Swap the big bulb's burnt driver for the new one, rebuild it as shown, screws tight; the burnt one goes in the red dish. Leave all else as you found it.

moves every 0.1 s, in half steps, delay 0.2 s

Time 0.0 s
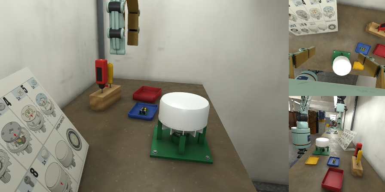C521 R490520386500600500512500599176e563364328

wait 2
R500498500e503504497
Re506508496
Re509514493
Re510518491
Re513522490
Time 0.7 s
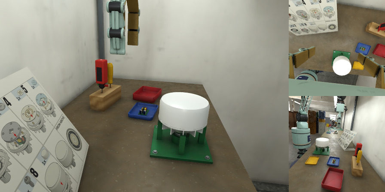C521 R490520386500600500512500599176e564365327

Re513524490
Re513528488
Re515532489
Re516534487
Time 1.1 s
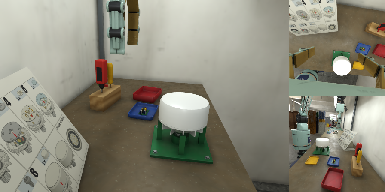C521 R490520386500600500512500599176e566368326

Re516534487
R500500500e513534488
Re513534490
Re513534490
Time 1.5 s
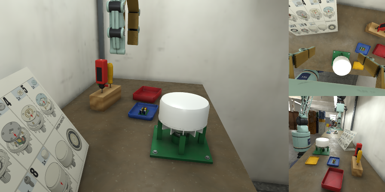C521 R490520386500600500512500599176e570375323

Re513536490
R500502500e510534491
Re509530495
Re506524496
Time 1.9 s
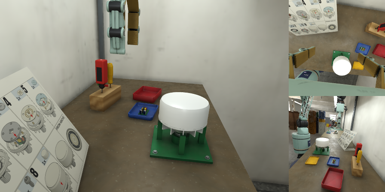C521 R490520386500600500512500599176e573382321

R500502500e503518497
Re503514499
hold
R500502500
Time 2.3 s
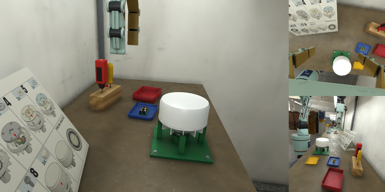C521 R490520386500600500512500599176e574387319

hold
hold
hold
hold
R512504503500512500500
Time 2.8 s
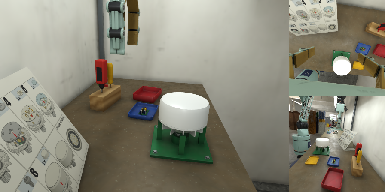C521 R490520386500600500512500599176e574388319

R528506507500524500500
R551510513500532500500
R566516517500536500500
R578522520500538500500
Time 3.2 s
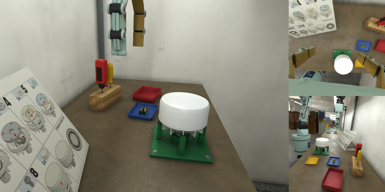C521 R493521387500600500523500597176e576387319

R583524520500540500500
R584524520501540498500
R584528520501538498500
R584532520501538498500
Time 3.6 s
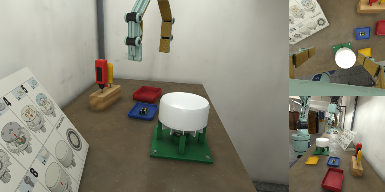C521 R511526392499600500553501585176e585384319

R584536522501538498500
R576544521501538496500
R566548517501536496500
R549550511501532496500
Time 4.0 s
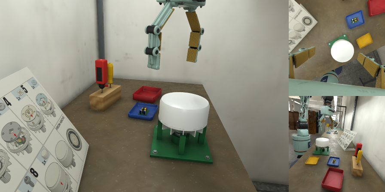C521 R526532395498600500571502570176e591383320

R529548507501524496500
R511538504
R503526499
R500512500
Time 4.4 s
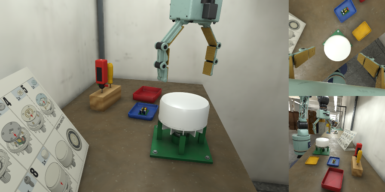C521 R535543398499600499585501553176e592384325

R498506499
R500502500500500500500
hold
hold
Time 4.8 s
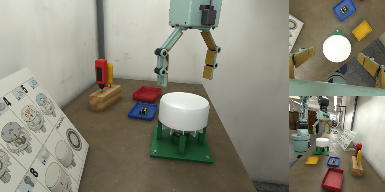C521 R535545398500600500584500554176e591385326

hold
R500528500
R502556501
R500574500
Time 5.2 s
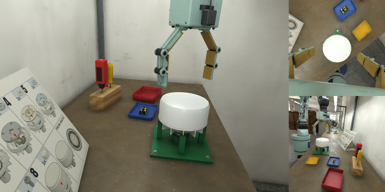C521 R535545398500600500584500554176e591385326

R503568499
R500562500
R500558500
R500544500
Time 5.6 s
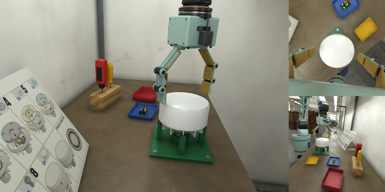C521 R536559398500600499584500554176e585389333

R500526500
R501512498
R500506500
hold
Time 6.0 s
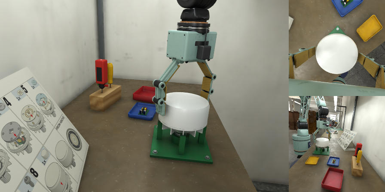C521 R536567398500600500584500554176e582392338

hold
R501500498500500500464
hold
R500500500
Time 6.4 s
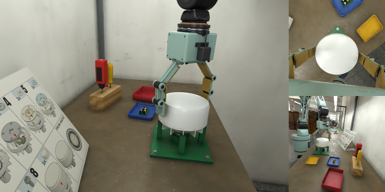C521 R536568398500600500584500554176e581392338

hold
hold
hold
hold
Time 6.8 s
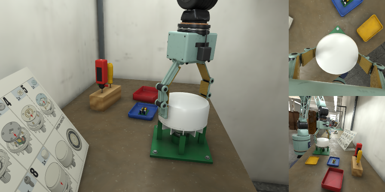C521 R536568397500600500584500554155e581392338

hold
R500498500499500504500
R501496503495500507500
R503492503494500509500
R501492503494500510500
R502490501493500512500
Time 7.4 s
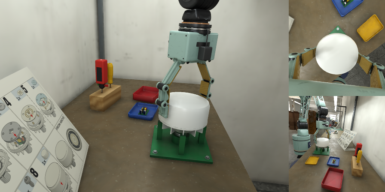C521 R536568398498600499584502554155e582392338

R503494503493500512500
hold
hold
R500500500
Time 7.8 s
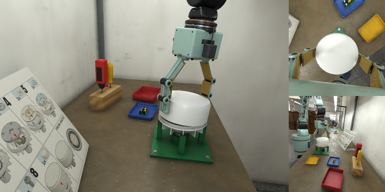C521 R536566398491599495584510553155e586391339

hold
R500498500
R499492497503500493500
R497482497508500486500
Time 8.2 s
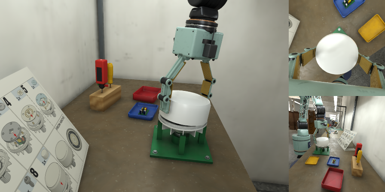C521 R536566398491599495584510554155e586391340

R495464496510500485500
R496450499506502490500
R494440500502504494500
R485440505499506497500
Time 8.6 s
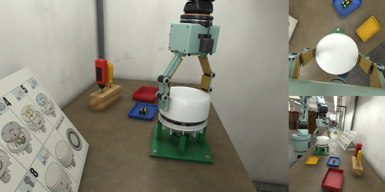C521 R536561397499600500584501554155e585390335

R457448511498512499500
R428458519500518500500
R404480527500520500500
R392494529500520500500
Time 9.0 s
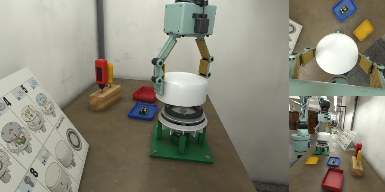C521 R530549399500600500588500548155e587387329

R388514529499520502500
R390528528500520504500
R395544527502518505500
R402556526502518505500
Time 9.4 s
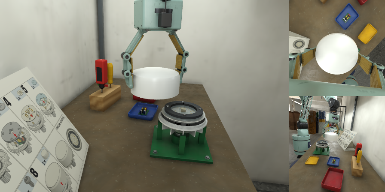C521 R506549405502600499595498532155e570396337

R411572523502516505500
R423584521502516505500
R438596516502514505500
R450604513502512505500
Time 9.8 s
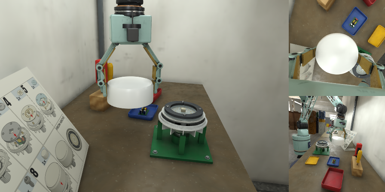C521 R488563410502600499598498520155e555408346

R467606508502508505500
R481600505502506505500
R492578503502504505500
R497556501
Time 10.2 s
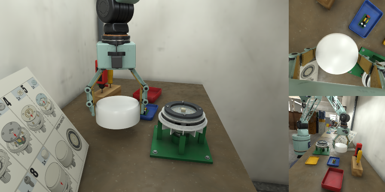C521 R480583412502600499599498514155e544420354

R500534500
R503524499502502501500
R502514501
R500508500500500500521
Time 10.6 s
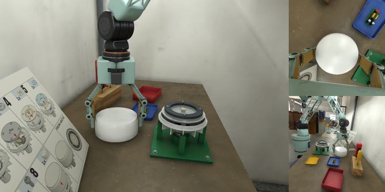C521 R479592412500600500599500513155e541423356

hold
hold
hold
hold
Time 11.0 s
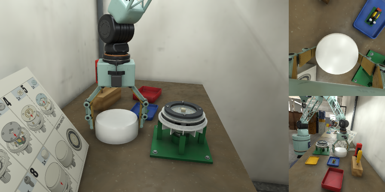C521 R479593412500600500599500512176e541424357

hold
R500474500
R500446500
R500426500
R499428504500502500487
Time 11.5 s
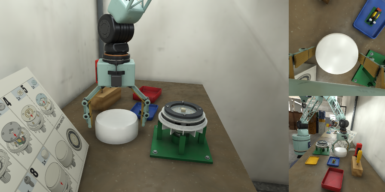C521 R479592412500600500599500512176e541424356

R494430515503506499500
R488428530506510500473
R477428549507512498500
R471422564509514499483
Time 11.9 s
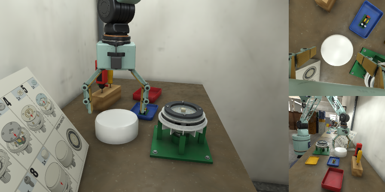C521 R479577413499600501599500510164e546416351

R465424572509516499500
R466426575509516499481
R465430579509514499500
R464432580511514500480
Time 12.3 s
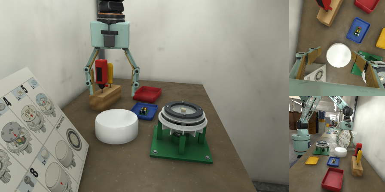C521 R474561425500600506600500501135e548415351

R462434582513514501500
R460438581513514501479
R461440583512516498500
R460442585512516498478
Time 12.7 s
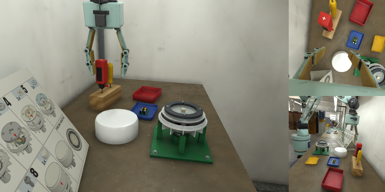C521 R466545443502599512599500489103e544422357

R459450587513516499500
R461458583513516499500
R468472569513514499500
R475490553512512498500
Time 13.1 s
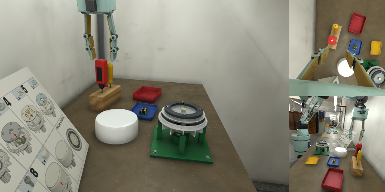C521 R459534458505598517598499479075e539430363

R486504531512508498500
R492510516509506499500
R496510505
R497506503
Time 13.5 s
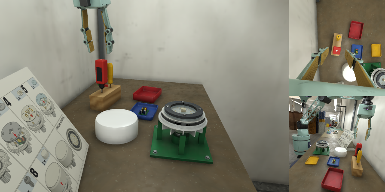C521 R454530469508597522595499470075e533442368

hold
hold
R504526500500502500500
R512556498
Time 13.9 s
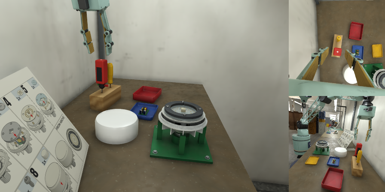C521 R453531469508597524595500469075e532442368

R511586500
R504592500502500501500
R498598499
R498600499
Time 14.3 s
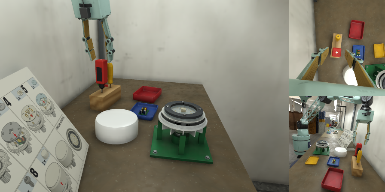C521 R455543469509597524595500468075e532443369

R500588500
R498572499
R493548502
R488530504
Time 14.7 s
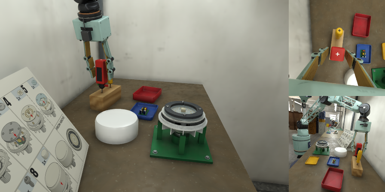C521 R455561469509597524595499468075e530447370

R485518505
R485518505
R487520506
R487520506
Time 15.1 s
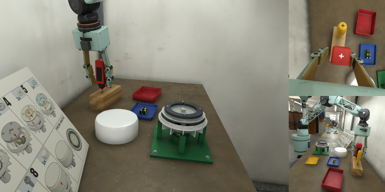C521 R453569470509597525595500468075e527451372

R485518505
R488516502
R503500499
R512478496
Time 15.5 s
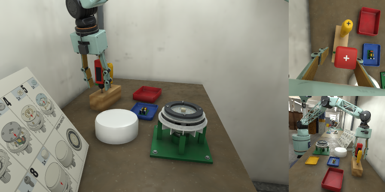C521 R450572471509597524595500468075e525456373

R519462495
R517458496
R513460499
R509464499
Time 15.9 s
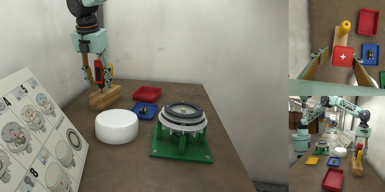C521 R452569470508596525595500468075e527452372

R506474500
R504482501
R502492501
hold
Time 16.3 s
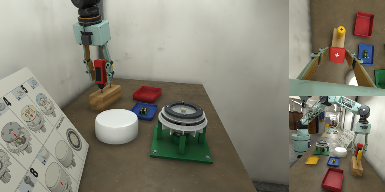C521 R454562470508597525595501468075e529448371

hold
R500500500500500500460
R500498500500500500460
R500498500500500500460
hold
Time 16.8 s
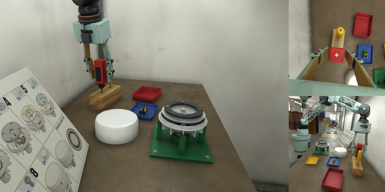C521 R454561470508597525595500468075e530448371

R500502500500500500465
hold
hold
hold
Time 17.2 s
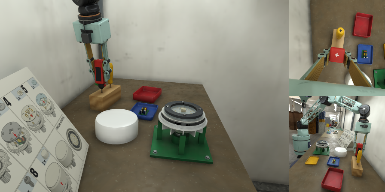C521 R454561470508597525595500468042e530448371

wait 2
R500478500
R500454500
R500424500
R500412500
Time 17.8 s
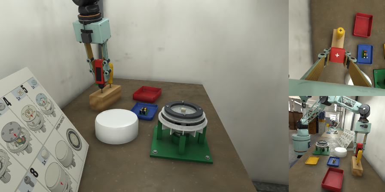C521 R454560470508597525595500468041e530447371

R501418498
R506430496
R520446487
R539448472
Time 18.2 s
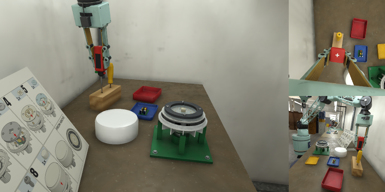C521 R454544470508597525595501468041e532443369

R561446453
R578448443
R589456436
R590460434
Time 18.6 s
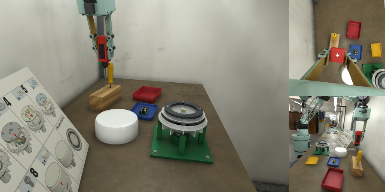C521 R463533463507596526595501468041e543425359

R592464435
R592466435
R592470435
R590472434
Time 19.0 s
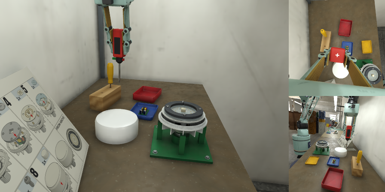C521 R480526452506596527595502469041e555410350

R590474434496502499500
R591476433
R593480433
R595482434
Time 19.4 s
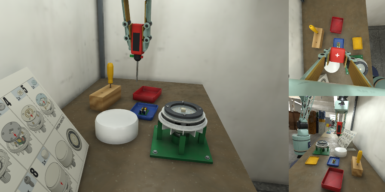C521 R498521438506596527595503468041e570396337

R595484434
R593488433
R590494434
R586504439
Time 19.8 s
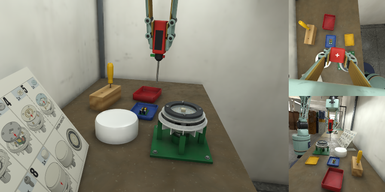C521 R520517423505596527595503468041e589383320

R566516453
R542526469
R520528487
R506522496
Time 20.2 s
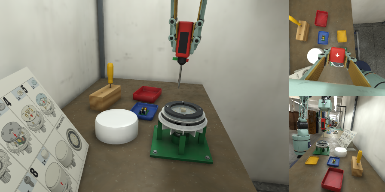C521 R536519411505596526595503468041e598379312

R500512500
R497506501500500500500
hold
hold
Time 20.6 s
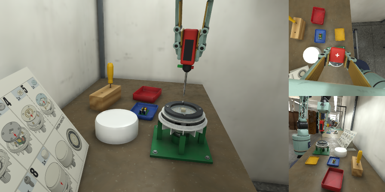C521 R537523410507597525595501468041e597380313

hold
R502504501
R502512501
R502516501
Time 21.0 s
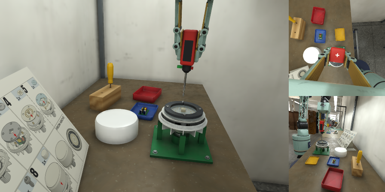C521 R537524410507597525595502468041e597380313

R500516500
R500518500
R498524499
R500516500
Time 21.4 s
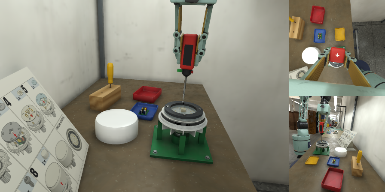C521 R537527410507597525595501468041e596380315

hold
hold
hold
hold
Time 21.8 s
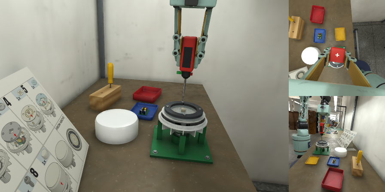C521 R537529410507596525595502468041e595381315

R500512500
hold
hold
hold
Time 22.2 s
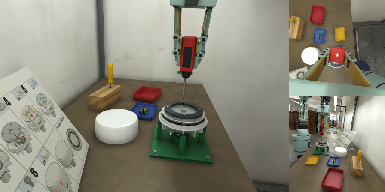C521 R537529410507596525595501468041e595381315

hold
R502512501
hold
R500512500
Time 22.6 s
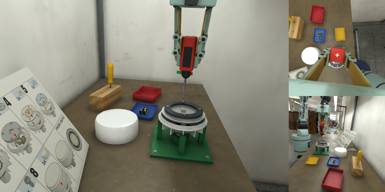C521 R537529410507596525595501468041e595381315

R500512500
hold
hold
R500512500
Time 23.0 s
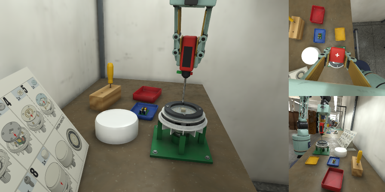C521 R537528410507596525595501468041e595381315

R500512500
hold
R502510501
hold
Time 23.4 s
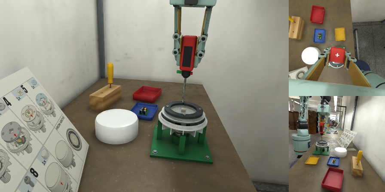C521 R537528410507596525595501468041e595380315

hold
hold
R500510500
hold
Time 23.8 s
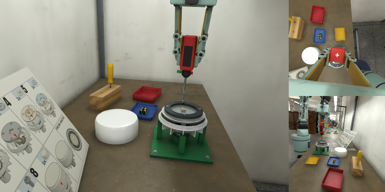C521 R537528410507596525595502468041e595380315

hold
hold
hold
hold
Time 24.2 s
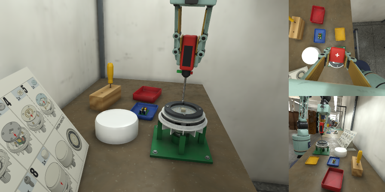C521 R537528410507596525595502468041e595380315

hold
hold
hold
hold
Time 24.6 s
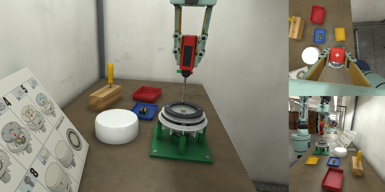C521 R537528410507596525595502468041e595380315

hold
hold
hold
hold
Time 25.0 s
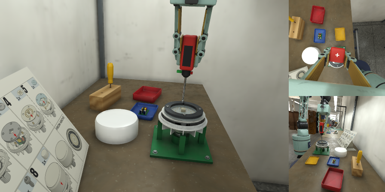C521 R537528410507596525595502468041e595380315

R500496500
R500484500
R503478497
R509480488
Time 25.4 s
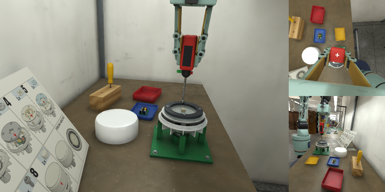C521 R537527410507597525595501468041e596380314

R525488469
R539490449
R548494437
R545500440
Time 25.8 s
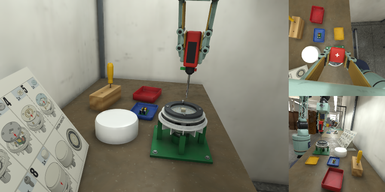C521 R541524407507596525595502468041e598379311

R531506460
R514508480
R504512495
R501516498
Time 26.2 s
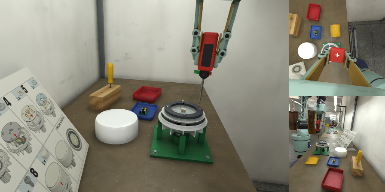C521 R548525396506596527595503468041e607376301

R500522500
R500524500
R500518500
hold
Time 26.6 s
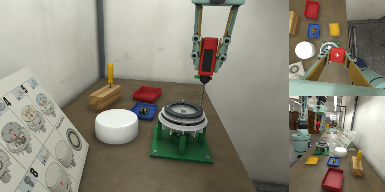C521 R549529396507596525595501468041e605376303

hold
hold
hold
hold
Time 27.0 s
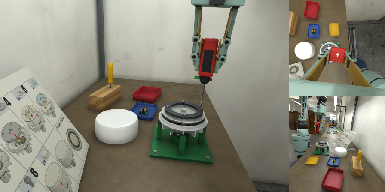C521 R549529396508596526595501468041e604376304

hold
hold
hold
R500514500
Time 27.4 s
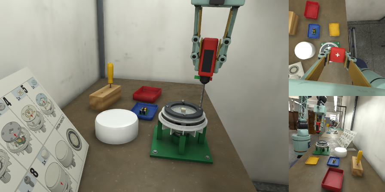C521 R549528396508596526595501468041e604376303

hold
R500514500
hold
R500514500
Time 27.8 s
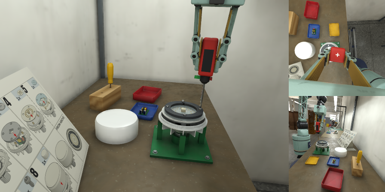C521 R549528396508596526595501468041e605376303

hold
R500514500
hold
R500514500
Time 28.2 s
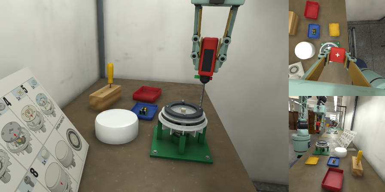C521 R549528396508596526595501468041e605376303

hold
R500512500
hold
hold
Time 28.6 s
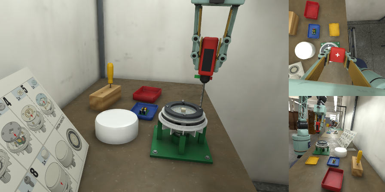C521 R549528396508596526595501468041e605376303

hold
hold
R500512500
hold
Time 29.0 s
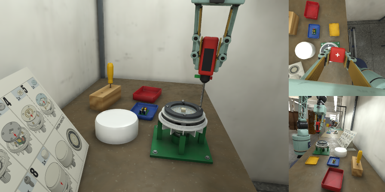C521 R549528396508596526595501468041e605376303

R500512500
hold
hold
hold
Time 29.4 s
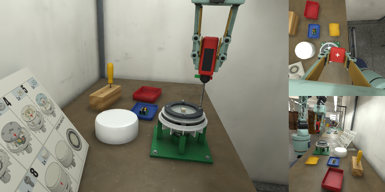C521 R549528396508596525595501468041e605376303

hold
hold
hold
hold
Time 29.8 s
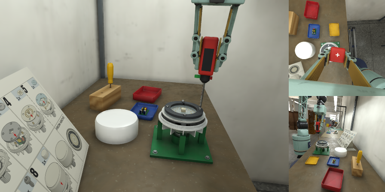C521 R549528396508596525595501468041e605376303

hold
hold
hold
R502498501
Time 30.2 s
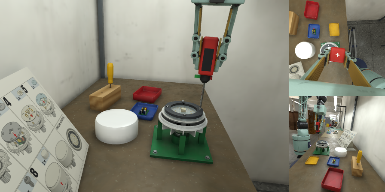C521 R549528396508596525595501468041e605376303

R502486501
R499480497
R489480489
R467488474501500498500
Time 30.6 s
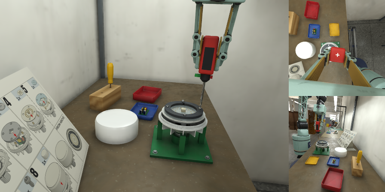C521 R549526396507597525595502468041e606376302

R445492459501500496500
R437496454
R440502455
R460506469
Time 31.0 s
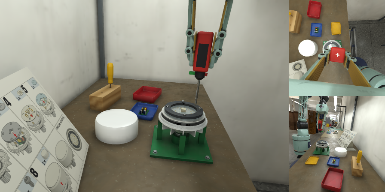C521 R541524390509596527595500468041e605376300

R481508484
R495510496
R498516499
R500522500
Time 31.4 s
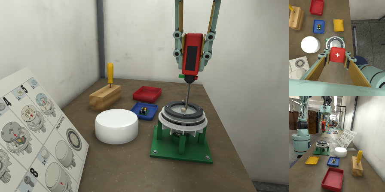C521 R534525385509596526595500468041e600376300

R502526501
R500516500
R500514500
hold
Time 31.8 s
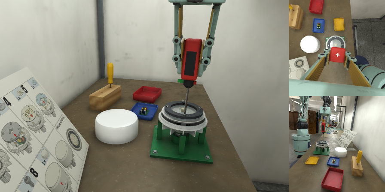C521 R534529385508596526595501468041e599377301

hold
hold
hold
hold
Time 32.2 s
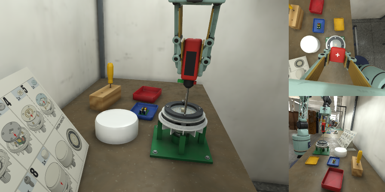C521 R534529385508596526595500468041e599377301

hold
hold
hold
hold
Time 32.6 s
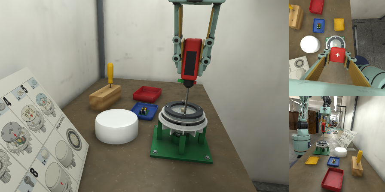C521 R534528385508596526595500468041e599377301

hold
R502514501
hold
hold
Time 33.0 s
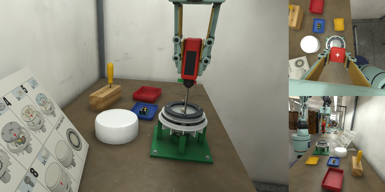C521 R534528385508596526595501468041e599377301

hold
R500514500
hold
hold
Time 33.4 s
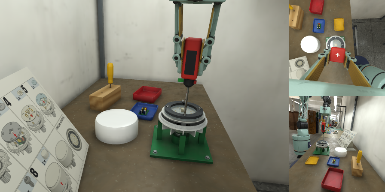C521 R534528385508596526595501468041e599377301

hold
R502514501
hold
hold
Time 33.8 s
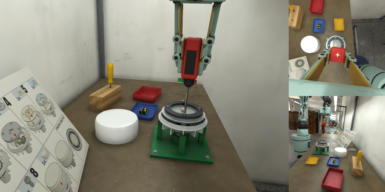C521 R534528385508596526595501468041e599377301

R500514500
hold
hold
hold
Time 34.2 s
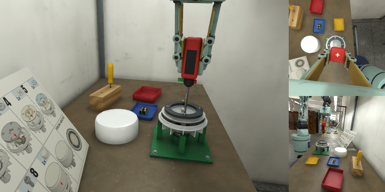C521 R534528384508596526595501468041e600377301

hold
hold
hold
hold
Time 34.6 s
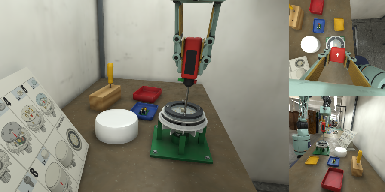C521 R534528385508596526595501468041e600377301

hold
hold
hold
hold
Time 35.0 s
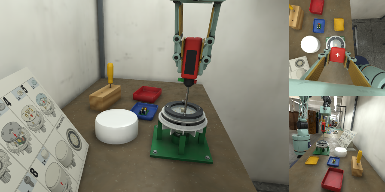C521 R534528385508596526595501468041e600377301

hold
hold
hold
R500498500
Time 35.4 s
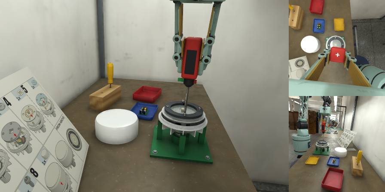C521 R534528385508596526595501468041e600377301

R499484502
R498480506
R492482514
R477488532
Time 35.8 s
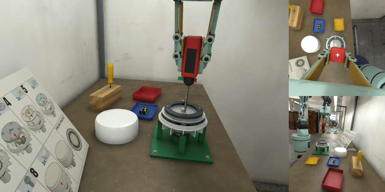C521 R534526385508596526595501468041e600377300

R459492550
R451498560
R454502557
R469504540
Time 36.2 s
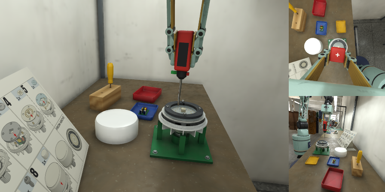C521 R527524394509597524595499468041e594379307

R486508520
R496510505
R501514498
R501520498
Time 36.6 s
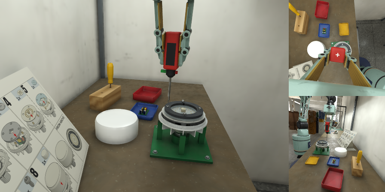C521 R523526399509596525595500468041e589381312

R501526498
R500518500
hold
R500512500
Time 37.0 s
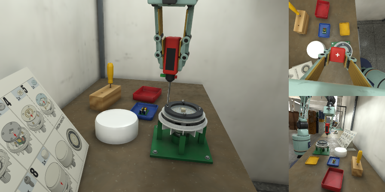C521 R523529399508596526595501468041e589381312

hold
hold
hold
hold
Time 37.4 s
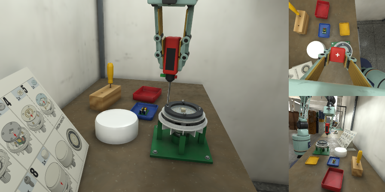C521 R523529399508596526595501468041e588381312

hold
hold
hold
hold
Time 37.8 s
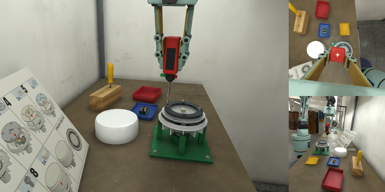C521 R523529399508596526595501468041e589381312

R500512500
hold
hold
hold
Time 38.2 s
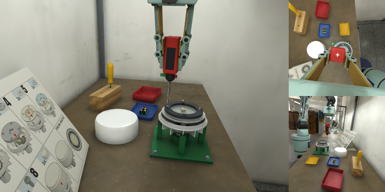C521 R523529399508596526595501468041e589381312

R500512500
hold
hold
R502512501
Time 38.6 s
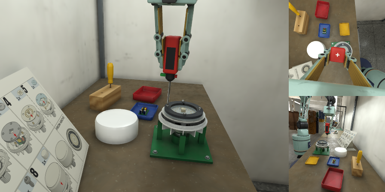C521 R523528399508596526595501468041e589381312

hold
R500512500
R500512500
hold
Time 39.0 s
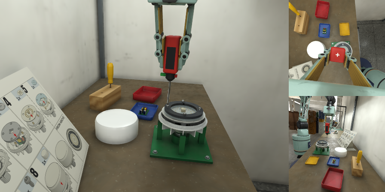C521 R523528399508596526595501468041e589381312

hold
R500512500
R500512500
hold
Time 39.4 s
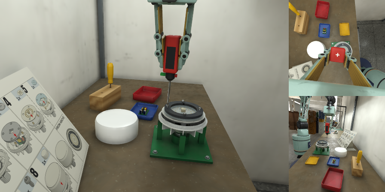C521 R523528399508596526595501468041e589381312

hold
hold
hold
hold
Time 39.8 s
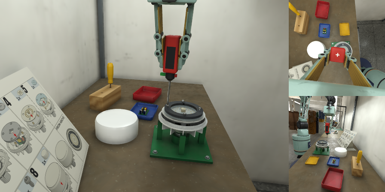C521 R523528399508596526595501468041e589381312

hold
hold
hold
hold
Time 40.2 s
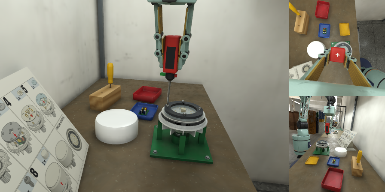C521 R523528399508596526595501468041e589381312

hold
hold
hold
hold
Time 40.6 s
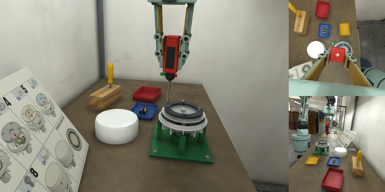C521 R523528399508596526595501468041e589381312

hold
hold
hold
hold
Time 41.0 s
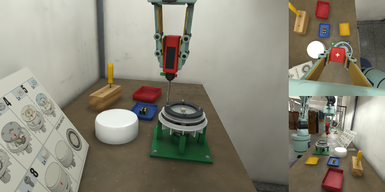C521 R523528399508596526595501468041e589381312

hold
R502492501
R499474502
R493456508
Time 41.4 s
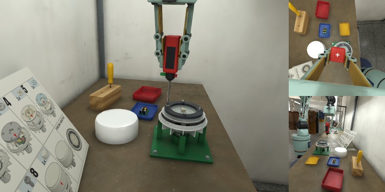C521 R523528399508596526595501468041e589381312

R482454519
R461466540
R442482561
R427496577
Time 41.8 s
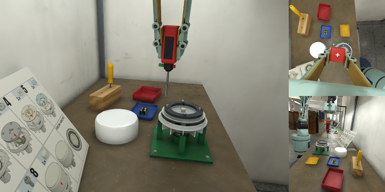C521 R519519403508596525595501468041e589381312

R424502580
R423508581
R424512580
R424514580
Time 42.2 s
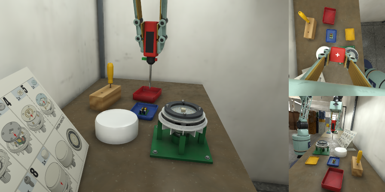C521 R506519417509597523595499467041e578387322

R424514580
R424516580
R424520580
R424522580
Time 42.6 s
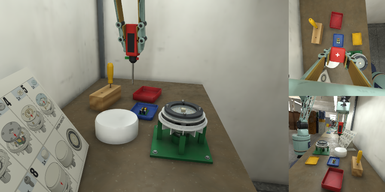C521 R490522433510597524595499467041e565398336

R424522578
R424522578
R424526578
R424530578
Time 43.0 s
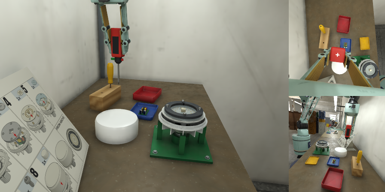C521 R475527449510597523595499467041e551412349

R428532575
R439530562
R453528548
R472520528
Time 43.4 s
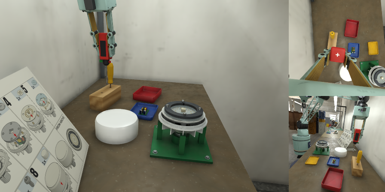C521 R459534466510597523595499467041e535436365

R485512516
R494504504
R497500501
R498498499502500501500
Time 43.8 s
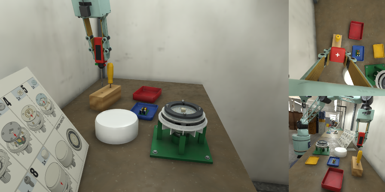C521 R455537470509596525595500468041e532442368

hold
hold
hold
R500512500
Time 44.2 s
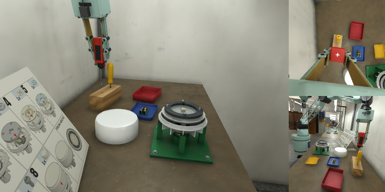C521 R454537470508596526595501468041e532441367

R500526500
R500534500
R501530498
R501526498
R500530500
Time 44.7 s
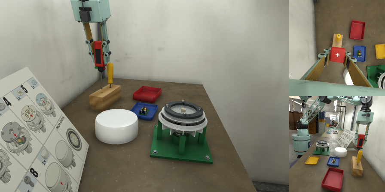C521 R454543470508596526595500468041e532442368

R500540500
R500550500
R500554500
R500548500
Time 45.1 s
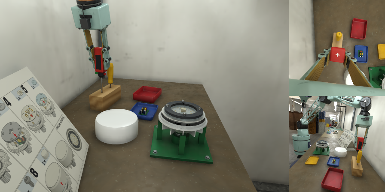C521 R454549470508596526595501468041e531443369

R501534498
R501522498
R501510498
R500502500
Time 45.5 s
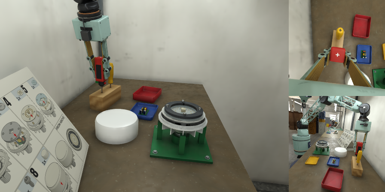C521 R454559470508596526595501468041e530446370

hold
hold
R500500500500500500534
hold
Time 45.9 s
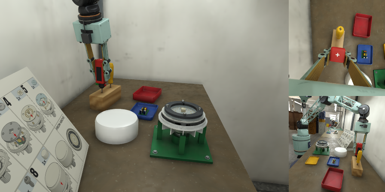C521 R455561470508596526595501468041e530446370

hold
hold
hold
hold
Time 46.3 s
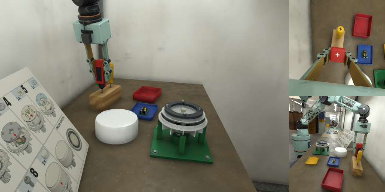C521 R455561470508596526595501468052e530446370

hold
hold
R500486500
R500458500
R500424500
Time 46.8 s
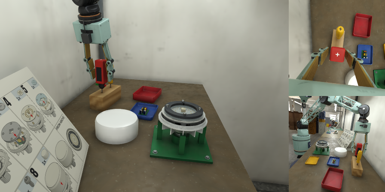C521 R455561470508596526595501468075e530446370

R500402500
R500398500
R500408500
R503432497498500499505
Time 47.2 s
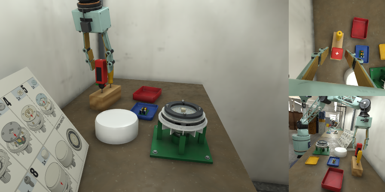C521 R454545470508596526595501468075e532441367

R509452493496500499500
R528468477496500500516
R552480456493498502500
R574486437493498502509
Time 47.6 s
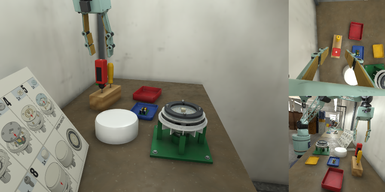C521 R455532469507596525595501468079e534439367

R582494427490498503500
R586504422488500502510
R588508423489500500500
R586512422489500500510
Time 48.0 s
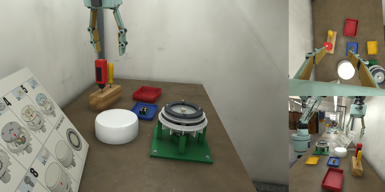C521 R468530458505597522595502470101e546422358

R586514422489500500500
R586516424487500499509
R586518424487498499500
R585522426488498497509
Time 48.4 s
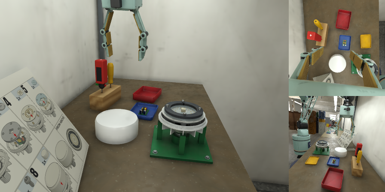C521 R486532442503598518595502470119e560406348

R586522424490500498500
R583526425489500500509
R585526426487500499500
R584530428487498499510
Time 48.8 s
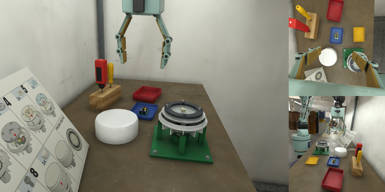C521 R503537426502599513596502471137e572396339

R582534427488498497500
R582536427488500497504
R579542430489500500500
R568546441489498500500
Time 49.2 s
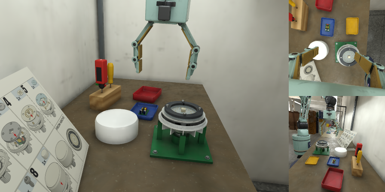C521 R521543411500600508596502472155e582389331

R549548457490498498500
R527544476491500496500
R510532491
R503520497
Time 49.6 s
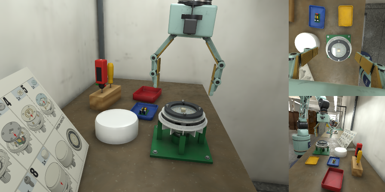C521 R535553398499600502596502473158e588387330

R500512500498500499500
R500504500
hold
hold
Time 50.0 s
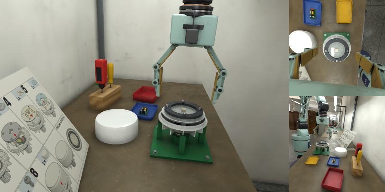C521 R536557398500600500596500473158e586388332

hold
R500520500
R497540501
R497552501
R500544500
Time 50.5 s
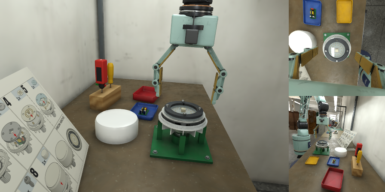C521 R536558398500600500596500473158e586388333

R500530500
R500522500
R500512500
R500506500
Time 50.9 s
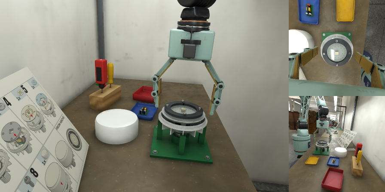C521 R536567398500600499596500473158e582392338

hold
R500500500500500500488
hold
hold
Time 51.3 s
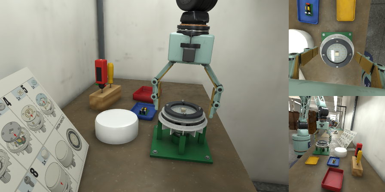C521 R535569398500600500596500473158e581393339

hold
R500500500500500500496
hold
R500500500500500500496
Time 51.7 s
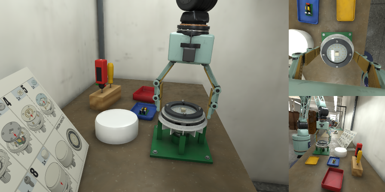C521 R536569398500600500596500473143e581393339

hold
hold
R500500500500500500490
hold
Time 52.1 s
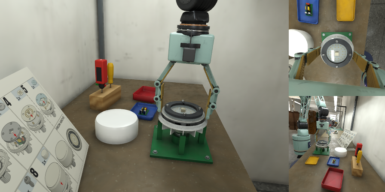C521 R536569398500600500596500473139e581393339

hold
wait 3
R500496500
R500490500
R500486500
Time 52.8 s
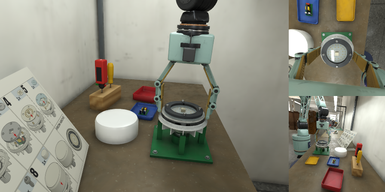C521 R536569398500600500596500473138e581393339

R500486500
R500490500
hold
R500498500
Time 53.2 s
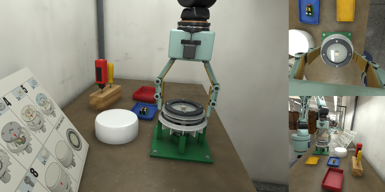C521 R536566398500600500596500473138e582392337

hold
R500496500
R500484500
R500468500
R503454508
R508448523
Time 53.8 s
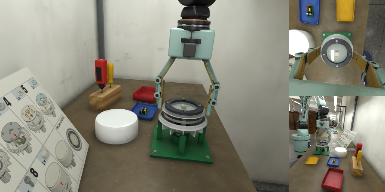C521 R536564398500600500596500473138e583390335

R517458550
R526474575
R531494592
R534506593
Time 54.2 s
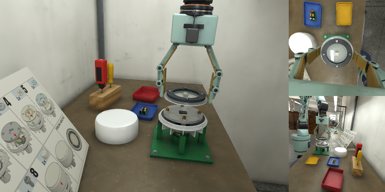C521 R537556402500600500596500473138e587389334

R534516593
R533524590
R530532587
R531540585
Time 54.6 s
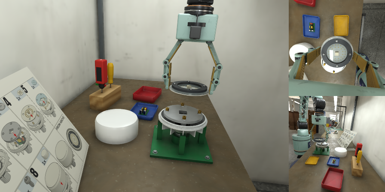C521 R544556421500600498596500473138e589394346

R529550580
R526560575
R524570565
R520576553
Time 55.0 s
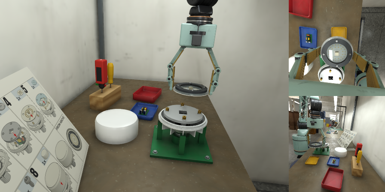C521 R550564438500600498596500473138e589402360

R513576537
R507568520
R502546507
R499526502
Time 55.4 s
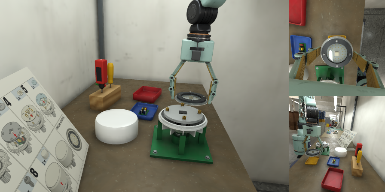C521 R554579450500600498596500473138e587412374

R500510500
hold
R500502500
hold
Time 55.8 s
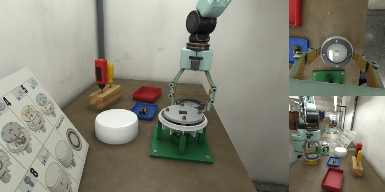C521 R555586451500600500596500473138e586415377

hold
R501514498
R500530500
R500538500
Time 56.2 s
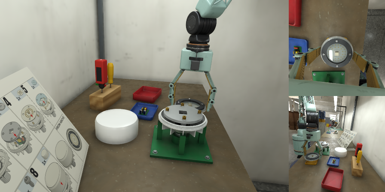C521 R555586451500600500596500473138e586415378

R500528500
R500518500
R498516499
R500510500
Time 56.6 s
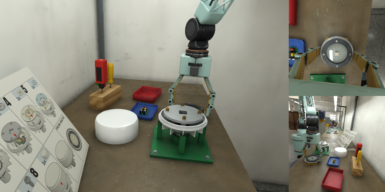C521 R555593451500600499596500473138e584419381

R500506500502500501520
hold
R501502498500500500500
hold
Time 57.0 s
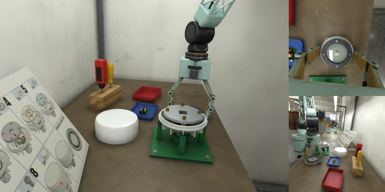C521 R555595451500600500596500473138e584420382

hold
hold
hold
hold
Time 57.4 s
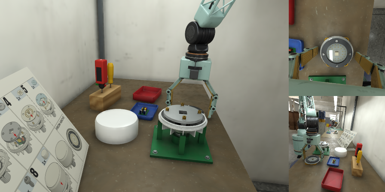C521 R555595451500600500596500473158e584420382

R500472500
R498444499
R495426490
R492430477500500500496
R484430453
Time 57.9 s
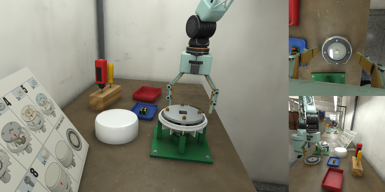C521 R554586450500600500596500473158e586414377

R476426430498500499494
R469430415
R466436407
R465442404
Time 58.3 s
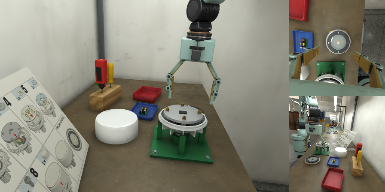C521 R550571438500600501596501473152e587403362

R463448402496500499495
R464454400
R463462397496500500500
R466474401
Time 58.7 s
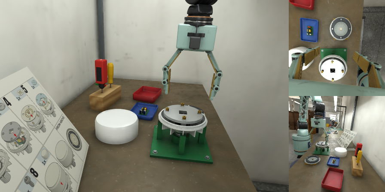C521 R544562420500600502596500473147e587395348

R468488406
R475512432
R486534460496500500497
R495548485
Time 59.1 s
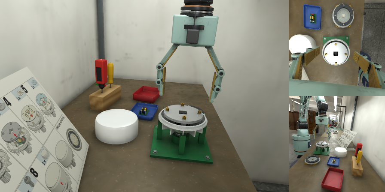C521 R537557401500600502596500473147e587389334

R498546495
R500536500
R500524500
R500512500
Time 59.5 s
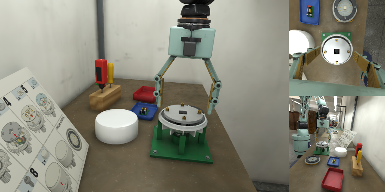C521 R536566397501600500596500473144e583391336

R500506500
R500502500
R500502500500500500466
hold
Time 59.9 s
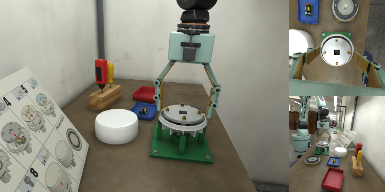C521 R536568397500600500596500473144e581392338

hold
hold
hold
hold
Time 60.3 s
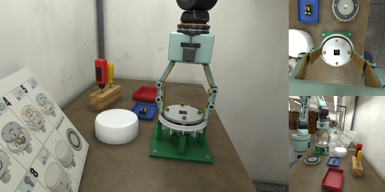C521 R536568397500600500596500473125e581392338

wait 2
R500488500
R500476500
R500462500
R499454497
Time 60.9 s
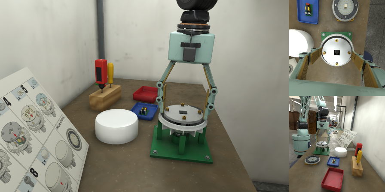C521 R536568398500600500596500473124e581392338

R499442487
R495432468
R493436437
R488450409
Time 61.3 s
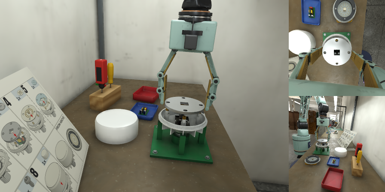C521 R536557396500600500596500473124e587387329

R487476392
R486500387
R487530392
R488552401
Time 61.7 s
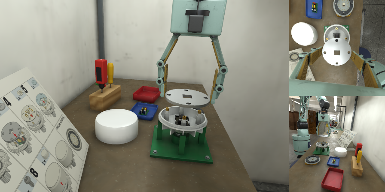C521 R533548380500600502596500473124e591382316

R490576416
R492590432
R494604450
R496610462
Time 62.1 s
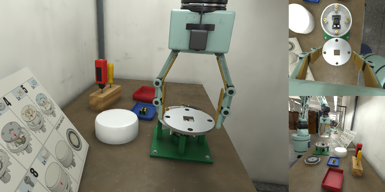C521 R531558360501600502596500473124e587381311

R499610476
R500606485
R500586494
R501564498
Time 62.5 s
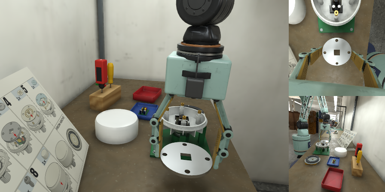C521 R530582351501600501596499473124e566392323

R503538499
R500526500
R500512500
R500506500500500500520
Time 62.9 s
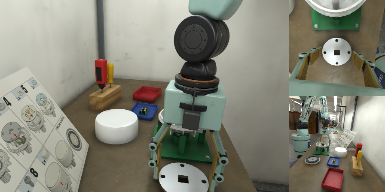C521 R530594351500600500596500473124e559397328

hold
hold
hold
hold
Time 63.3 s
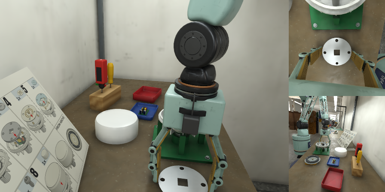C521 R530596351500600500596500473125e558399329

hold
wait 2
R502474501
R501446503500498500487
R503414510
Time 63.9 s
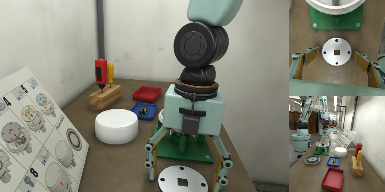C521 R530596350500600500596500473145e559398329

R503406520500496500471
R505400536498496499500
R506404552498496499471
R506414567498496499500
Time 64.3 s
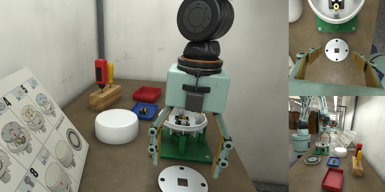C521 R530581353500600501597500474125e570390321

R509422575501494498467
R509432585501494498500
R510440590501494498463
R511452599501492498500
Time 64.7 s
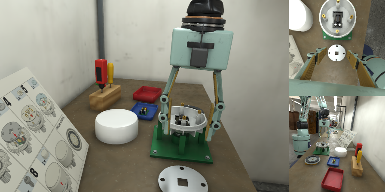C521 R532563365499600499597501478087e584384317

R512464601503492497469
R511482597503492497500
R511498586503494499500
R507520563503494499500
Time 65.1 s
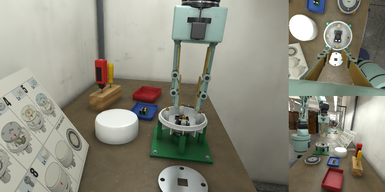C521 R534552384499600499599501483038e589384322

R504534538
R500532515
R500522504
R500510500
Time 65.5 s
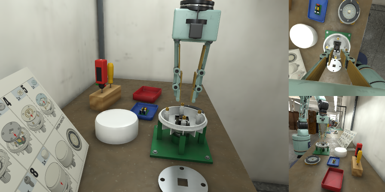C521 R536556397500600498599500487033e586388332

R498506499
R500504500
hold
hold
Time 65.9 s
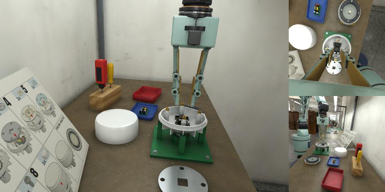C521 R536558398500600499599500487033e586389333

hold
R500516500
R501532503
R501542503
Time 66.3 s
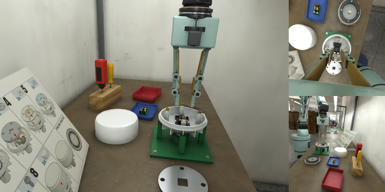C521 R536558398500600500599500487033e586389333

R499540502
R500536500
R500532500
R500522500
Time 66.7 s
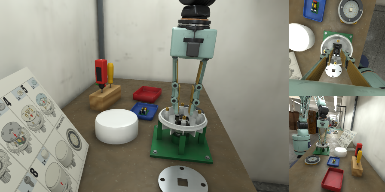C521 R536566398500600499599500487033e582391337

R500512500
R500506500
R500504500
R500502500
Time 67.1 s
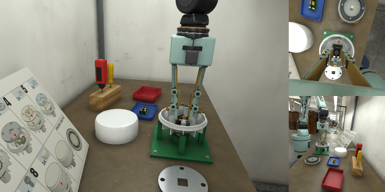C521 R536571398500600500599500487033e580393340

hold
R500498500500500500467
hold
hold
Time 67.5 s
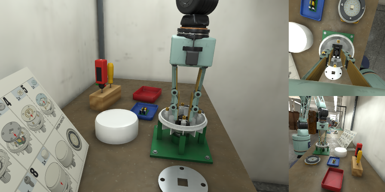C521 R536571398500600500599500487033e580393340

hold
hold
hold
hold
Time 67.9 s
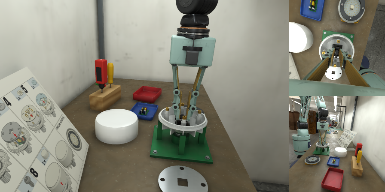C521 R536571398500600500599500487019e580393340

hold
R500490500
R500476500
R500458500
R500446500
R500440500
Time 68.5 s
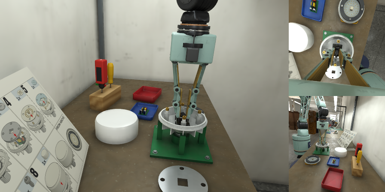C521 R536568398500600500599500487019e581393339

R499440502
R495450517
R492466538
R484484567
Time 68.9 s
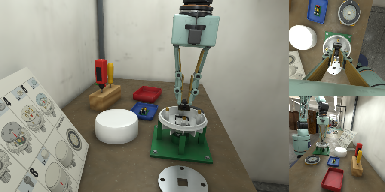C521 R536554399500600500599500487019e587388331

R479496591500502500500
R475506606
R474512610502502501500
R475518613504502500500
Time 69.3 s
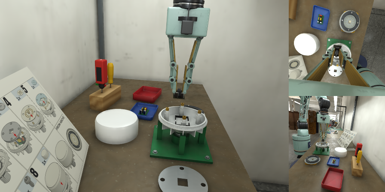C521 R532552413500600499599500486019e585391338

R473520612
R474522610506502502500
R476524611
R474526610506502502500
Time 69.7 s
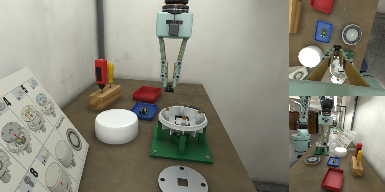C521 R527555435501600498599499485019e579401354

R475526608
R475528608506502500500
R474530610506502502500
R474532610
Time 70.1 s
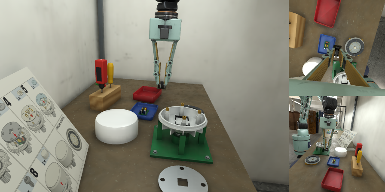C521 R521560460501600498599499484019e572417373

R475532608504502501500
R475534608
R475536608506502502500
R475540606506502502500
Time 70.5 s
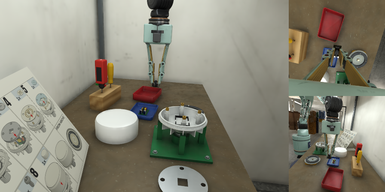C521 R517565479501600497598499483019e568430385

R476540600506502502500
R479540586506502502500
R484536569506502502500
R489528543
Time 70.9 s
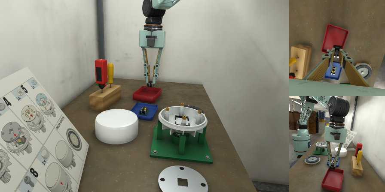C521 R511573502501600497598499481019e563457403

R493520523
R497508507
R499504504
hold
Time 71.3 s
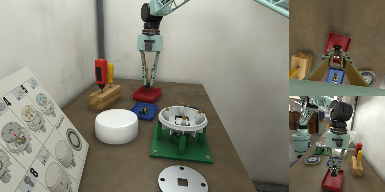C521 R510577508500600499598500481019e562465407

hold
R500502500
hold
hold
hold
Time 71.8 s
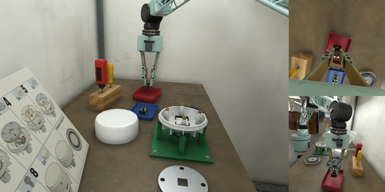C521 R510578508500600500598500481019e562464406

R500524500
R500548500
R500560500
R500544500
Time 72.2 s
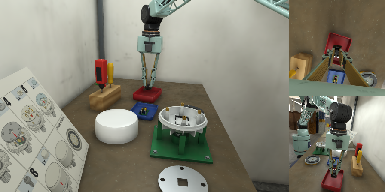C521 R510581508500600500598500481019e562465407

R500528500
R500520500
R500512500
R500506500500502500517
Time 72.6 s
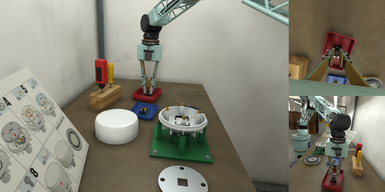C521 R510590508500600500598500481019e561469408

hold
hold
hold
hold
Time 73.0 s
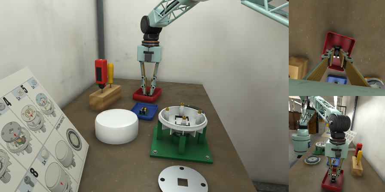C521 R510591508500600500598500480036e561470409

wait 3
R500474500
R500450500
R500434496
R498442484
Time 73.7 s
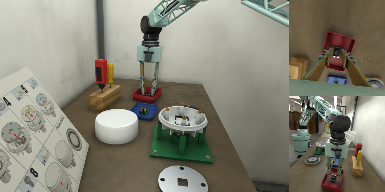C521 R510590508500600500598500480036e561469408

R495446457
R492450432500502500500
R492460411500504500500
R489470401
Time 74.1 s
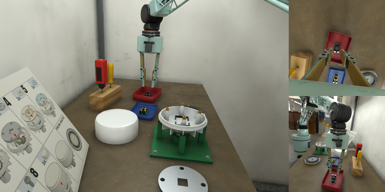C521 R509577505500600500598500480036e562460404

R489480397498502499500
R488486394496502499500
R490496395496504499500
R487504396
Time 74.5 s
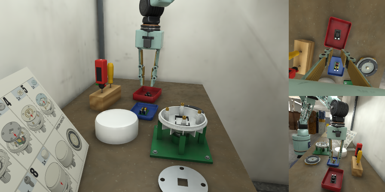C521 R507571485499600502597501478036e563440390

R489518401496502499500
R491528413494502498500
R493538441
R495540468496502499500
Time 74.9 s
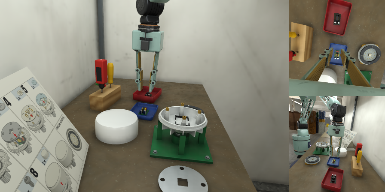C521 R505572462499600502597501476036e561426376

R500534489
R501522498
R501510503497500501500
R500506500
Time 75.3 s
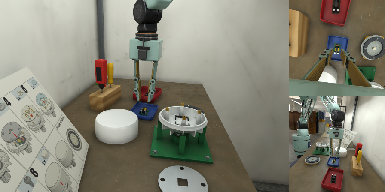C521 R504579455500600501597500474036e559427376

R500500500
hold
hold
hold
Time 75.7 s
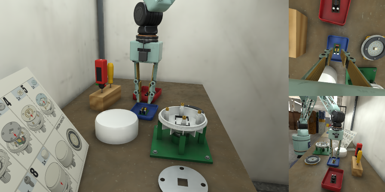C521 R504581456500600500597500474036e559428377

R501518503
R500536504
R501546503
R500538500
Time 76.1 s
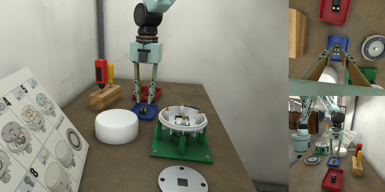C521 R504583456500600500597500474036e559428377

R500526500
R500516500
R501508498
hold
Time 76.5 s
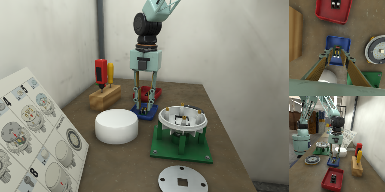C521 R504590456500600500597500474036e557432380

hold
hold
R500500500500500500464
hold
hold
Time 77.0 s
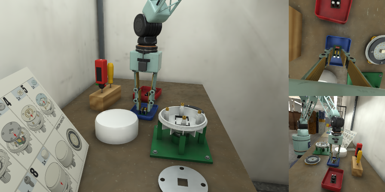C521 R504590456500600500597500474036e557432380

hold
hold
hold
hold
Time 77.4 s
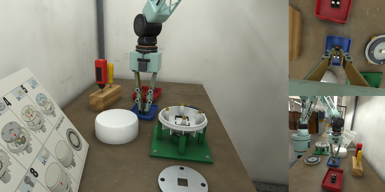C521 R504591456500600500597500474019e557433380

hold
R500478500
R500454500
R501426496
R507416488500498500500
R518412466498496499500
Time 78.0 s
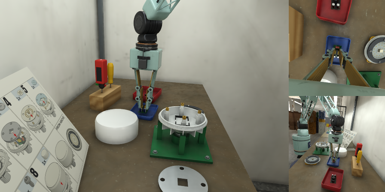C521 R504586456500600500597500474019e558430379

R530414445498496499500
R539426429498496499500
R545436419497494497500
R548446411497494497500
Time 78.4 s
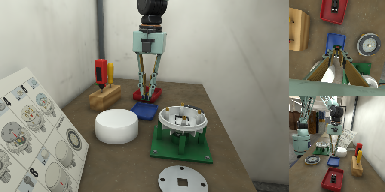C521 R508569450499600501597501476019e564418369

R549454408495494496500
R550460406
R551466404494496498500
R553472403494494498500
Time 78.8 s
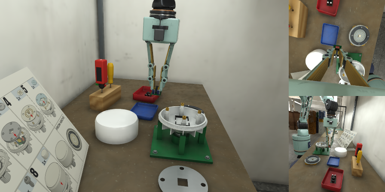C521 R518556430499600502598502480019e576400350

R554478401496494499500
R551492404495494496500
R548504409495494496500
R535524434
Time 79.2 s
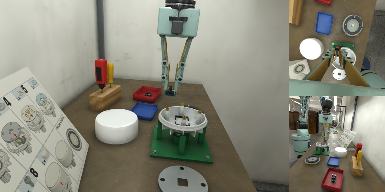C521 R528551413498600502599502483019e583391338

R523538458496496499500
R509554482
R502556494
R500544500498500499500
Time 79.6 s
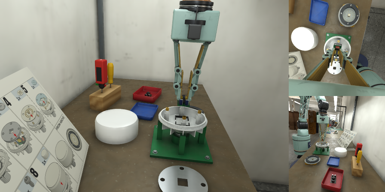C521 R535555399499600501599501487019e587387331

R500526500
R500510500
R500504500
hold
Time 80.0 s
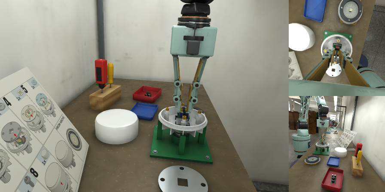C521 R536564398500600500599500487019e583391336

hold
hold
R500506500494500493500
R497510501485500488500
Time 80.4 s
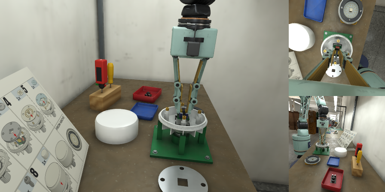C521 R536565398500600500599500487019e583391336

R497514503482500485500
R497512501484500487500
R497512501
R499512502
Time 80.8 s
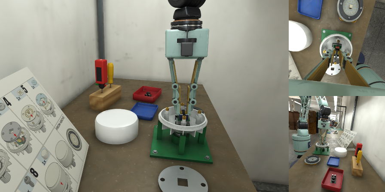C521 R535567398509599490599490488019e577396343

R499510504
R496506505
R497502503504500501500
R500500500507500505500
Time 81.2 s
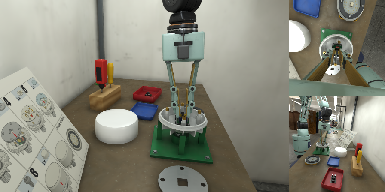C521 R535569399509599489599489488019e576397345

R503502497512500509500
R503504497515500512500
R503504497513500511500
R503502497510500508500
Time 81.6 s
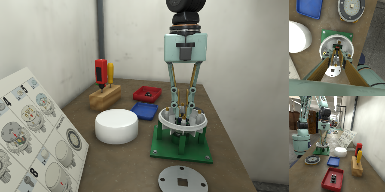C521 R535569399505600494599494487019e577396343

R501504496505500504500
R501508496
hold
R500502500
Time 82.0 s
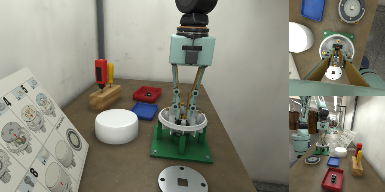C521 R536570398500600500599500487019e580393340

hold
hold
R500502500500500500514
hold
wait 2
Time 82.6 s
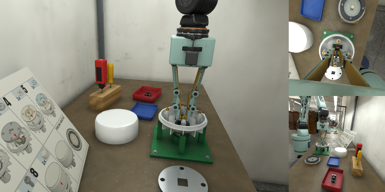C521 R536571398500600500599500487019e580393340

hold
hold
R500484500
R500456500
R500434500500500500503
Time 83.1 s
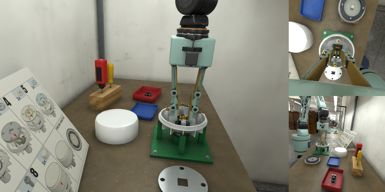C521 R536571398500600500599500487033e580394340

R501430498
R499442487500502500523
R495456464500504500500
R491480436500506500538
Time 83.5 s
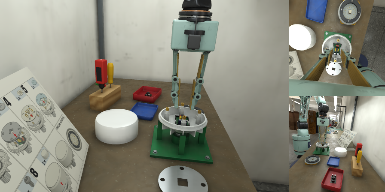C521 R536558398500600500599500487039e585389334

R489504414498508499500
R488522401498508499540
R487536396498508499529
R487548396497508501538
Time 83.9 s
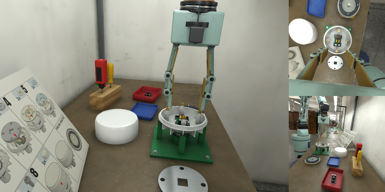C521 R534556381500600501598500482094e587384322

R490556399496506500500
R490564406496506500525
R490576416495506502500
R491580434495506502500
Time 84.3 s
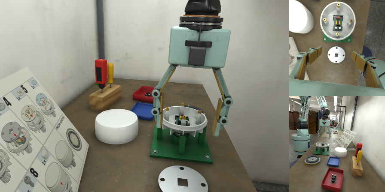C521 R531565363501600502597500477135e583384317

R495576457497506503500
R498560478
R501540492
R501520498497500501500
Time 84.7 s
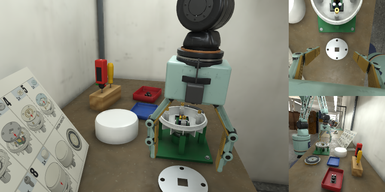C521 R530582351500600501596500473145e569390320

R500508500
R499504502
hold
hold
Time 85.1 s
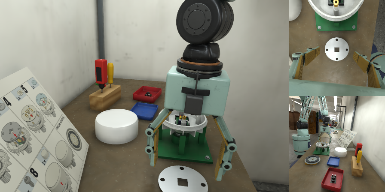C521 R530585350500600500596500473145e567392323

hold
R502520501
R502540501
R499548502
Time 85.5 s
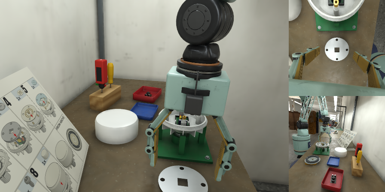C521 R530585351500600500596500473145e567392323

R500538500
R500524500
R501516498
R501508498
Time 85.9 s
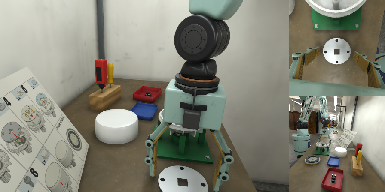C521 R530594351500600500596500473145e560397328

hold
hold
hold
R500500500500500500465
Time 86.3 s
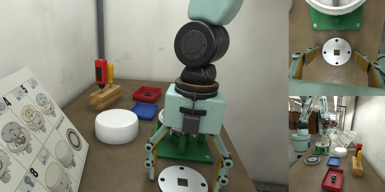C521 R530596351500600500596500473145e558398329

hold
hold
hold
hold
hold
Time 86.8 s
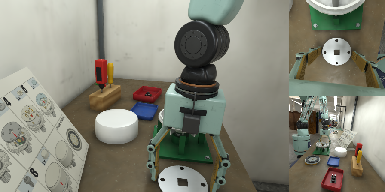C521 R530596351500600500596500473125e558398329

hold
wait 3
R502478501
R501450503
R501418503
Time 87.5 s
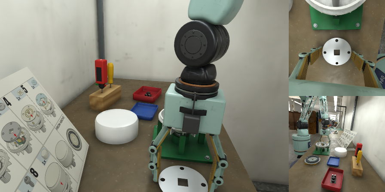C521 R530596351500600500596500473124e558398329

R500402506
R501394513
R501392524
R503398536
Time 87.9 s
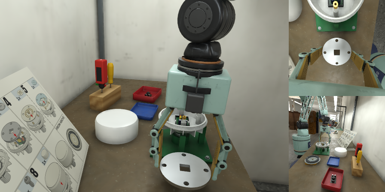C521 R530578351499600501596501473124e575387318

R505402547
R507414563
R509426576
R511446592
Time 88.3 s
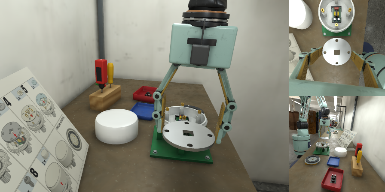C521 R531558359499600500596501473124e589381311

R511466603
R511494609
R511516608
R511538597
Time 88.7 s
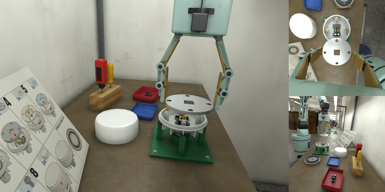C521 R533548375499600498596500473124e592381315

R510550579
R506554552
R503546525
R502532507
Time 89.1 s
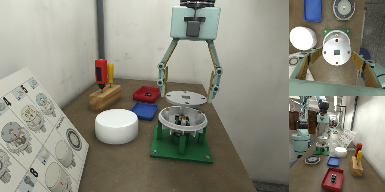C521 R535554394500600498596500473124e587387329

R502520501
R500510500
R497504501
hold
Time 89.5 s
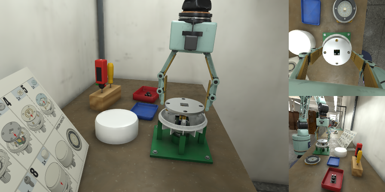C521 R536561397500600500596500473124e584390334

R500500500
hold
hold
R500502500500498500500
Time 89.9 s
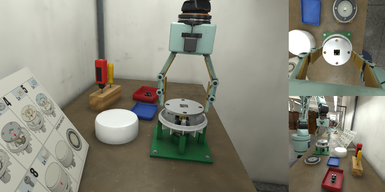C521 R536562398500600500596500473124e584390335

R500506500
R500508500
R500506500
R500504500
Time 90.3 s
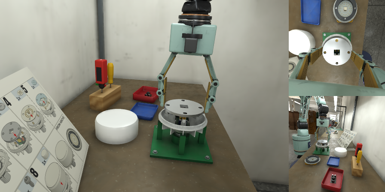C521 R536563398500600500597500474124e583390335

R500504500
hold
hold
hold
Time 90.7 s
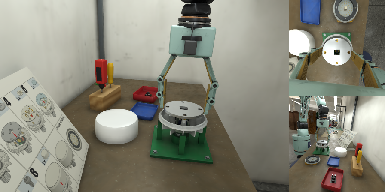C521 R536564398500600500597500474124e583391336

R500508500
R500516500
R500518500
R500512500
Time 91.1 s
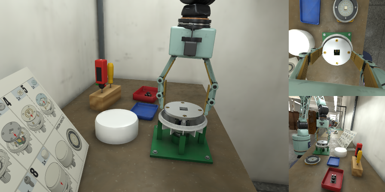C521 R536565398500600500597500474124e583391336

R500508500
hold
hold
R500502500500500500520
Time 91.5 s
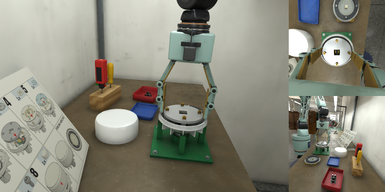C521 R536568398500600500597500474124e581392338

hold
hold
hold
hold
hold
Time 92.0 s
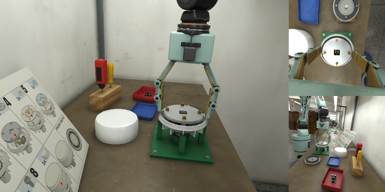C521 R536568398500600500597500474145e581392338

R500496500
R500476500
R502454501
R505446510500500500503
R511458528500500500505
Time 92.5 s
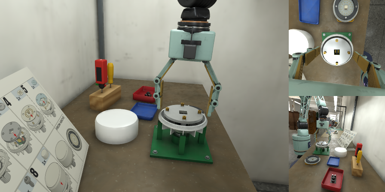C521 R536565398500600500597500474145e582392337

R518476559
R530494583
R534512599
R536522600500502500505
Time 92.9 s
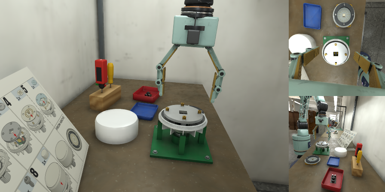C521 R538557405499600501597501474150e587389335

R538530601
R537538598
R537544598
R534550595503500497503
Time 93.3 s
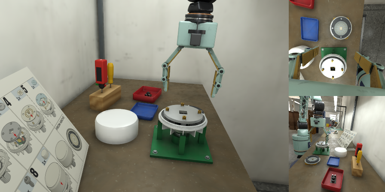C521 R546562426499600498596500473155e588395349

R533556590
R530562583
R522562560
R512556535
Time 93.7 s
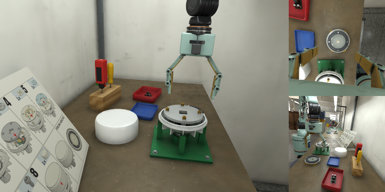C521 R552572444500600497596499474158e588405366

R505542515506500500500
R502526505
R500512500
hold
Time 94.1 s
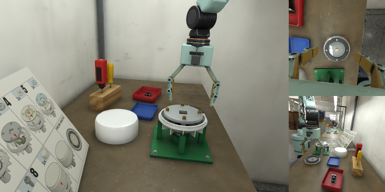C521 R555582451500600499596500473158e587414376

R500502500
hold
hold
R500520500
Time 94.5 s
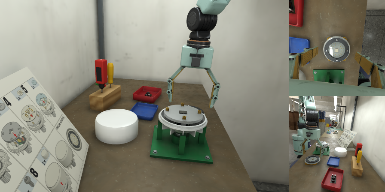C521 R555583451500600500596500473158e587413376

R500540500
R500552500
R500544500
R500532500
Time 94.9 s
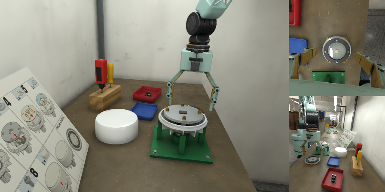C521 R555588451500600500596500473158e586415378

R500522500
R500512500
R500506500
hold
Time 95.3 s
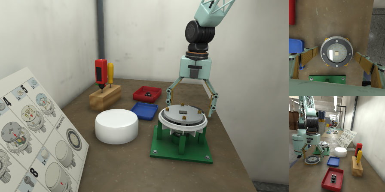C521 R555595451500600500596500473158e584419381

hold
R500500500500500500488
hold
hold
hold
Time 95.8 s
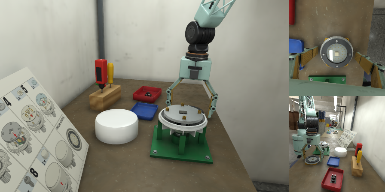C521 R555595451500600500596500473158e584420382

R500500500500500500497
hold
R500500500500500500496
hold
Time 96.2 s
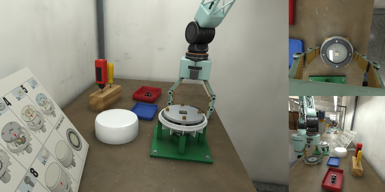C521 R555595451500600500596500473142e584420382

hold
R500500500500500500490
hold
hold
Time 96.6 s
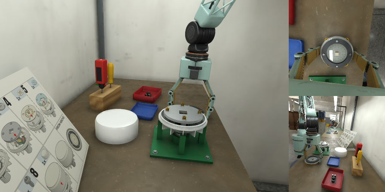C521 R555595451500600500596500473138e584420382

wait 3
R500482500
R499462497
R498436495
R497422492
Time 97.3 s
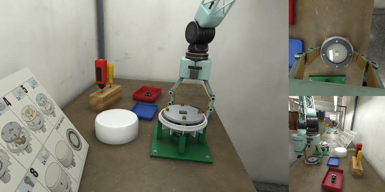C521 R555594451500600500596500473138e584419381

R495412481
R488412470
R483420455
R481426445
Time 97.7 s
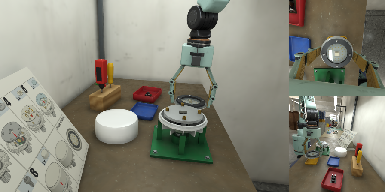C521 R554577448499600501596501473138e588408369

R477434437
R474444430
R471454422
R470462417
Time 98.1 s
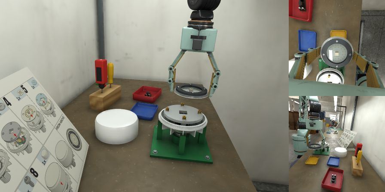C521 R550563437500600501596501473138e589398355

R469470415
R468476412
R468486412
R468496412
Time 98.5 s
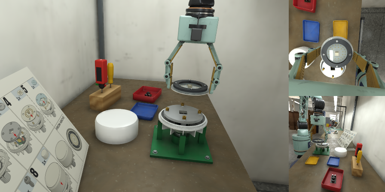C521 R544556422500600502596500473138e589393344

R470514417
R475528428
R484540453
R492544477
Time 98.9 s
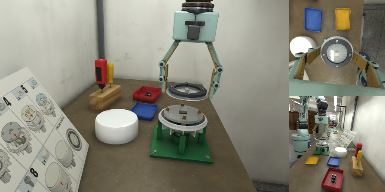C521 R538555404500600502596500473138e587388334

R498536495
R498524499
R500508500
R500504500
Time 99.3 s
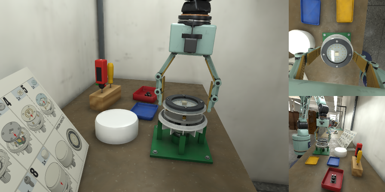C521 R536563398500600500596500473138e583390335

hold
hold
hold
R500502500
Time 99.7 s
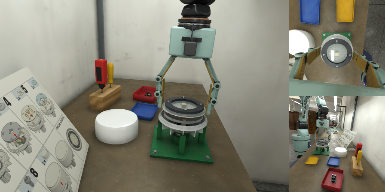C521 R536565398500600500596500473138e583391336

R500506500
R500508500
R500506500
hold
hold
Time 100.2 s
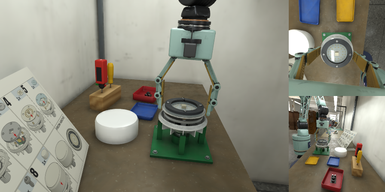C521 R536566398500600500596500473138e582391337

hold
hold
R498502499
R498504499
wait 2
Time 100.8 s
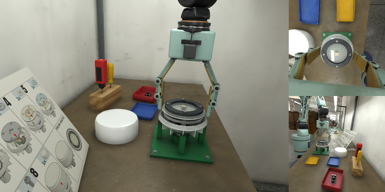C521 R536567398500600500596500473138e582392337

hold
R502504501
R502510501
R500510500
R500504500
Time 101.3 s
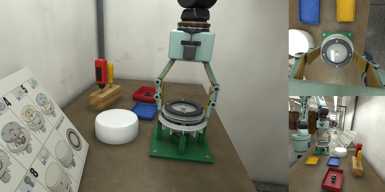C521 R536568398500600500596500473138e581392338

R500500500
hold
hold
R500502500500498500520
hold
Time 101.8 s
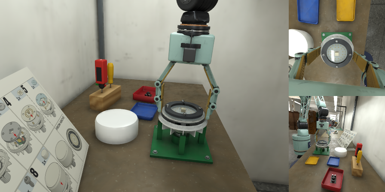C521 R536569398500600500596500473138e581393339

R500502500500500500500
hold
hold
hold
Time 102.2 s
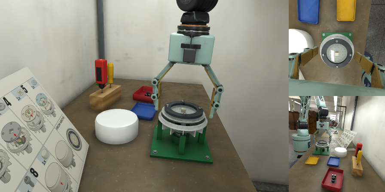C521 R536569398500600500597500474158e581393339

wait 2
R500472500
R500446500500500500497
R497434501
R487446510503500499486
R467450530503502497500
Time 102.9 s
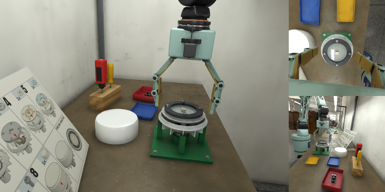C521 R536564398500600500597500474158e583390336

R446450545505502498489
R428456562506502496500
R422460566508502497491
R418464573507502498500
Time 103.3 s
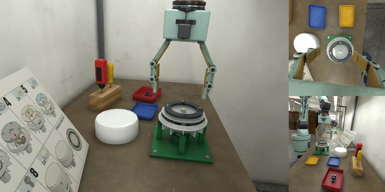C521 R528551404501600503596500473135e582390333

R418466573506502500491
R417470575508500501500
R415474574509500499491
R415474574511502500500
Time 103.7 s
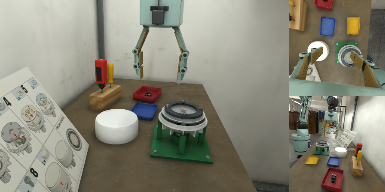C521 R514544417503600506596499472118e575394338

R415476574511502500492
R416476572
R412478575510500502491
R414482578511502500500
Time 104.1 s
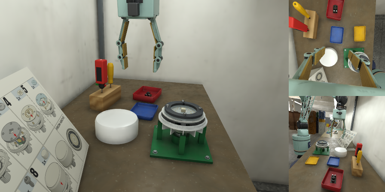C521 R497538432505599511596498471101e565402345

R414482576511502500490
R412484575511500500500
R414486576511500500492
R412488577513502501500
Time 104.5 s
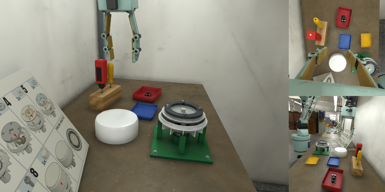C521 R477533449507599515595498469082e549418356

R414494576513502501500
R426498563
R443504553511500500500
R465508535
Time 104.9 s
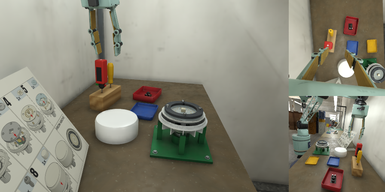C521 R462530462508598519595498468075e539432364

R477510519508500501500
R492508510
R496504505
hold
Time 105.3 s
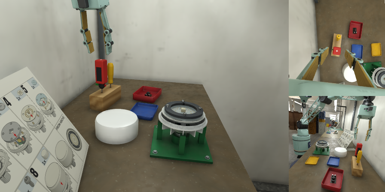C521 R453531469509597522595499468075e531444369

R497500501
R498500499502500501500
R500502500
hold
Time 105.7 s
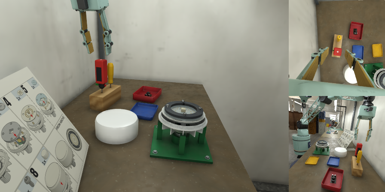C521 R453531470508597524595500468075e531443368

R500506500
R502528501
R502554501500502500500
R501580503
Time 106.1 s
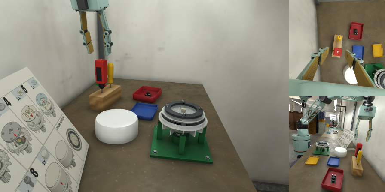C521 R453532470508597525595500468075e531443368

R500594500
R500598500
R500598500
R501588498
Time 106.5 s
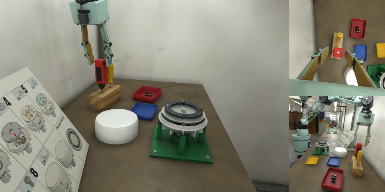C521 R453549470509597524594499467075e529447370

R503572499
R508546497
R512530496
R516518493
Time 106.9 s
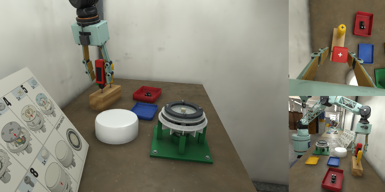C521 R453565470509597524594499467075e528450371

R513516494
R513518494
R512518496
R515520495
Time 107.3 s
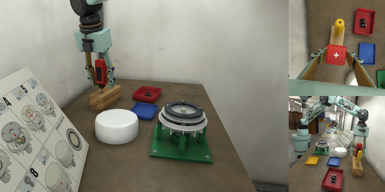C521 R456570469509597525594500467075e529449371

R512516498
R500496500
R488476504
R483464506
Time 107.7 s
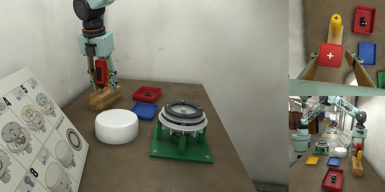C521 R458574468509597525594500467075e530448371

R484462509
R488462508
R491462505
R495472502
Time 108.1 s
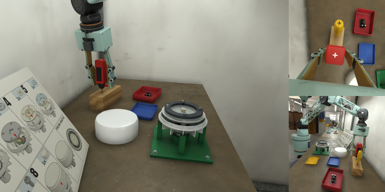C521 R456568469509597524594500467075e529448371

R497484503
R499494502
hold
R500498500
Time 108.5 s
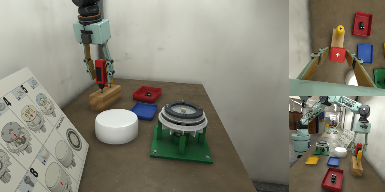C521 R454562470509597524594500467075e529448371

R500500500500500500460
R500500500500500500460
R500500500500500500460
R500500500500500500461
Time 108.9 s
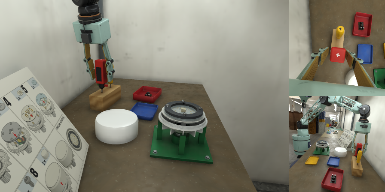C521 R454561470509597524594500467075e529448371

hold
hold
hold
hold
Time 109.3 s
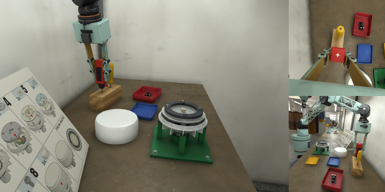C521 R454561470509597524594500467041e529448371

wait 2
R500478500
R500454500
R500424500
R500414500
R501420498
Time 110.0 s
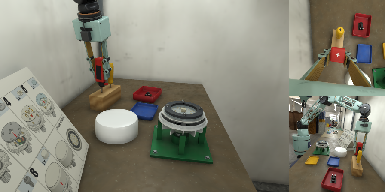C521 R454557470509597524594500467041e530447370

R504430495
R520444487
R541448471
R563448454
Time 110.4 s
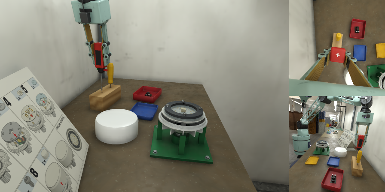C521 R455541470508597524594500467041e532442368

R579448441
R588454436
R589458436
R589462436
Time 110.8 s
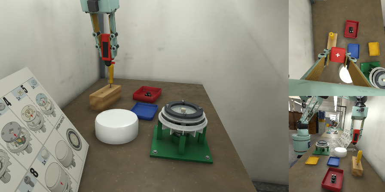C521 R466532462508596526594501467041e542425359

R592466435
R592468435
R593472433
R591474433
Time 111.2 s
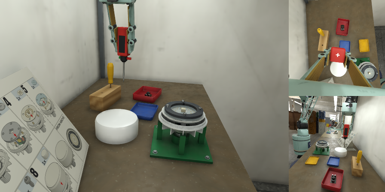C521 R484525448507596526595502468041e558406347

R593476433
R592476435
R592480435
R593484433
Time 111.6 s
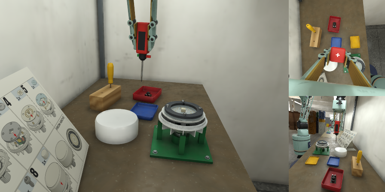C521 R503520434507596526595502468041e573393334

R593488433
R590494434
R586502439
R568516454
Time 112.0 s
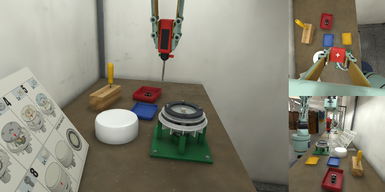C521 R522517421507596526595502468041e588384320

R544526470497500497500
R518528486
R504520495
R498512499
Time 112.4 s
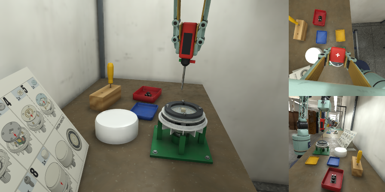C521 R537520411507596526595502468041e598379312

hold
hold
R500498500
hold
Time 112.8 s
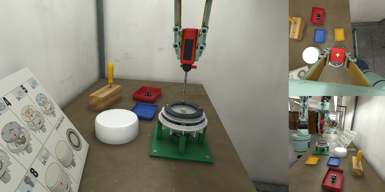C521 R537523410509597525595500467041e596380313

hold
R502506501
R501512503
R501516503
R500514500
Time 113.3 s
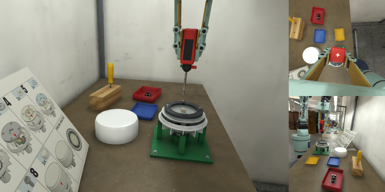C521 R537523410508597525595500467041e596380314

R501520498
R498524499
R500518500
R500514500499500502500
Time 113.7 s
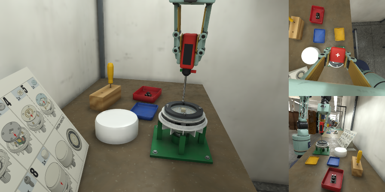C521 R537528410508597525595500468041e595381315

hold
hold
hold
hold
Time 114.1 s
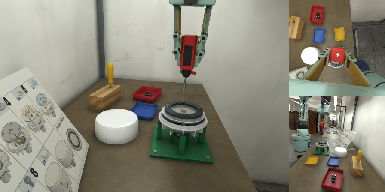C521 R537528410508596525595501468041e595381315

hold
hold
hold
hold
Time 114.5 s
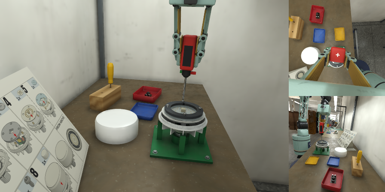C521 R537528410508596525595500468041e595381315

hold
hold
R500512500
hold
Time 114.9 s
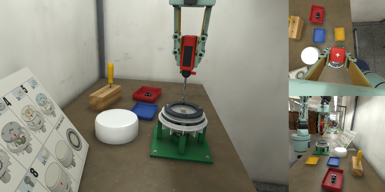C521 R537528410508596525595500468041e595381315

R499512502
R499512502
hold
R500512500
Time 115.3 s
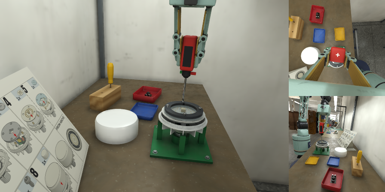C521 R537528410508596525595501468041e595381315

hold
hold
R499512502
hold
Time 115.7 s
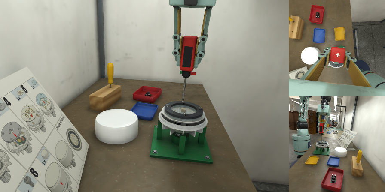C521 R537529410508596525595501468041e595381315

hold
R500512500
hold
hold
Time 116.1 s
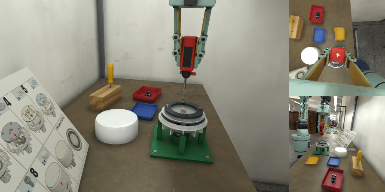C521 R537529410508597525595500467041e594381316

hold
R500512500
hold
hold
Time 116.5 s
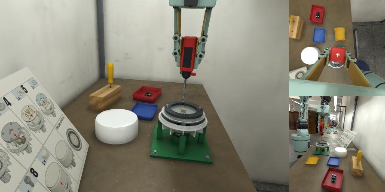C521 R537529410508596525595501468041e594381316

hold
hold
R499512502
hold
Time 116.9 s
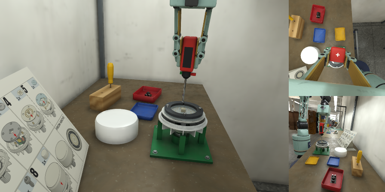C521 R537529410507596526595501470041e595381315

hold
hold
hold
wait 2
R500506500499496502500
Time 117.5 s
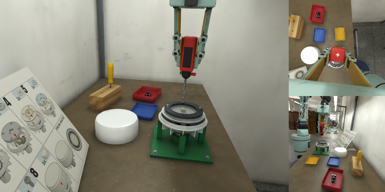C521 R537529410508596525595500469041e594381316

R500500500500490500500
R500490500
R500482500499496502500
R503476497
R509478488
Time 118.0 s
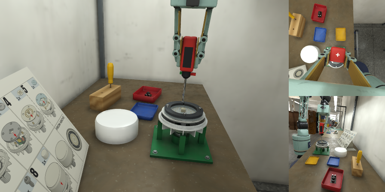C521 R537529410507596525596500473041e595380315

R523484468501508498500
R539488449501514498500
R548494439501512498500
R545500440
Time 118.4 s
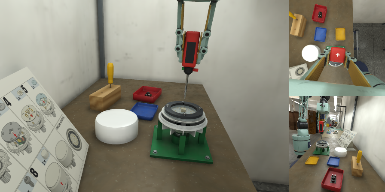C521 R539525408506597525596501472041e599379311

R529506460
R514508480
R504508495
R500510500
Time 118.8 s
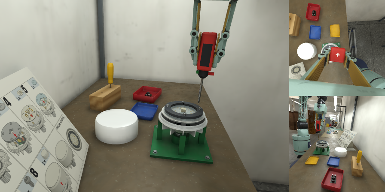C521 R548525396507596526595502467041e606376302

R500516500
R500522500
R500518500
hold
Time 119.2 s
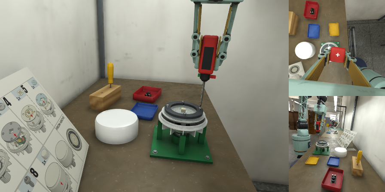C521 R548527396508597525594500467041e604376304

R500512500
hold
hold
hold
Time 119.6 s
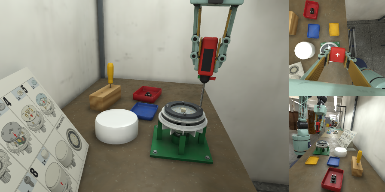C521 R548528396509596525594500467041e604376304

hold
hold
hold
hold
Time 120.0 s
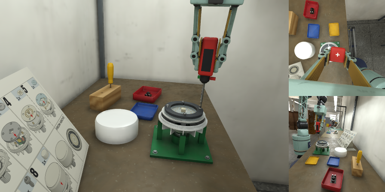C521 R548528396508596525594500467041e604376304

hold
hold
R500510500
hold
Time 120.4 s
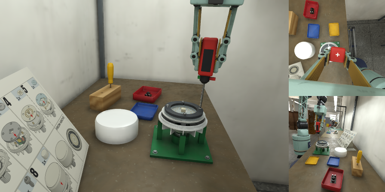C521 R548528396508596525594500467041e604376304

hold
R500510500
hold
R500510500
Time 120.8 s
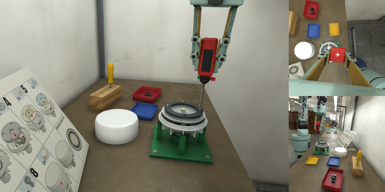C521 R548529396509596525594500467041e604376304

hold
hold
R502510501
hold
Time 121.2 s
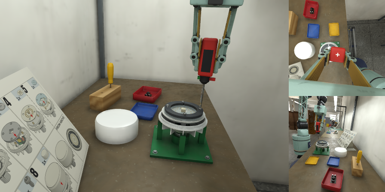C521 R548529396509596525594500467041e604376304

R500510500
R500510500
hold
R500510500
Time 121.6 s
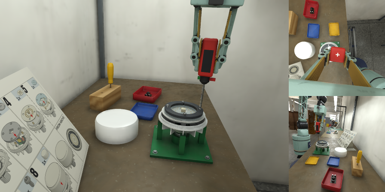C521 R549529396508596525594501467041e604376304

hold
R500512500
hold
hold
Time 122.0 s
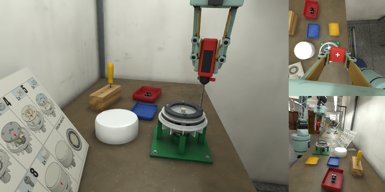C521 R548529396509596525594500467041e604376304

hold
hold
hold
hold
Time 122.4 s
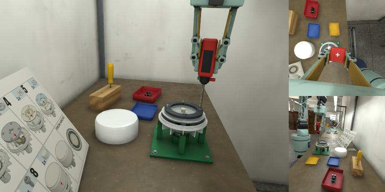C521 R548529396508596525595500468041e604376304

R500512500
hold
hold
hold
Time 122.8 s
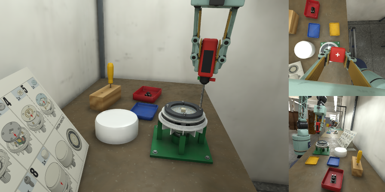C521 R548529396508596525595500469041e604376304

hold
R500506500499496502500
R499500502499490502500
R499492502499490502500
R498482499
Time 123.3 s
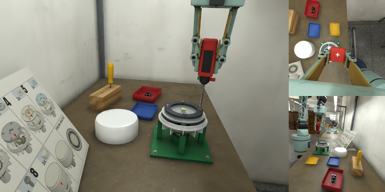C521 R549529396507596526596501472041e605376304

R495476496
R489476489502502501500
R469484475502508501500
R450490459501514498500
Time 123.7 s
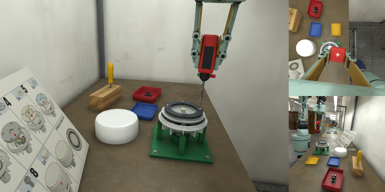C521 R548526396506597526597501474041e606376302

R439498452501510498500
R442502456
R460506469497500503500
R480508486
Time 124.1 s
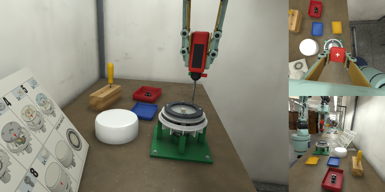C521 R538524388509596527594500467041e603376300

R495508496
R500508500
R500516500
R500524500
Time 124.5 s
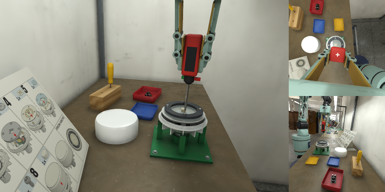C521 R534526385508596525594501467041e600376300

R500516500
R500514500
hold
hold
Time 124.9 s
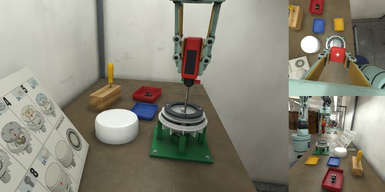C521 R534528384508596526594501467041e599377301

hold
hold
hold
hold
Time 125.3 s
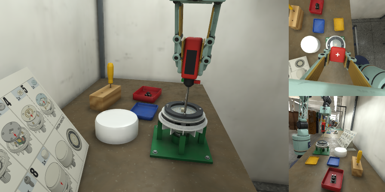C521 R534528384508596526594501467041e599377301

hold
hold
hold
hold
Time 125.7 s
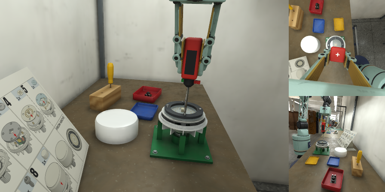C521 R534528384508596526594501467041e599377301

hold
R500512500
hold
R500512500
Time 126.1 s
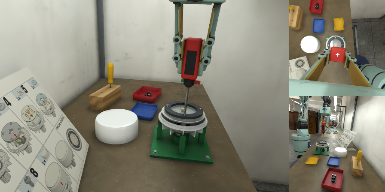C521 R534528384508596526594501467041e599377301

hold
hold
R499512502
hold
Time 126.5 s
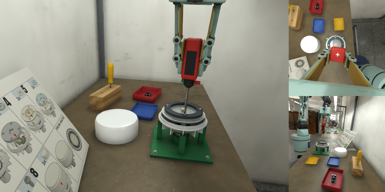C521 R534529384508596526594501467041e599377301

R500512500
R500512500
R500512500
hold
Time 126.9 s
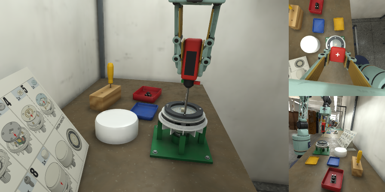C521 R534529384508596526594501467041e599377301

hold
R500512500
hold
hold
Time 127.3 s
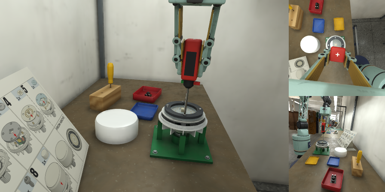C521 R534529385508596526595501467041e599377302

hold
R500512500
hold
hold
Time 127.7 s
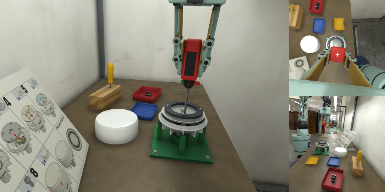C521 R534529385508596526595501468041e599377301

hold
hold
hold
hold
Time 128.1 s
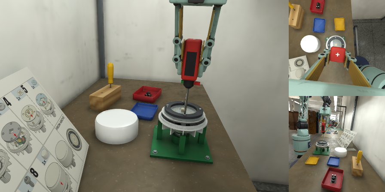C521 R534529385507596526595501469041e599377301

hold
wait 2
R500506500499496502500
R499500502499490502500
R499492502499490502500
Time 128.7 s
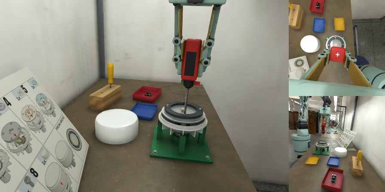C521 R534529385508596526595501469041e599377301

R499482502
R496476505
R491476512502502501500
R475484531501508498500
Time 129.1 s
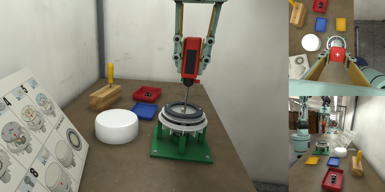C521 R534527385506596526597501474041e601376301

R461488549501514498500
R453498559500512500500
R456502558
R469506540
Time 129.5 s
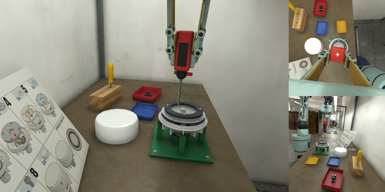C521 R528524392508596525595501468041e597378304

R484508519
R496506505506498502500
R500506500
R501516498
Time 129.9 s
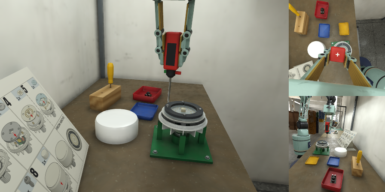C521 R523526399508596525594501467041e590381311

R501524498
R500518500
R500512500
hold
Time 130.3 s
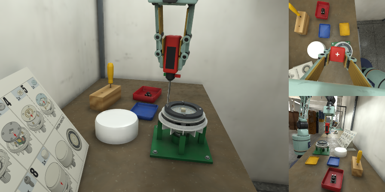C521 R523528399508596527594502467041e589381311

hold
hold
hold
hold
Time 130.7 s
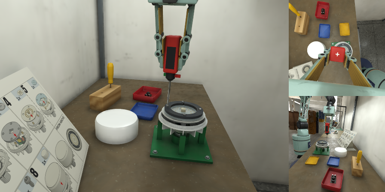C521 R523528399508596527595502467041e589381311

hold
hold
hold
hold
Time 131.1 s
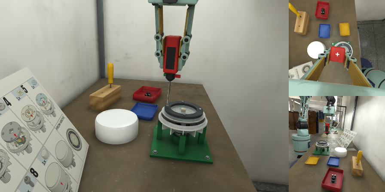C521 R523528399508596527595502467041e589381311

hold
R500510500
R500512500
hold
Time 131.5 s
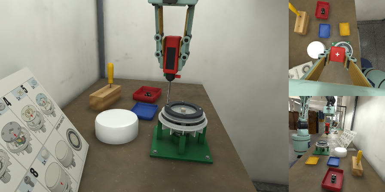C521 R523529399508596527595502467041e589381311

hold
hold
hold
hold
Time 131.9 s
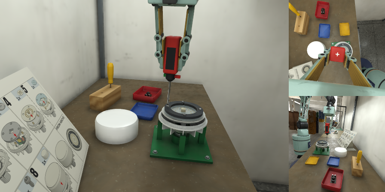C521 R523529399508596527595502467041e589381312

hold
R500512500
hold
hold
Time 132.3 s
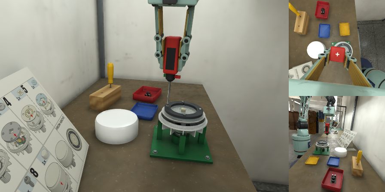C521 R523529399508596527595502467041e589381312

hold
hold
hold
R500512500
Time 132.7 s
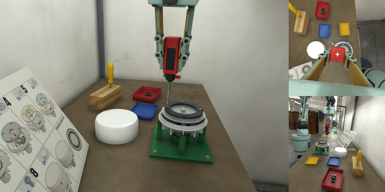C521 R523529399508596527595502467041e589381312

hold
hold
hold
hold
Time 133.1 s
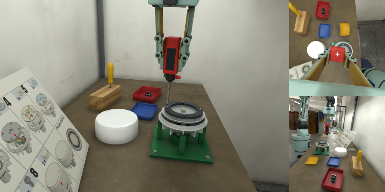C521 R523529399507596527595502468041e589381312

R499512502
hold
hold
hold
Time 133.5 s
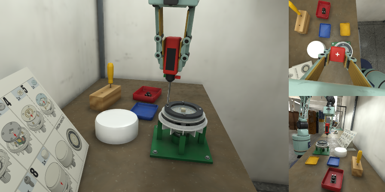C521 R523529399507596527595502469041e589381311

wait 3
R499504502499496502500
R499494502500490500500
R499476504
R495456507500496500500
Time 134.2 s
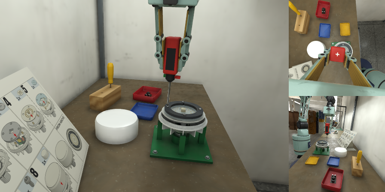C521 R523529399507596527596501471041e590381311

R479452522500500500500
R457464543
R438484566500502500500
R426494578502502501500
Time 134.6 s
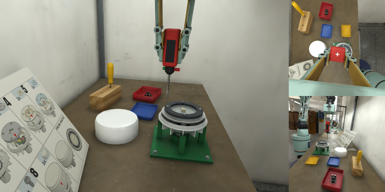C521 R521522401505596527596502474041e591380310

R420504583504502501500
R420506584504502501500
R420512584506502502500
R420514584
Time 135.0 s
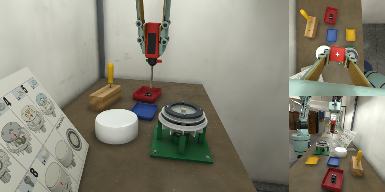C521 R507520416507597525596500472041e579387322

R418516582
R420518583505500504500
R421520581505502504500
R420522583
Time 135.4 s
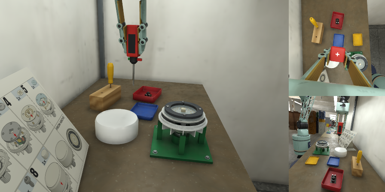C521 R489524435508597525596500470041e561402340

R420522583
R420524583506500502500
R421530581506502502500
R424532578
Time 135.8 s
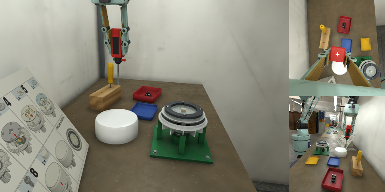C521 R474527449508597525595500469041e550413351

R434532569
R446530554507500505500
R465522534
R480514518
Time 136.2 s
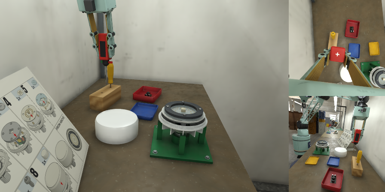C521 R458535466509597525595500468041e535437366

R493506506504500501500
R497502501
hold
hold
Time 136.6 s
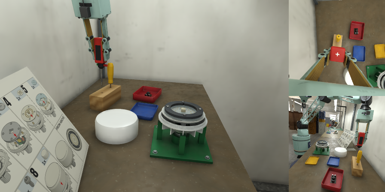C521 R455538470508596527594502467041e533440367

hold
R500510500
R500524500
R498534499
R499530497
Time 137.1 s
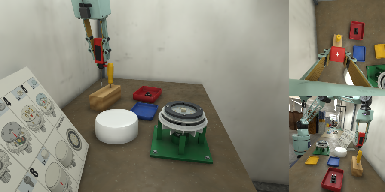C521 R454539470508596527594502467041e533440367

R501526498
R500528500
R500540500499500502500
R500554500
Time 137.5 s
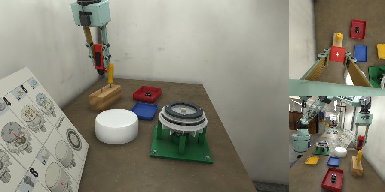C521 R454545470508596527594502467041e532441367

R500556500
R498548499
R501534498
R500520500
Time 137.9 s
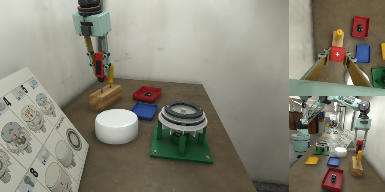C521 R454555470507596526594502467041e531444369

R500508500
R500504500
hold
hold
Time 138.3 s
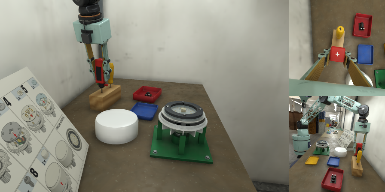C521 R454561470507596527594502467041e530445369

hold
R500500500500500500534
hold
hold
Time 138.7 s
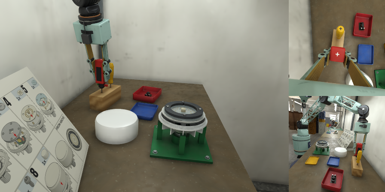C521 R454561470507596527594502467041e530445370

hold
hold
hold
R500486500
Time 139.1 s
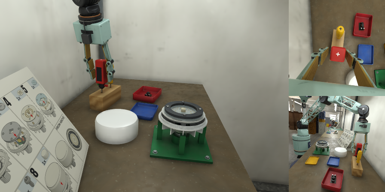C521 R454561470507596527594502467075e530446370

R500462500
R501430498
R498406499
R500398500
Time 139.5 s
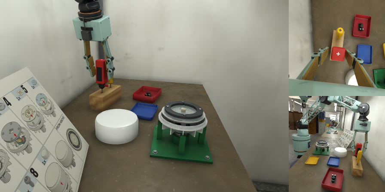C521 R454556470507596527594502467075e531444369

R500408500
R503426499498500499504
R501448496498498499500
R508470486496494500519
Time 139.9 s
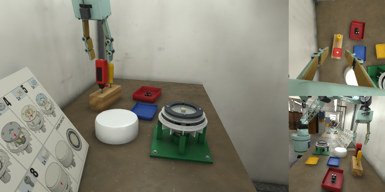C521 R454537470507596527594503467075e533439367

R516492465494488500500
R527508442491484501523
R533524423488482502500
R536540413487482501524
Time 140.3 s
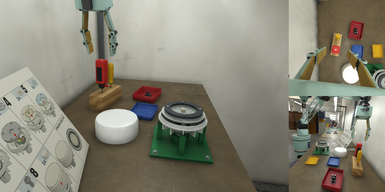C521 R457532465505597524596502473098e536435365

R540548410487482501500
R539554412487484501522
R540556415487484499500
R536560415486484499521
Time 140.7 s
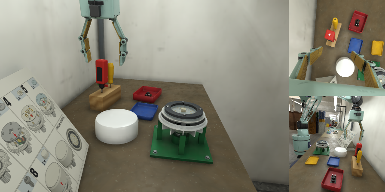C521 R464540447501598518599502486130e544421356

R535562417486486499500
R535564421486486499521
R534570423486484499500
R533572427486484497510
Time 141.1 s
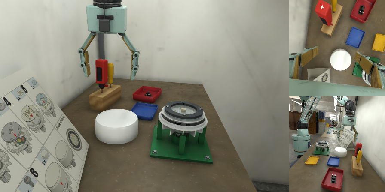C521 R472553430499599512600502497160e549414350

R531576433486486497500
R523574447488488497500
R516564465490490498500
R507546483492492499500
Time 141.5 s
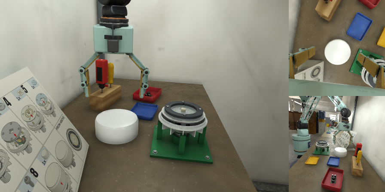C521 R478568416499600504600500508176e549413348

R502530494
R500516500
R500506500
R502504501
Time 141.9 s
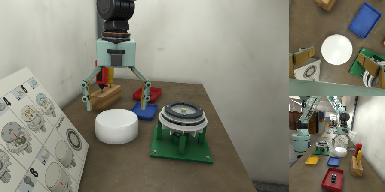C521 R479577412500600500599500513176e546417351

hold
R500500500
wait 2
R500520500
R500540500
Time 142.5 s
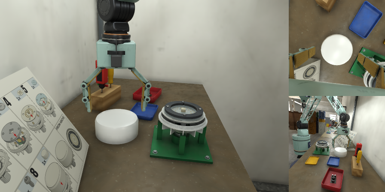C521 R480578412500600500599500512176e546417351

R500554500
R501550498
R500544500
R500538500
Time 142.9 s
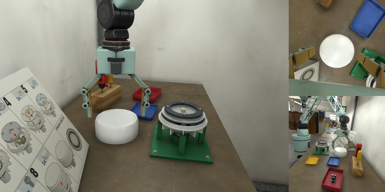C521 R480584412500600500599500512176e544420354

R500528500
R500516500
R500506500
hold
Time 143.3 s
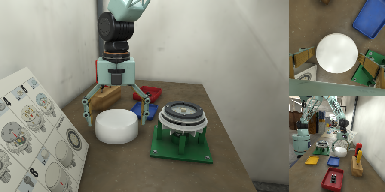C521 R479593412500600500599500512176e541424356

R500502500
R500500500500500500464
hold
hold
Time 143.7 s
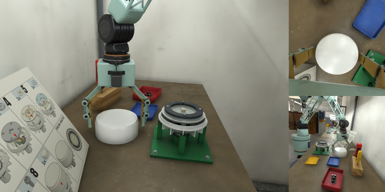C521 R479593412500600500599500512176e541424357

hold
hold
hold
hold
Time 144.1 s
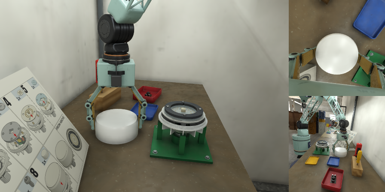C521 R479593412500600500599500512155e541424357

hold
R501478498
R503452499
R507420498500496500500
R512406498500494500500
R524396494498492499500
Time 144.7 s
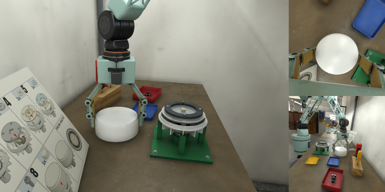C521 R480589412500600500599500512155e542422355

R536398490498492499500
R550406487499488497500
R562414484499486497500
R574426482497484497500
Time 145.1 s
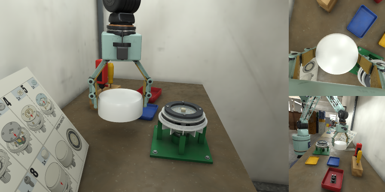C521 R485566411499600501598501518155e556407345

R586436478497484497500
R593450476497484497500
R598462474498482495500
R603478474498480495500
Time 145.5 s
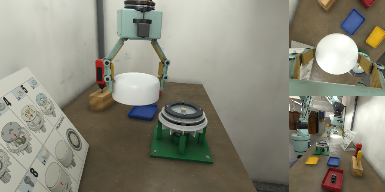C521 R499553407498600501596501528155e567398339

R605490473498480495500
R605504474500480496500
R596518475500480496500
R574530482498484495500
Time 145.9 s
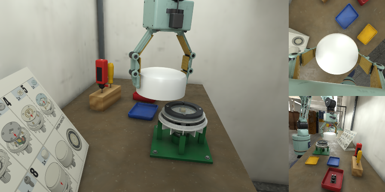C521 R519547402498600501591501541155e581389331

R548534487498488495500
R524530494498492495500
R510520497
R502510501501498498500
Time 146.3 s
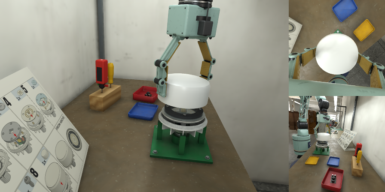C521 R535553398499600500585501552155e588387330

R500506500
hold
hold
hold
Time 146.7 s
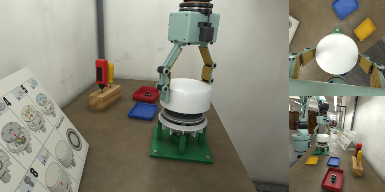C521 R536555398500600500585500553155e587388331

R500514500
R500530500
R500544500
R501544498
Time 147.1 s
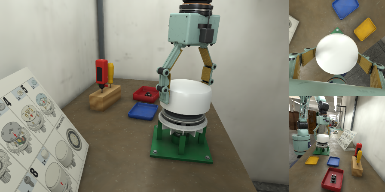C521 R536557398500600500585500553155e586388332

R500536500
R500524500
R500516500
R500516500
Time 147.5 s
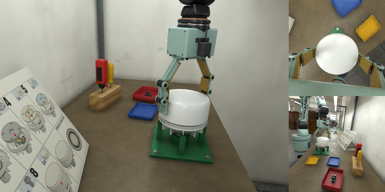C521 R536565398500600500585500553155e583391336

R500510500
hold
hold
hold
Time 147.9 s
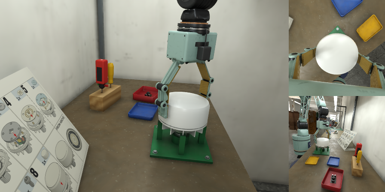C521 R536568398500600500585500553155e581392338

R500508500
R500514500
R500518500
R500520500
R500514500
R502504501
R502498501
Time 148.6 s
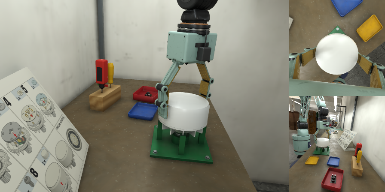C521 R536568398500600501585500553156e581392338

R502490501
hold
R500490500
hold
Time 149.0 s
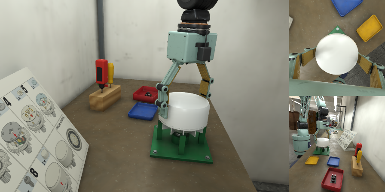C521 R536568398500600500584500554155e581392338

hold
hold
hold
R500500500
R500506500500500500521
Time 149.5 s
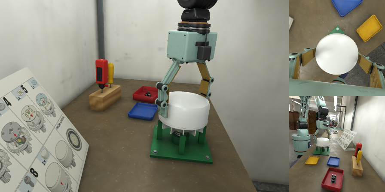C521 R536567398500600500585500553155e582392338

R500506500
hold
hold
R501496498
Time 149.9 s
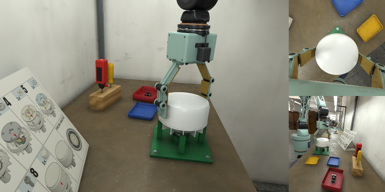C521 R536568398500600500584500554175e581392338

R501474498
R500446500
R504424501
R511416500
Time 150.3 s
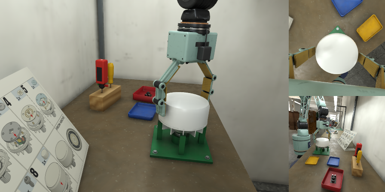C521 R536566398500600500584500554176e582391337

R532416495
R552422493
R561440492
R556458494
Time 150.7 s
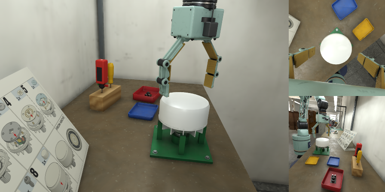C521 R538550397499600501584500554176e591385327

R540476496
R524486499
R511494500
hold
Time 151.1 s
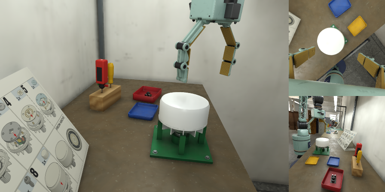C521 R549540396498600500584501553176e600380319

hold
R500500500
hold
hold
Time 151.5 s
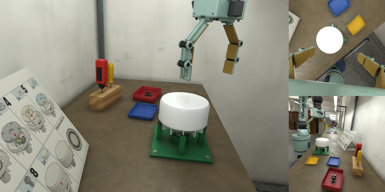C521 R551539396500600500584500554176e601380319

hold
hold
hold
hold
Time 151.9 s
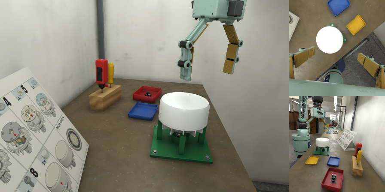C521 R551539396500600500584500554176e601380319

hold
hold
hold
hold
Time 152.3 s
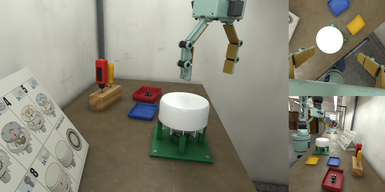C521 R551539396500600500584500554176e601380319

done
